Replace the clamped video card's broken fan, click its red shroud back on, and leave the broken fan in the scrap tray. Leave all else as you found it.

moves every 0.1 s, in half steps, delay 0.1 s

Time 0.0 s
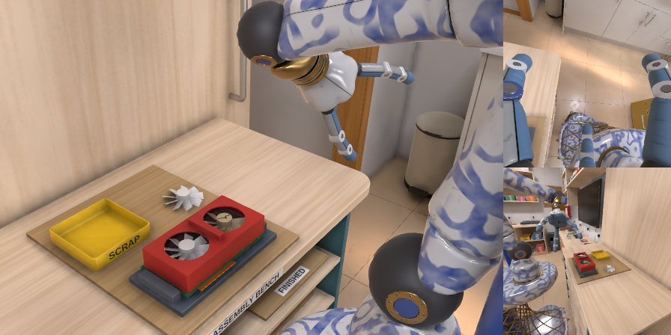C532 R543585442560560553558513420142t500418647i571541647m429541647e572530365

hold
R488504497501506506500t500506500i495497500m505497500
R469512493500516514500t500512500i490494500m510494500
R455516493500522518500i490494500m510494500
R451518491500524522500t500509499i491495499m509495499
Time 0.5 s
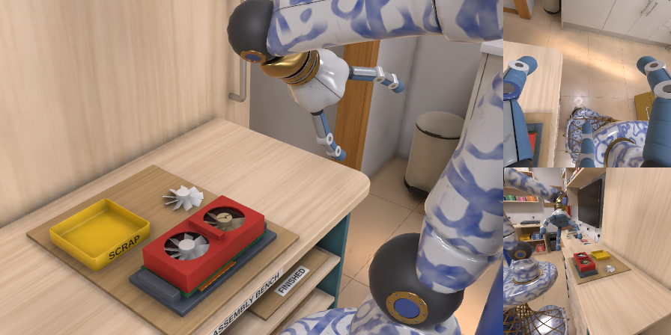C532 R539587441560564549551517416131t500427647i564537647m436537647e569529366

R449520491501524524500t500506500i491495500m509495500
R449522491499526524500t500506500i490495500m510495500
R449522491499526526500t500506500i490494500m510494500
R451522489499526526500t500507500i490494500m510494500
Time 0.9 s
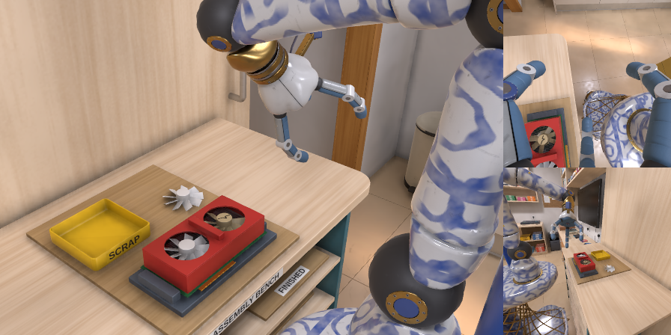C532 R527592439556574537530524408108t500435647i553531647m447531647e560528371

R453520489499524526500t500507500i490494500m510494500
R451522491499524526500t500508500i490494500m510494500
R453524491499524526500t500508500i490494500m510494500
R453524491499524526500t500509500i490494500m510494500
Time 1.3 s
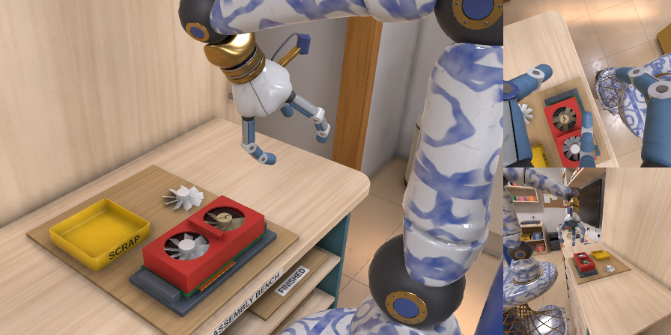C532 R516597436547584527507527404084t500444647i541524647m459524647e554527374

R453524491499524526500t500509500i489494500m511494500
R453524491497524526500t500509500i489494500m511494500
R455526491497524526500t500512500i489494500m511494500
R455526491499524526500t500512500i494496500m506496500
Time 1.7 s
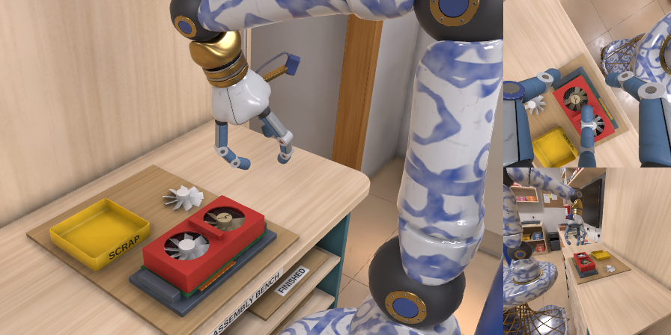C532 R506603434534592518484525404059t500455647i529517647m471517647e550527376

R457528491499524528500t500512500i495497500m505497500
R457530491497524528500t500512500i497498500m503498500
R459532490497522526500t500504499i493496498m507496498
R461534492497522526500t500516494i478487489m522487489
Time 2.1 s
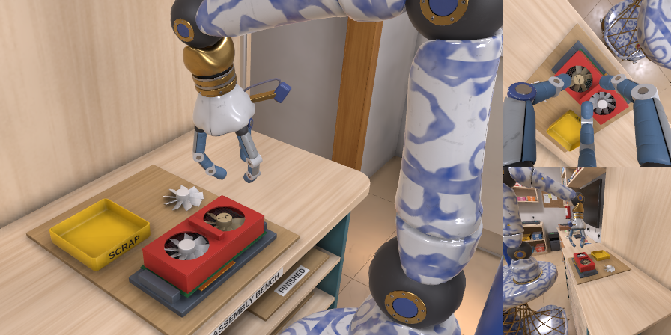C532 R495610431518598512462518409039t500470647i523513647m477513647e548527377

R465538492497524528500t500504500i499500500m501500500
R469540493497524528500t500509497i492495496m508495496
R475542495497522526500t500497503i511507505m489507505
R485540496496518523500
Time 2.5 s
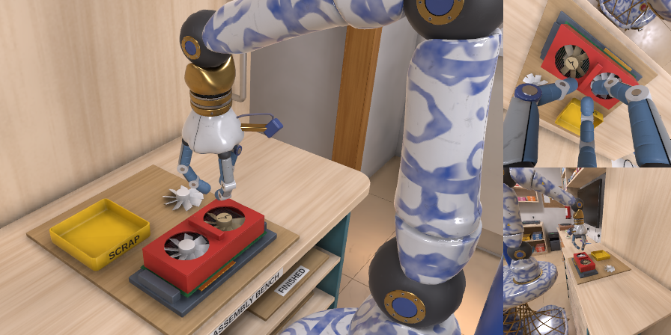C532 R487618430500600508444507417019t500479644i513508643m487508643e548527378

R494530497498512516500
hold
R500502500500502502500
Ri501500500m499500500
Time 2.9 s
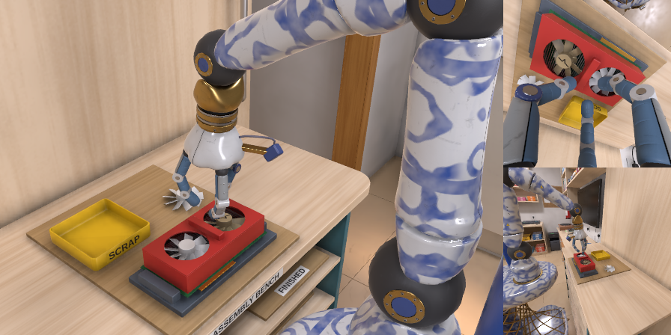C532 R485624429491599507438500422033t500475647i521513646m479513646e548527378

hold
R496512500498498496500
R490534501493498491500
R486548504491498489500
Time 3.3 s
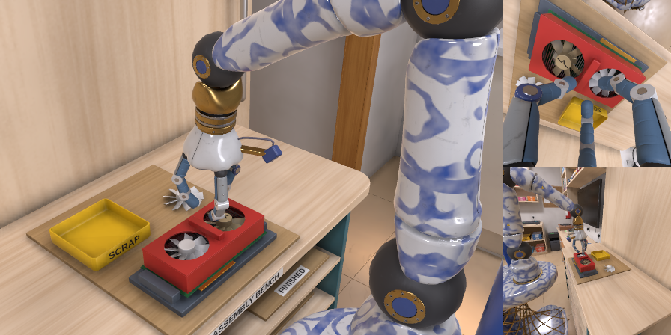C532 R485625429492599507438500422034t500475647i522512646m478512646e547528378

R488550503491498489500
R494542501493500493500
R500532500498500496500
R502520500
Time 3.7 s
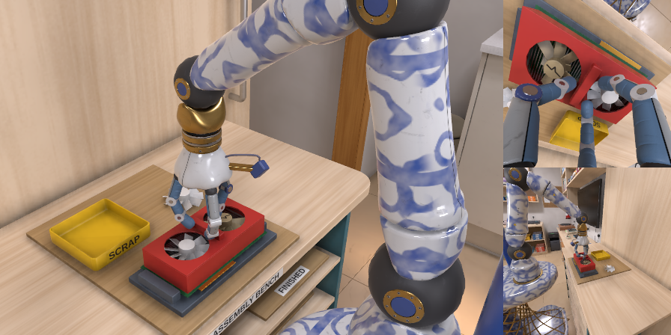C532 R483636429500600500438500421034t500475647i522512646m478512646e536530384

hold
Rt500501500
Rt500505500i497498501m504498501
hold
Rt500505500
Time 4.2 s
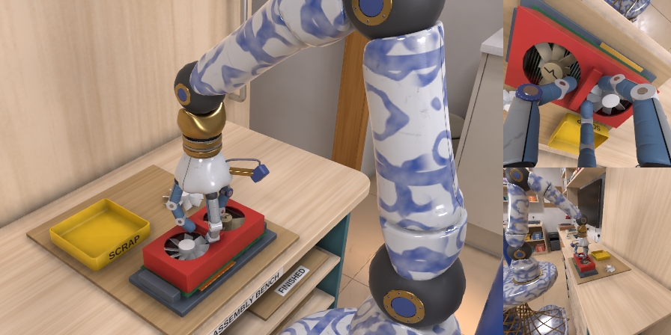C532 R483637429500600500439500421033t500477647i522512646m478512646e535530385

Rt500505500i495498500m506498500
Rt500505500i494498500m506497500
Rt500501500
Ri494497499m506497499
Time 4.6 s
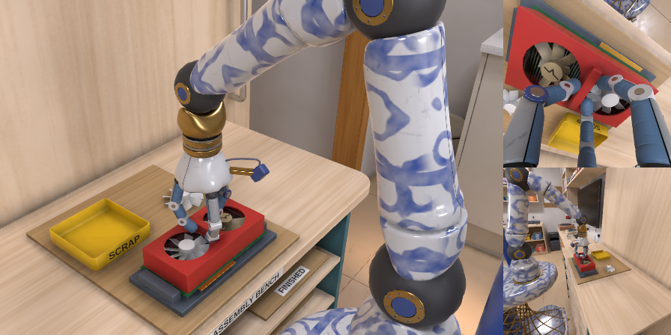C532 R483637429500600500439500421025t500482647i520511647m482510647e535530385

Rt500499499i494497499m506496499
Ri494497499m507496499
Ri494497499
Ri494497499m507496499
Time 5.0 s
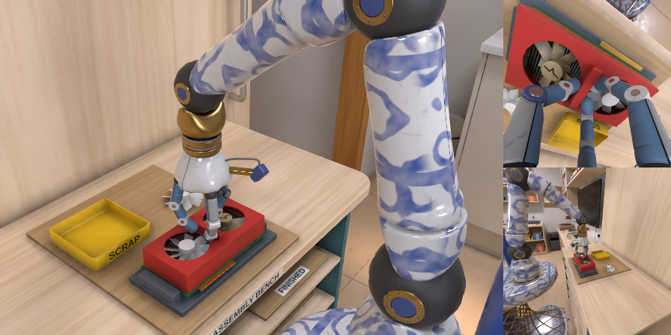C532 R483636429499600500439500421022t500481647i516509647m483509648e535530385

Ri495496499m507496499
Ri495496500
Ri498498499m505497498
Rt500516492i480487486m523487485
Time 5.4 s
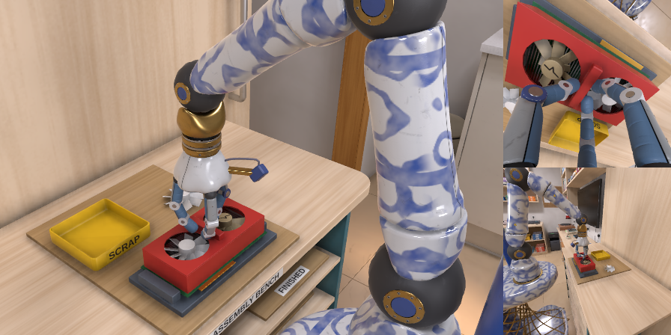C532 R483636429499600500439500421019t500480647i512508648m485509648e536530385

Rt500529482i466479468m537479467
Rt500535475i461476457m540476458
Ri467476462m532476466
R502498500i468475464m530476467
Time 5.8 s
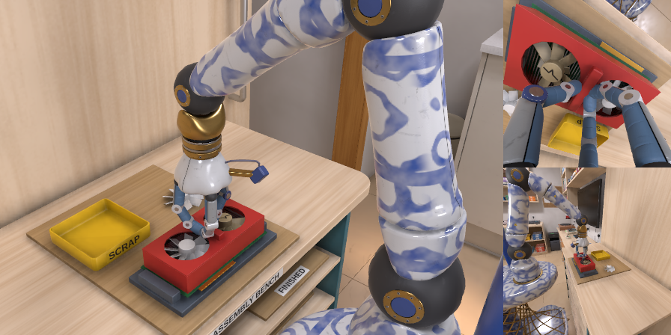C532 R483637429500600500439500421007t500484644i505508644m495508643e535530385

R502492500m530475467
R502486500
R502480500
R502476500i469474464m533477463
R500484500
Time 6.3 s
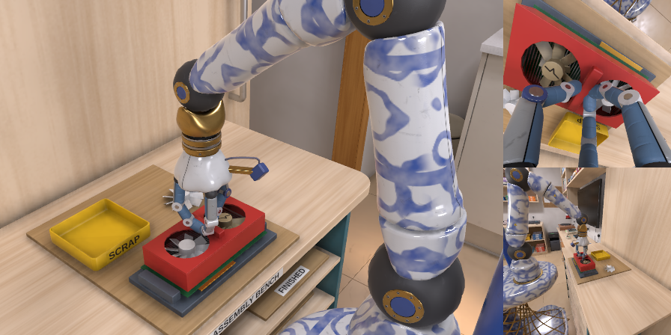C532 R483635429500600500439500421006t500484644i505507644m495507643e536530385

R500488502
hold
R500498500i470474465
hold
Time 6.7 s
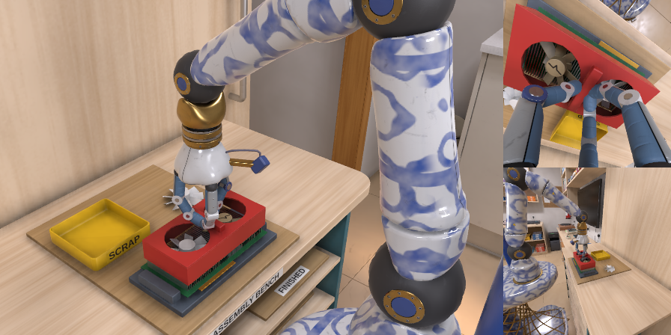C532 R483633429500600500439500421006t500484644i505507644m495507643e537529384

hold
R500486500t500528482i475475473m528479472
R500466500t500523487i481478481m523482479
R509448511505500506500t500518491i488481488m516486487
R523438528511500513500t500515493i492483491m513488490
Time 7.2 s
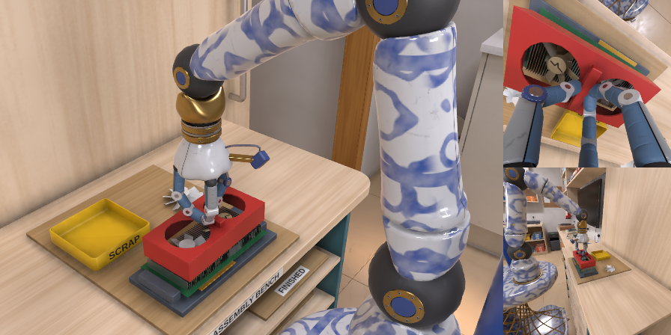C532 R483631429500600500439500421006t500484645i506507644m495507643e539529383

R541446548518500516500t500514494i494485493m510490492
R553468565522500516500t500513494i496487494m507491494
R560486574521500512500t500512494i496489495m505492495
R563494578521500508500t500512495i496490496m504493496
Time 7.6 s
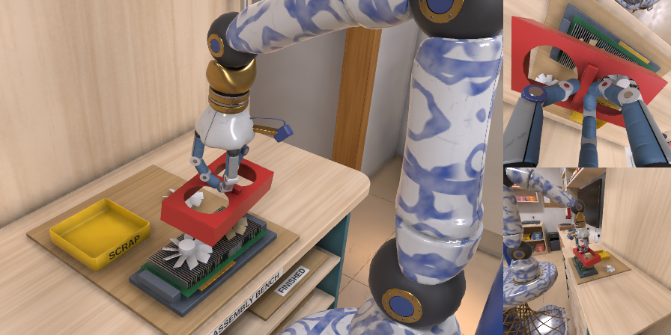C532 R491619439489599512439503421008t500481646i508505645m496507643e550527377

R563498580519500504500t500512495i496491497m503493497
R563500580514502498500t500511495i497492497
R563500582510502495500m502493497
R561502582503502492500i497493497
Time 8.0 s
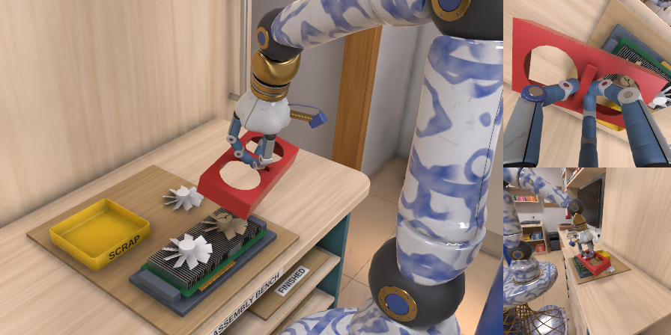C532 R504618457485596524438510422009t500480647i509504645m496506644e553527377

R559512582497502490500
R559526580491502489500i497494497
R552546569485500488500
R540568556481500488500
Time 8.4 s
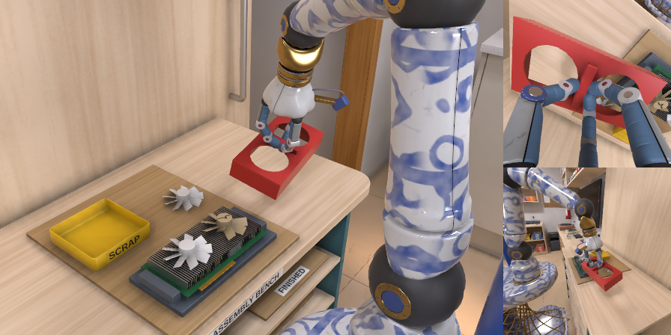C532 R516620473490597523438513422009t500480647i509504645m496506644e544529388

R526578539479500492500m502492497
R515578523479502494500
R507562511483502494500
R502544504489500495500i498495498
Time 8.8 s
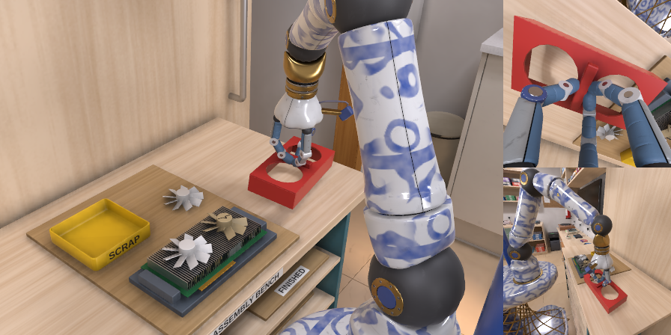C532 R524637483498600506439503421009t500480646i509505645m496506644e533537408

R500530500494500499500
R500522500t500510495m503494496
R500514500t500505498i499498499m501496498
Rt500499500i500499500m500499500
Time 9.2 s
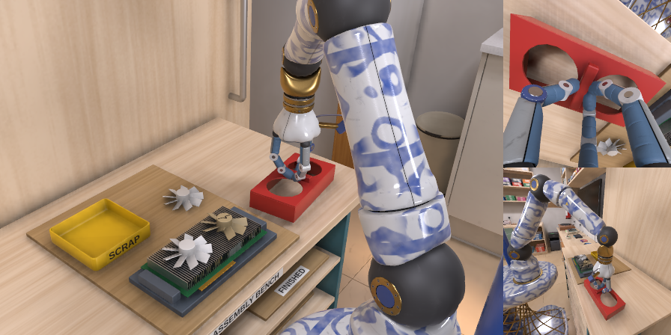C532 R524644484500600500439500421009t500481646i509505645m496506644e530541414

Ri501500500m499500500
Rt500498500i502500500m499500500
Rt500498500i503501500m498501500
Rt500497500i504501500m497501500
Rt500497500m496501500
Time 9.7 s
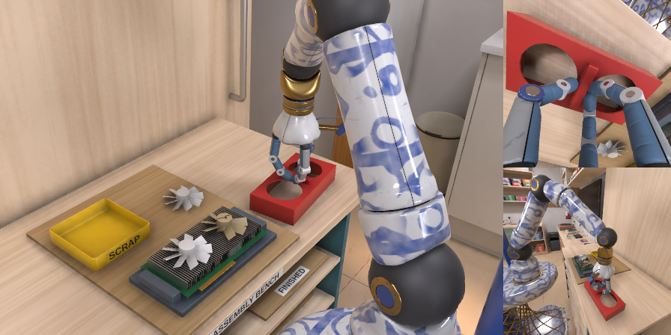C532 R524645484500600500438500421014t500478646i511506645m494508644e530541414

Rt500498500i503502500m496501500
Rt500501500i505503501m492502502
Rt500503500i505503501m492502502
Rm493502502
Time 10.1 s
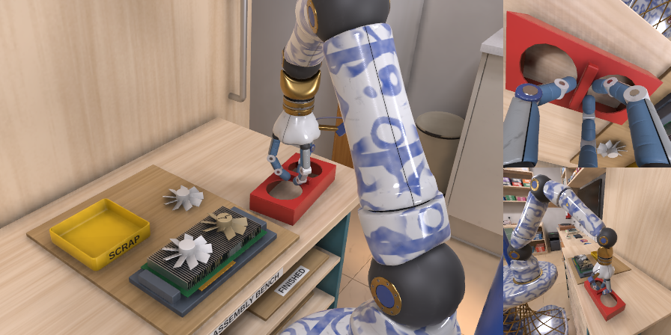C532 R524645484500600500438500421021t500476646i515508646m488509645e530541414

Ri503502501
Ri503502501
Ri503502501
hold
Ri503502501m498500500
R500486500502500500500t500495500i508505501m494503501
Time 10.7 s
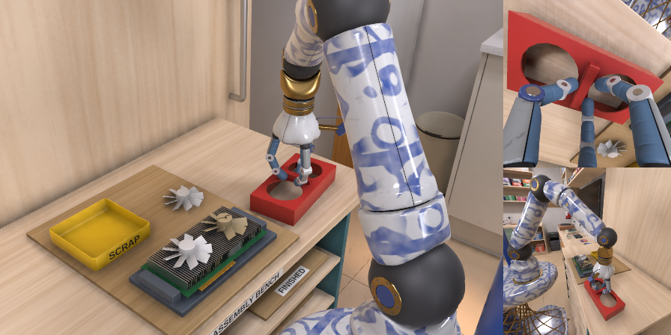C532 R524645484500600500438500421025t500478647i518510646m483511646e530541414

R500462498506500501500i509506501
R493442487515500504500i505503500
R483434470525500507500i500500499
R464440450531500511500
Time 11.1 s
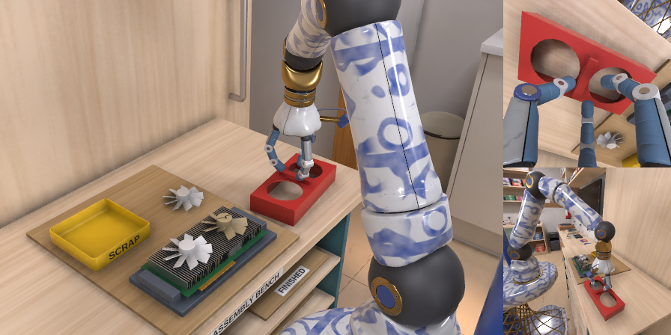C532 R523638483498600506438504421038t500474647i525515647m478513647e533537408

R448456429530498515500i498499500m499500500
R439474416520498514500
R436490412507498511500
R434498415495500507500
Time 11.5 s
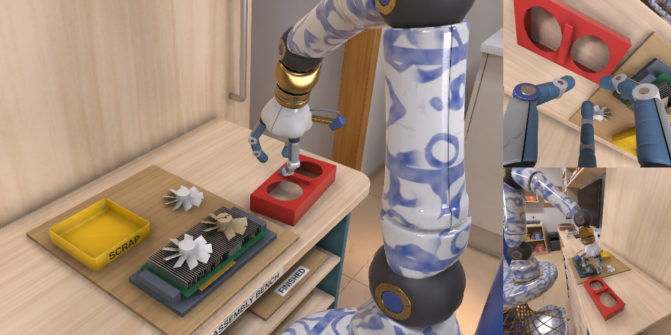C532 R513628469489596526438514423038t500473647i524514647m477513647e545529386

R435500417484500500500
R435502421475498493500
R437506424468498485500
R447512439470500483500
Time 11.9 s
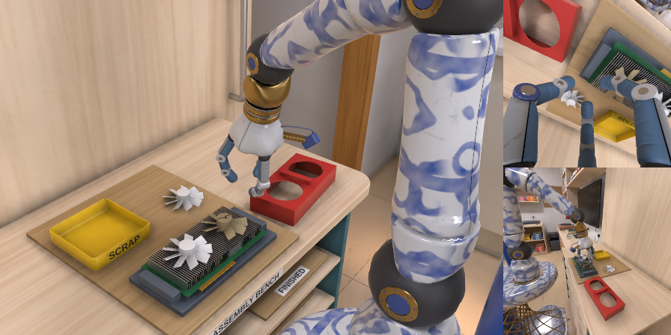C532 R499628450489598518438507422038t500473647i523514647m477513647e547528381

R463518456476500484500
R479516474485500490500
hold
hold
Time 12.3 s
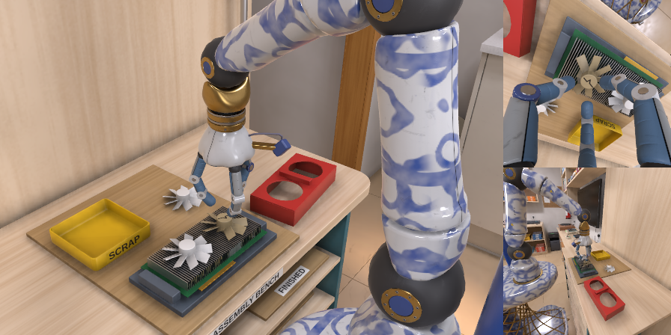C532 R491631440500600502439501421038t500473647i523514647m477513647e539529385

R500502500498500500500
R500518500
R498532500
R500534500
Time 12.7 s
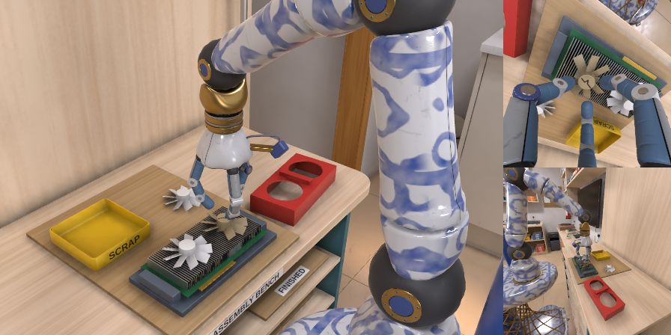C532 R491632439500600500439500421038t500473647i523514647m477513647e537530386

R500528500
R500516500500500502500
hold
hold
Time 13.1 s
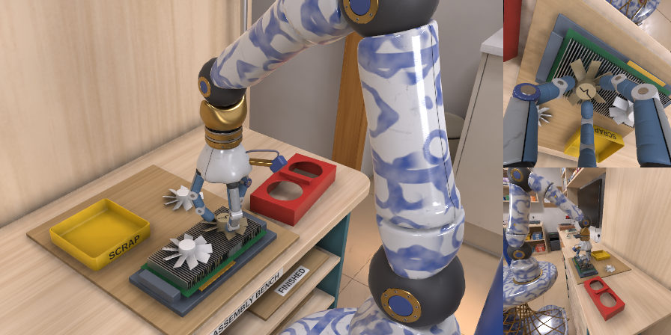C532 R491639439500600500439500421038t500473647i523514647m477513647e535530388

Rt500503500i497498500m503498500
Rt500508500i492495500m508495500
Rt500512500i489494500m511494500
Rt500512500i489494500m510494500
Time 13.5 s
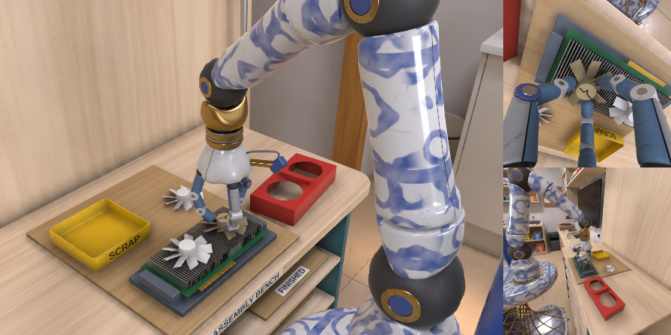C532 R491639439500600500439500421032t500476647i521512647m479512647e535530388

Rt500502499i497498498m504498498
Rt500504496i494496495m508495494
Rt500505495m509494493
R500494500t500503497i497498497m505496496
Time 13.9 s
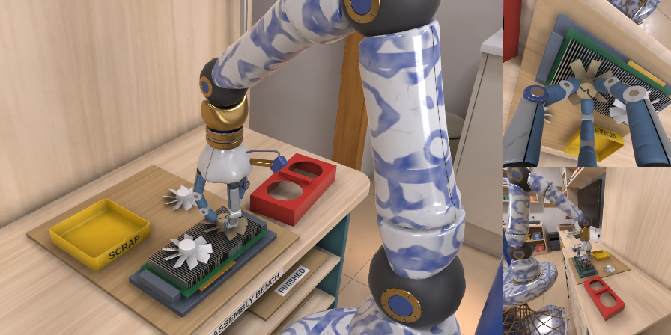C532 R491639439500600500439500421023t500480647i516509647m483510647e535530388

R500486500i497499499m504497498
R500480500
R502476500t500504499
R500474500
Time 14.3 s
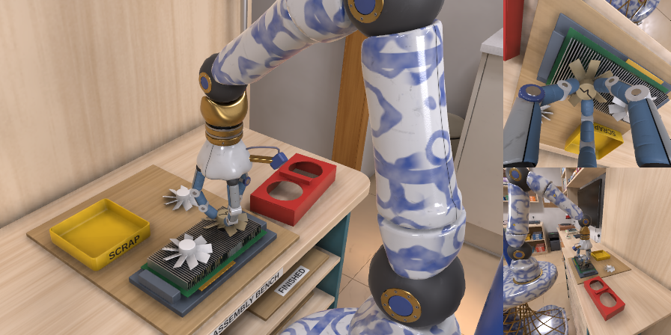C532 R491636439500600500439500421023t500480646i517509646m483510646e536530387

R500474500
R500482500
hold
hold
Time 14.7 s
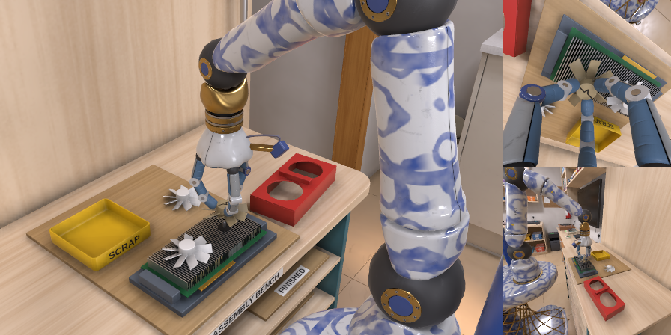C532 R491631439500600500439500421023t500480646i516509646m483510646e538529385

hold
R482492502507500505500
R462484502513500513500t500503499i496499498m504495498
R444486500516500520500
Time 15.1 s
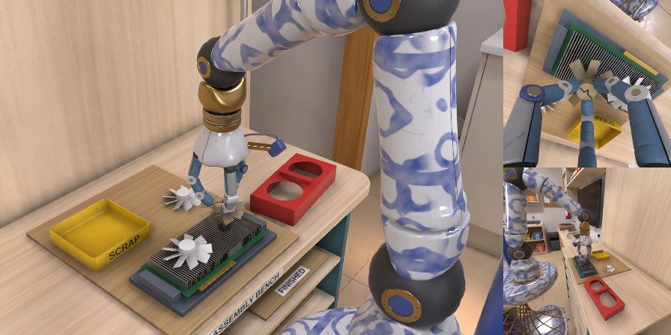C532 R489631440498600502439500421023t500480646i516509646m483510646e539529385

R428492502519500524500
R412496506519500524500
R404498506515498523500t500505498i496498498m507496497
R402498507508498517500i495498498
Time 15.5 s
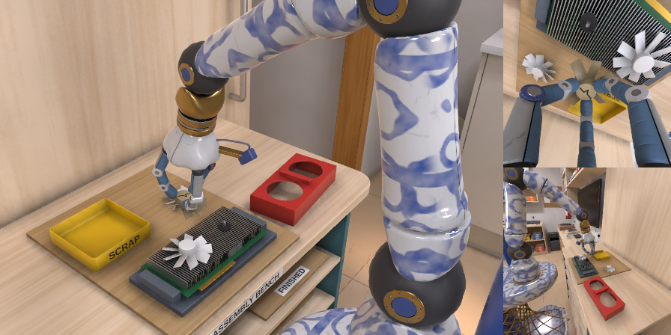C532 R471628441481597516439501421023t500480646i516509646m482509646e538529383

R400500509503500510500t500506498i495497498m508495497e439516515
R398506509496500500500m508495496
R400512509489500493500
R409528510486500483500
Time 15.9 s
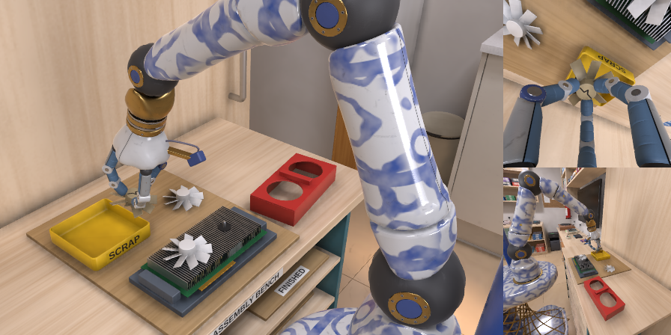C532 R449629442477596515439498421023t500480646i516509646m483510646e525533387

R420542509483500478500
R442556504483500476500
R468560503485500477500
R486550502490500485500t500504498i496498498m505495497
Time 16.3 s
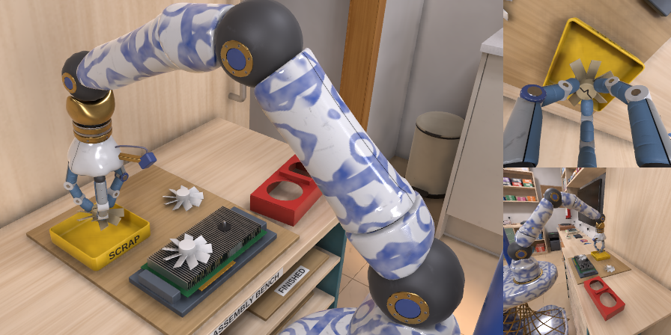C532 R435639443495600503438499421022t500480646i516509646m483510646e504547397

R494538501495500492500i497499499m504496498
R500532500
R502528502t500503499i498499499m503497498
R502514502t500501500i499500500m501499500
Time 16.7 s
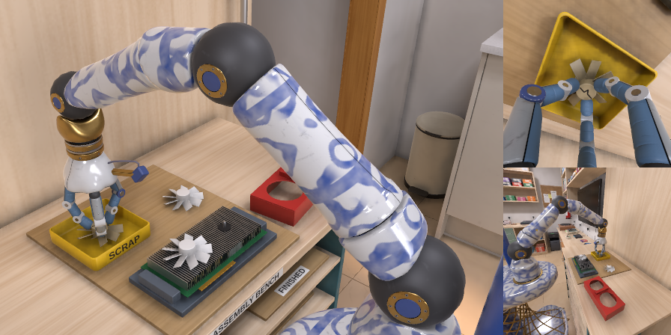C532 R434647443501600500438500421023t500480646i516509646m482510646e496555401

Rt500499500i501500500m500501500
R500500500t500499500m499501500
Rt500498500i502501500m499501500
Rt500498500m498501500
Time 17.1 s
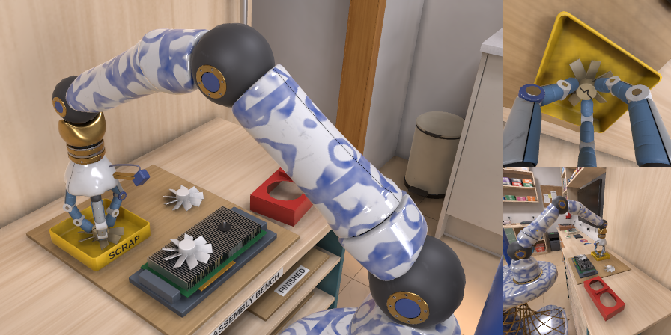C532 R434649443500600500438500421025t500479646i517510646m482511646e496555401

hold
hold
hold
hold
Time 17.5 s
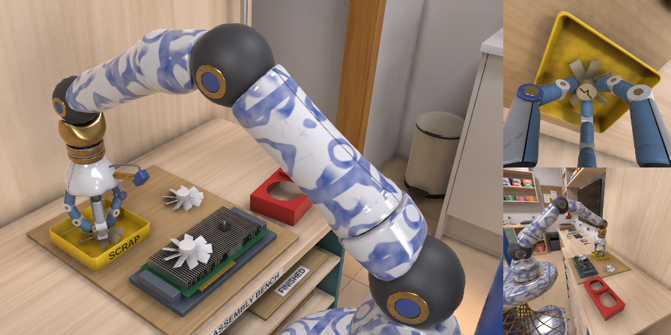C532 R434649443500600500438500421029t500477646i518510646m480511646e496555401

R502478500502500504500t500497500i504502500m497502500
R504458502505500508500i504503500
R517452512510500517500t500497500i504503500
R533460525517500526500
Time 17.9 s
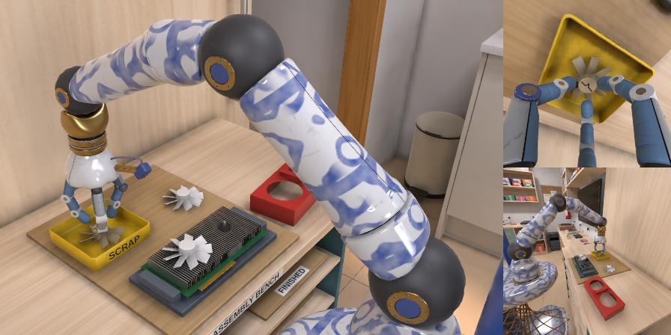C532 R434643444496600503439499421034t500474646i521512646m478513646e499552400

R548470535521500528500
R559480544523500526500
R569490559520500518500
R576494566513500507500
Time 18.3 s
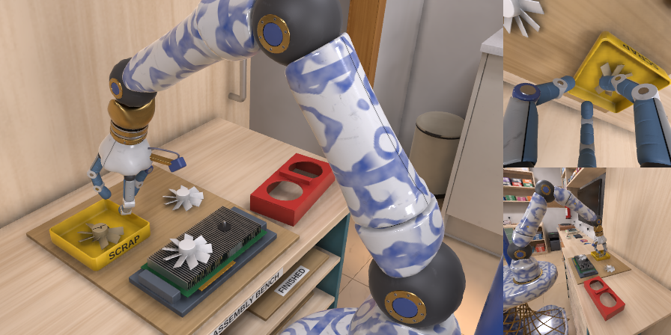C532 R445638453476595518439499421037t500473646i523513646m477513646e513540396

R576500568501500492500e516500518
R572504569490502481500
R561510560481502474500
R550518549477500472500
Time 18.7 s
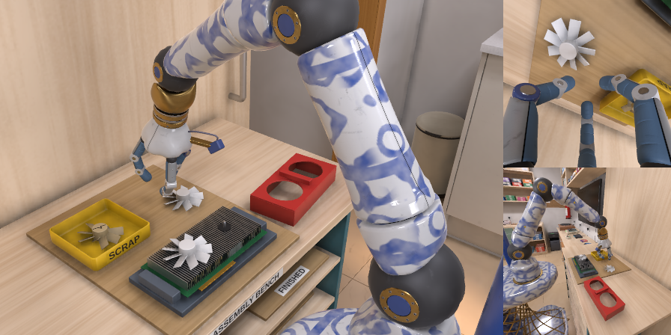C532 R461638468483597516438502421037t500473646i523514646m477513646e519539400

R534526535477500476500
R521528524480500480500
R511520511489500487500
hold
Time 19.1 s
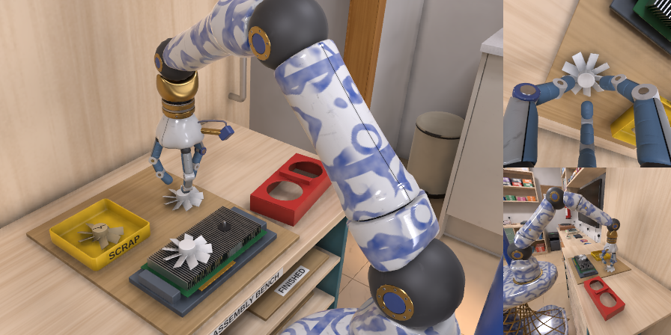C532 R468643474499600500439500421037t500473646i523514646m477513646e512548412

R500498498500500500500
hold
R500502500
R500514500
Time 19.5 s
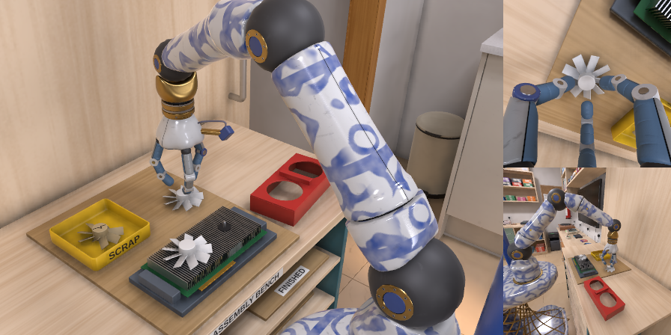C532 R468644474500600500439500421037t500473646i523514646m477513646e512549413

R498524500
R498528500
R500524498
R500512500
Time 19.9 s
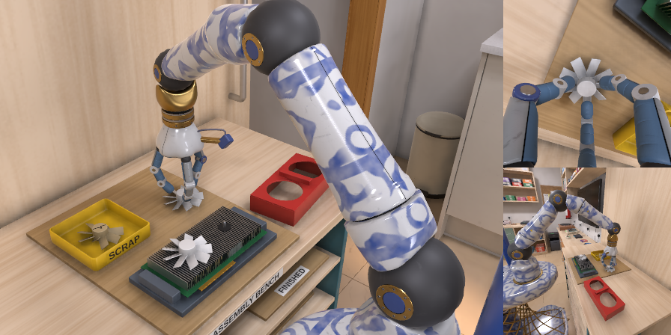C532 R468649474500600500439500421037t500473646i523514646m477513646e511551414

R500504500
hold
Rt500502500i498499500m502499500
Rt500508500i494496500m507496500
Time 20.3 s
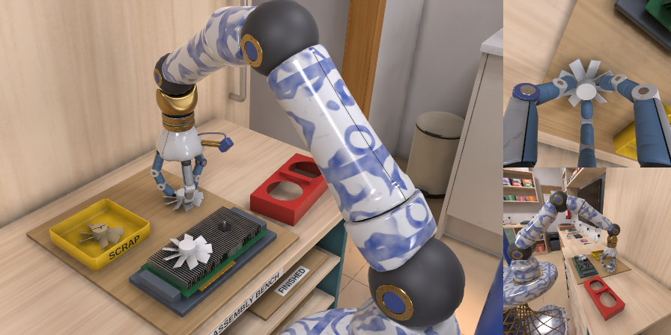C532 R468650474500600500439500421037t500473646i523514646m477513646e510551415

Rt500511500i490494500m510494500
Rt500511500i490494500m510494500
Rt500500499i499500499m501499499
Rt500502497i497498497m505497496
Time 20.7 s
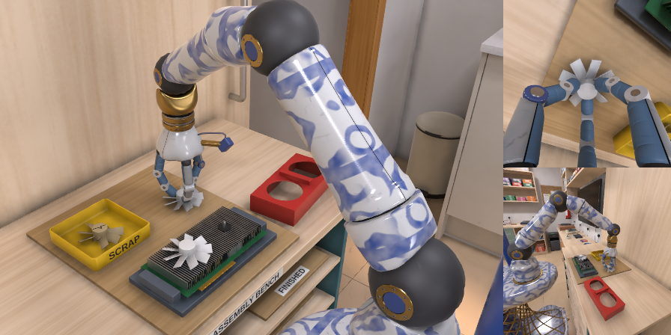C532 R468650474500600500439500421023t500481648i517510648m483510648e510551414

R500500500t500504496i495497495m507495494
R500492500t500503498i497498498m505497497
R500482500m503498498
R500474500
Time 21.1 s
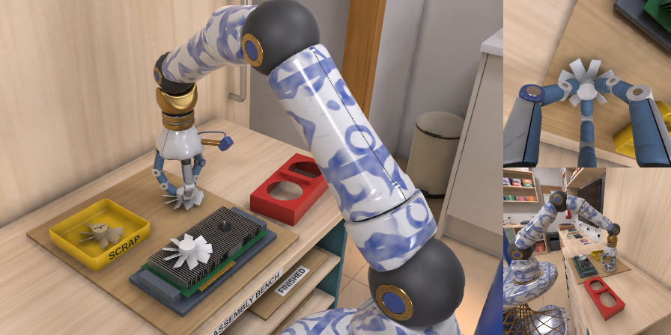C532 R468649474500600500439500421023t500480646i517510645m483510646e510551414

R500468500i497499499
R500464500
R500464500
R500476500
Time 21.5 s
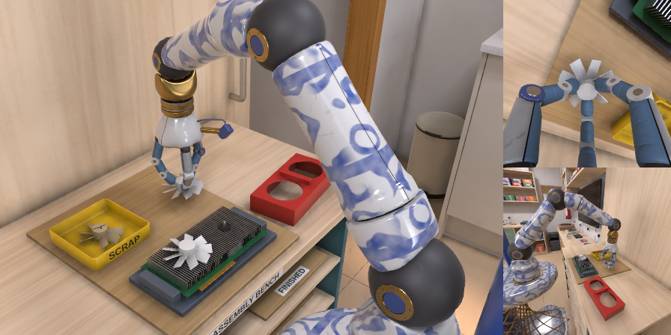C532 R468642474500600500439500421024t500480646i517510646m483510646e512549413

hold
hold
hold
R504478498507500505500
R507458491513500511500
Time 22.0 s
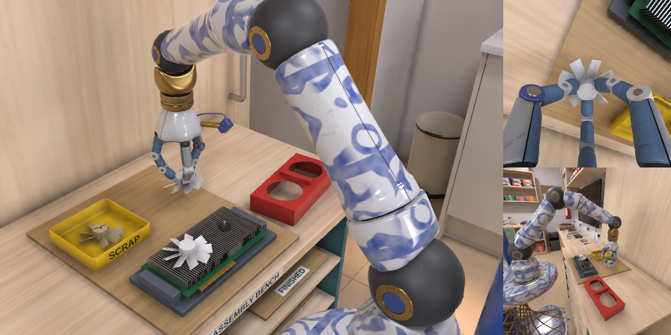C532 R468640474500600500439500421024t500480646i517510646m483510646e513548412

R516450476520500516500
R526458459524500521500m503496499
R541468437524500521500
R552478420520500518500
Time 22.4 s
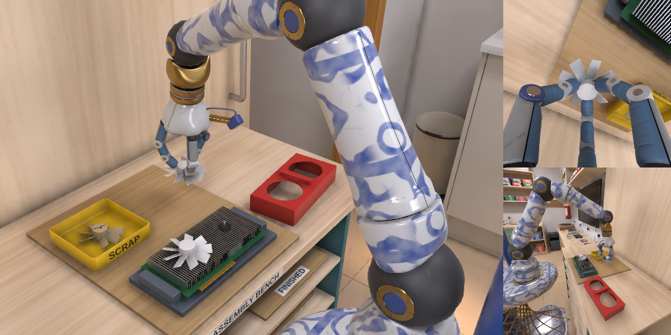C532 R471631470488598514439504421024t500480646i517510646m483510646e523537401

R555490414507500507500
R557500413493500495500m505497498
R550510422480500484500t500504499i497497498m506497497
R541514435473500477500i496497498
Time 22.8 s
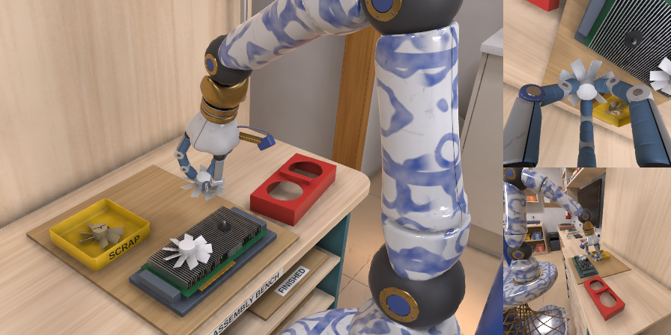C532 R483628452481596521438505422024t500480646i517510646m482509646e541529384

R529522453471500475500t500505498i495497498m506496497
R521528468474500479500
R510528485484500486500
R504522496493500493500t500503499i498499499m503497498
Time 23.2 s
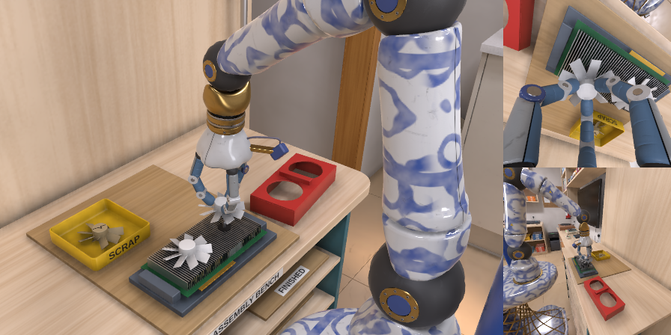C532 R490632440497600503439500421023t500480646i517509645m483509646e539529385

R500518498
R500518500
R500518500
R500516500
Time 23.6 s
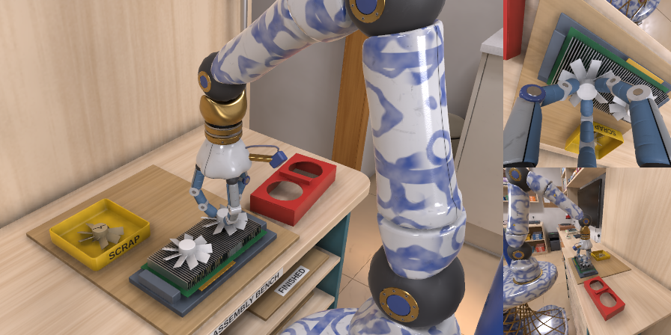C532 R491637440500600500439500421024t500480646i517510646m483509646e536530388

R500510500
hold
hold
Rt500502499m503498499
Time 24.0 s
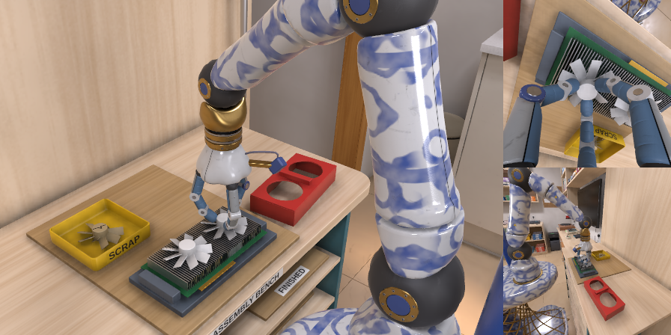C532 R491639440500600500439500421024t500480646i517510645m483509646e535531389

Rt500501500i499500500m501499500
Rt500499500i501500500m499500500
Ri501501500m499501500
Rt500499500i501501500
Rt500499500
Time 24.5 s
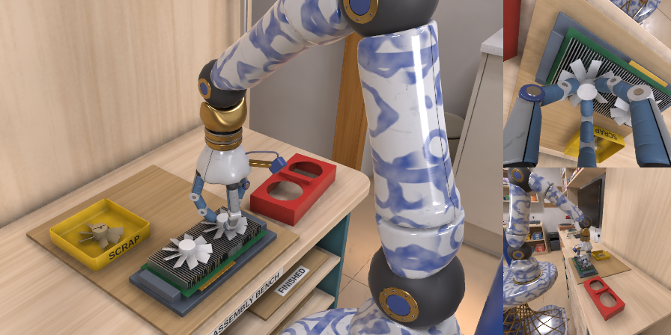C532 R491639440500600500439500421026t500479646i518511646m481510646e535531389

R500496500t500498500i502501500m499500500
R502478502502500504500i501500500
R509460509507500507500t500498500i501500500m498501500
R527458529517498512500i502501500
R544468552526496515500t500498501i502501501
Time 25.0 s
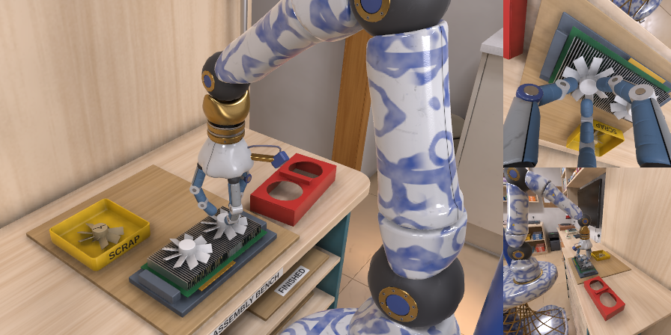C532 R491635441497600503439500421029t500477646i519511646m481511646e538530386

R558480568528496515500m499501501
R565490577527494511500
R567496581520496502500
R567500583511496495500
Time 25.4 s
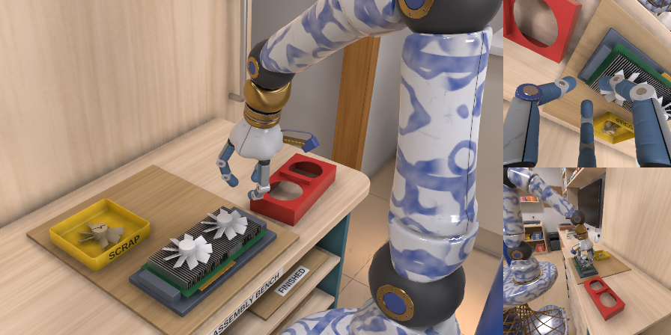C532 R502630455486597521441509420033t500475647i521512647m479512647e547528382

R566502587499496488500
R564506586488496483500
R559518580478496484500
R552528569472496487500e447540600
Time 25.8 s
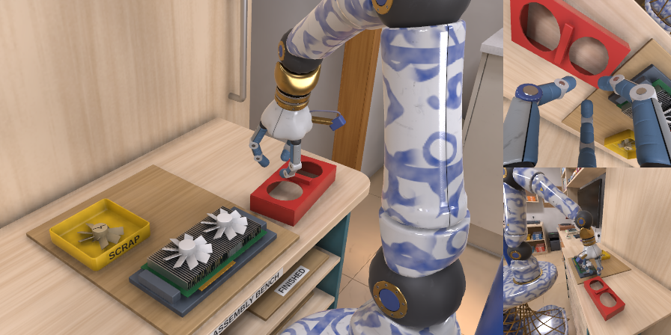C532 R517630473492598521445513418033t500475647i521512647m479512647e542530392

R535536548473496489500
R517538526479498492500
R507524509490500497500
hold
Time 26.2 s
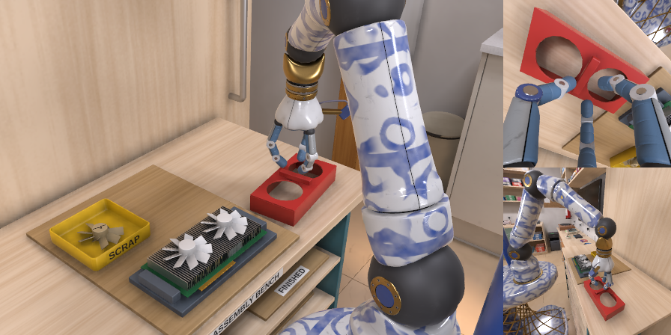C532 R525638484500600501448501415033t500475647i521512647m479512647e533539411

hold
hold
R500514500
R500528498
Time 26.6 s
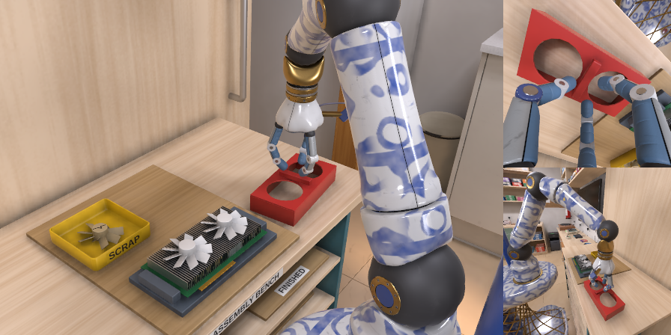C532 R525639484500600500448500415033t500475647i521512647m479512647e532539412

R500532498
R500526498
R502514500
hold
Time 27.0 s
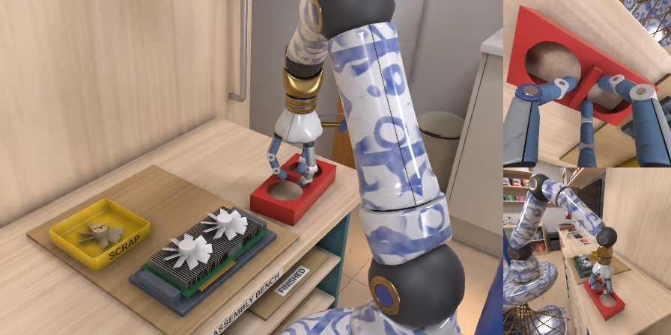C532 R525645484500600500448500415033t500475647i521512647m479512647e531541414

Rm499501500
Rt500504500i498499500m503499500
R500502500t500506500i496497500m505497500
Rt500506500m504498500
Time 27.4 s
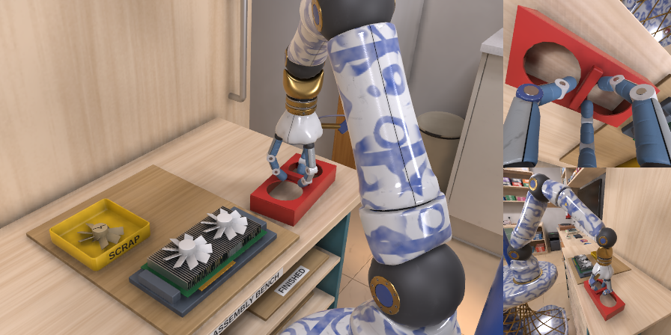C532 R525645484499600500448500415032t500477647i521512647m479512647e531541414

Rt500506500i496497500m505497500
Rt500506500i496498500m505497500
Rt500501500i496498500
Ri495497500m506497500
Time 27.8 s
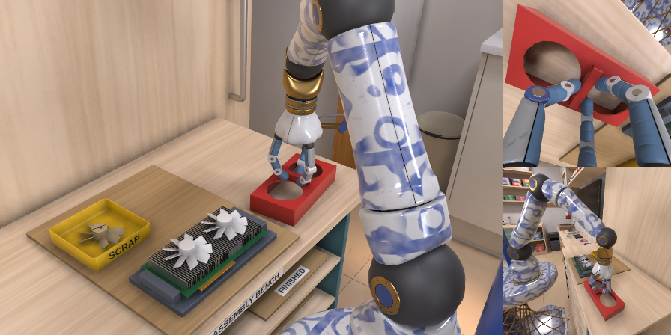C532 R525645484499600500448500415023t500482648i517510647m482510647e531541414

Rt500500499i500500499m506496499
Rm506496499
Rm507496499
Ri501500500
Rt500502499m505497499
Rt500508497i494496497m509495495
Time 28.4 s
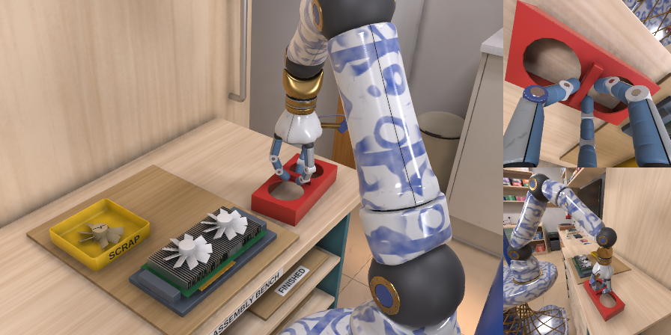C532 R525645484499600500448500415021t500480648i516510646m486509648e532541414

Rt500513494i487492493m515491490
Rt500517492i483490490m519489487
R500494500i487491492m515489490
R500484500i491491494m510489493
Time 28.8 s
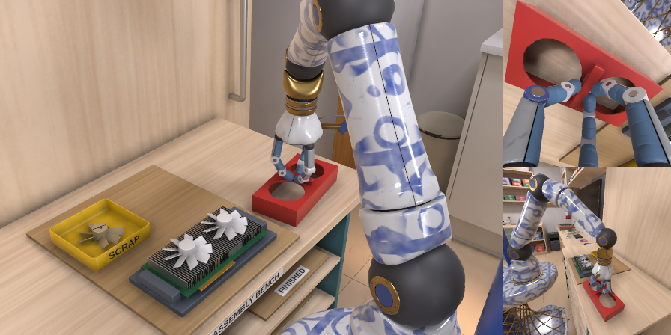C532 R525645484500600500448500415010t500483646i509508643m494508644e531541414

R500474500i493491495m507488494
R500466500
R500464500
R500464500i494491496m506487494
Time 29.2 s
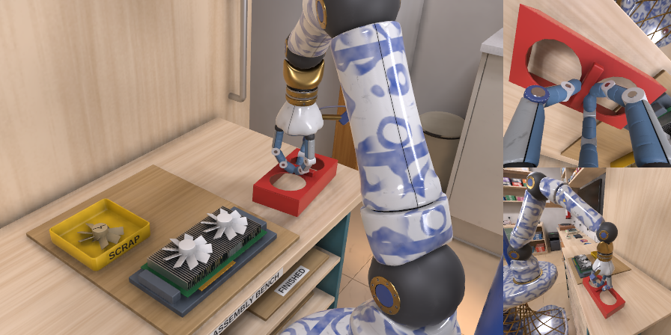C532 R525639484500600500448500415009t500483646i509507643m494508644e532539412

R500476500
hold
Ri495490495m505487494
hold
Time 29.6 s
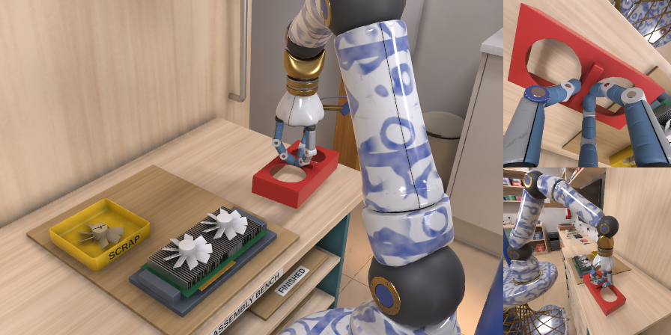C532 R525635484500600500448500415009t500483647i509507644m494507644e533538410

R500496500
R500476496508500501500t500516492i496490496m504486495
R495454489517502504500
R481436470525504507500
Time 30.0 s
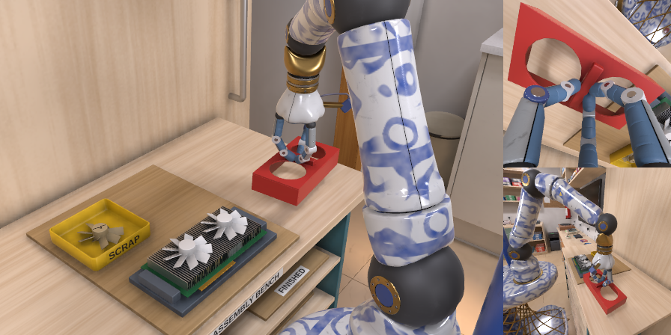C532 R525632484499600504447503415009t500482647i509507644m493507644e534537408

R465432452529504511500
R450446431528504513500
R443466420524504514500t500517491i497490496m503486495
R436484414516504514500
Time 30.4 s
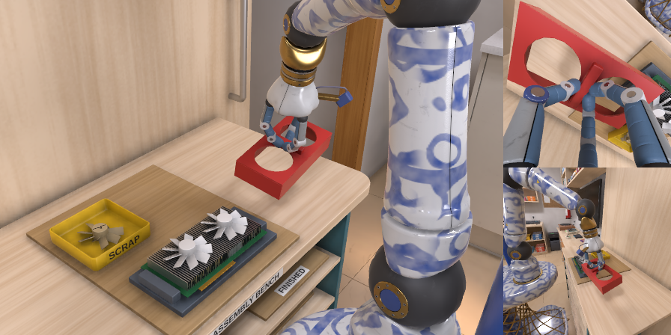C532 R516619472491596525444516419009t500482647i509507644m493506645e545529388

R434496411507504513500
R434500413499504510500
R434500415491504507500i498490496
R434500415484504502500
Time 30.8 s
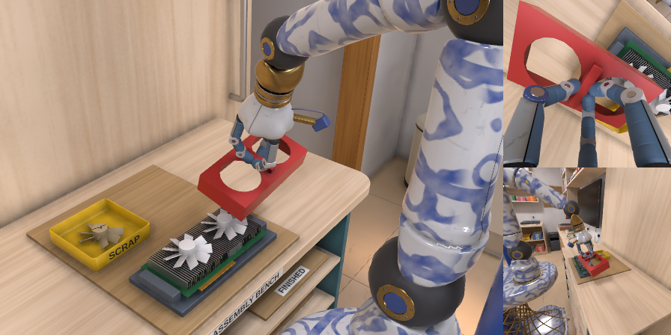C532 R504618455484594531440516421010t500482647i509506644m493506645e556527374

R432504415479504494500
R435510421477504488500i499489496m502487495
R440518430478504486500
R456526450482504486500
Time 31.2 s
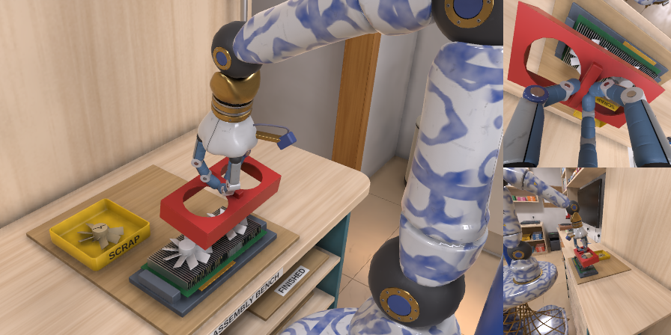C532 R488620434490598518438508422010t500482647i509506643m493506645e553527374

R475530471487502489500
R491520487
R498506496498500498500
hold
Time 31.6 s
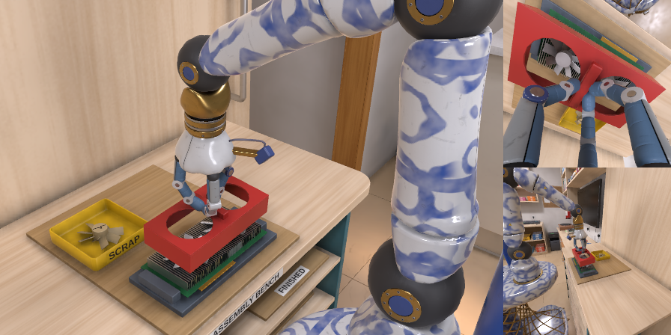C532 R484625428497599511437506423010t500482647i509506643m493506644e546528378

Rt500519490i499490497
R500502500
R500514498500502504500
R500526498503502508500
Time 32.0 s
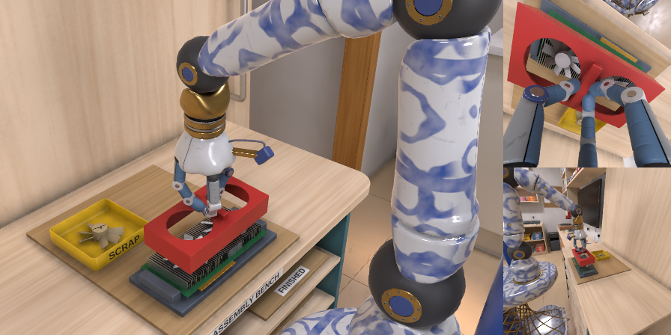C532 R484625428497599511437506423010t500482647i509506644m493506644e545528379

R500530500
R500528500
R496520502
R494512505
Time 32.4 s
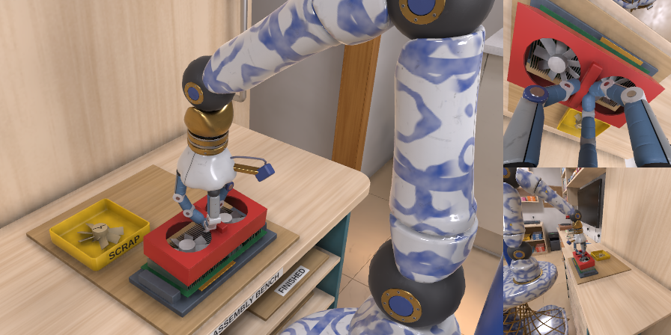C532 R483631428494599512436505423010t500482647i509506644m493506644e544528379

R493512507495500494500
R493516507491500489500
R494520505491500489500
R496520502495500490500
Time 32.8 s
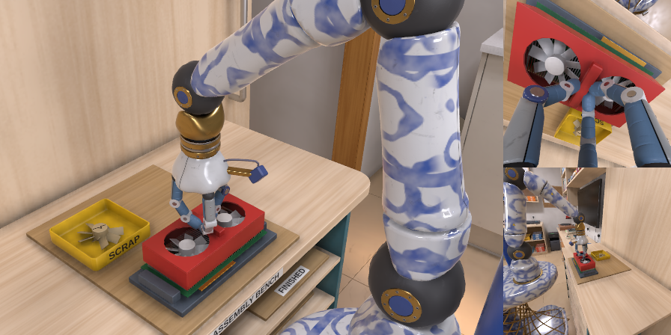C532 R482634429498600508436505423010t500482647i509506644m493506645e539529383

R500518500
R500516500
R500522500
R500528500498500500500t500516493i490494494m511491492
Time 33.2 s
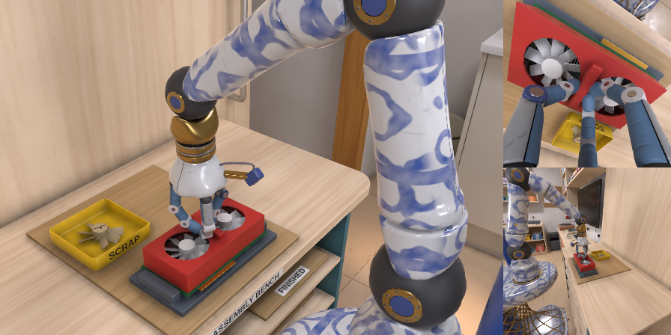C532 R482637429502600506436506423009t500482646i509506643m494506644e535530385

R500532500
R500534500
R500534500
R500532500
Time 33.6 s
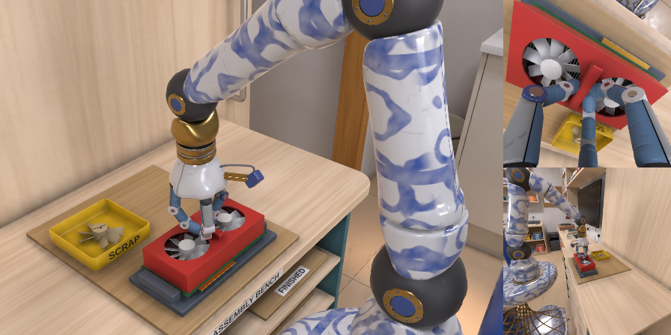C532 R482638430502600506436506423008t500482646i508506641m495506642e534530386

R500520500
R500508500
R500498500
R500490498
R500490498
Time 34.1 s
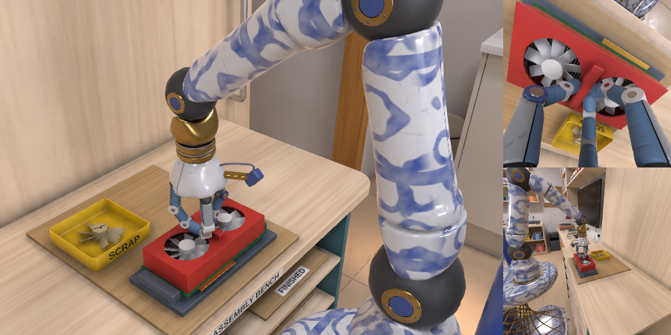C532 R482638430502600506436506423008t500482646i508507643m495507643e535530386

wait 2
Rt500508496i496496497m505495496
R500496498t500500499i499500500m501500500
Rt500499500i501500500m499500500
Rt500499500i502501500m498501500
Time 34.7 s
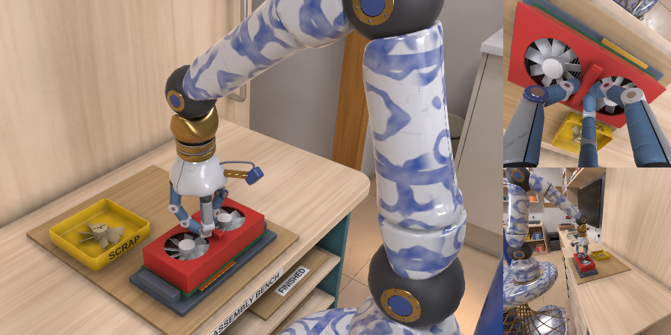C532 R482637430502600505436505423010t500481647i508507643m494507644e535530385

R500498500t500499500i502501500m498501500
Rt500498500i502501500m497501500
Rt500498499m498501500
Rt500499499
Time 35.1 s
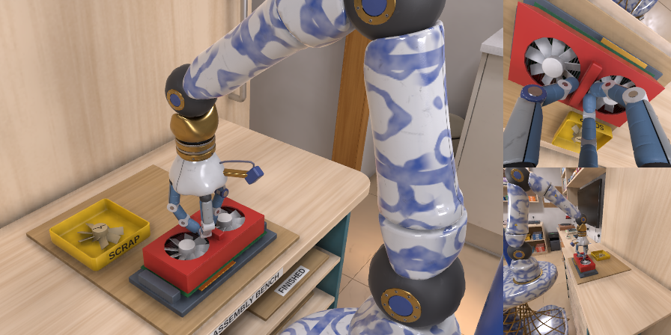C532 R482637429502600505436505423015t500478647i510508643m492508644e535530385

Rt500501499i504501501m494502501
Ri505502502m493502502
R502490500t500496500i510504502m488504502
R502470500t500490500i514507502m486506502
R508448495502500504500t500485500i517509502m483508501
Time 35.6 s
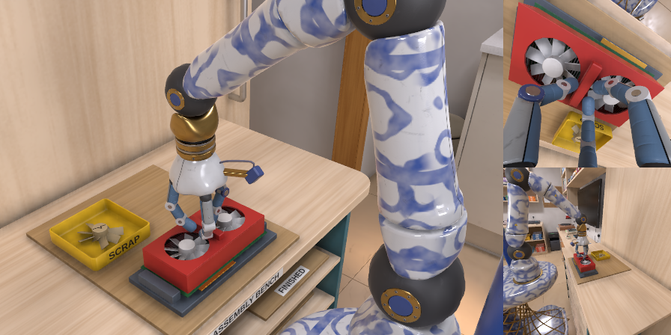C532 R482636429502600505436505423023t500478646i515510645m485511645e536530385

R515430488503498512500t500483500i518510501m482509501
R519420486504496514500t500482500i518510500m482510500
R517418488504496514500t500482500i518510500m483510500
R509428493503498512500t500482500i517509500m483510500
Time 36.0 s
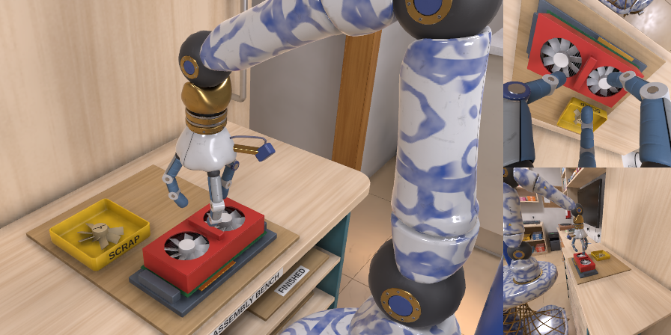C532 R484622427495600508437503422065t500458647i534520647m465520647e547527377

R506446495503498510500t500482500i517509500m483510500
R502466498t500482500i517509500m483510500
R502486500500500502500t500482500i517510500m483509500
Rt500484500i516510499m484509499
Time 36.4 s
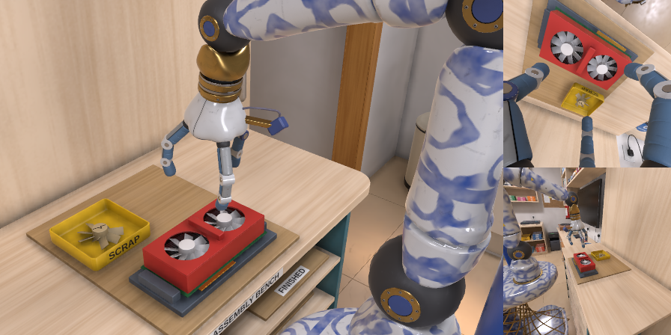C532 R486609426488599510438500421111t500436647i555531647m445532647e556527372

Rt500491500i511507499
Rt500493500
Rm498501500
hold
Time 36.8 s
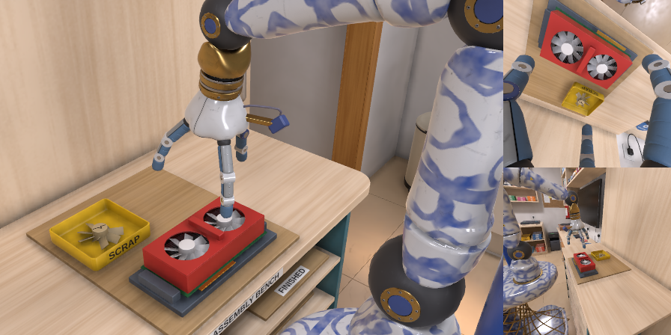C532 R486609426487599510438500421142t500420647i571541646m429541646e556527372

hold
hold
hold
hold
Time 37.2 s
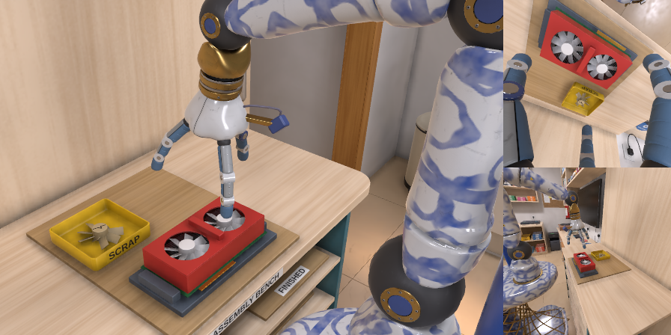C532 R486609426487599510438500421142t500418647i571541646m429541646e556527372

hold
hold
hold
hold
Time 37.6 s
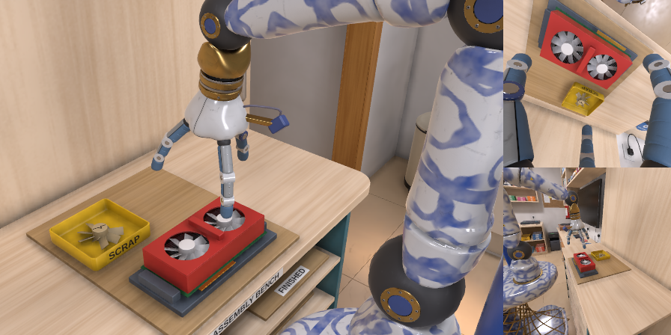C532 R486609426487599510438500421142t500418647i571541646m429541646e556527372

hold
hold
hold
hold
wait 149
done
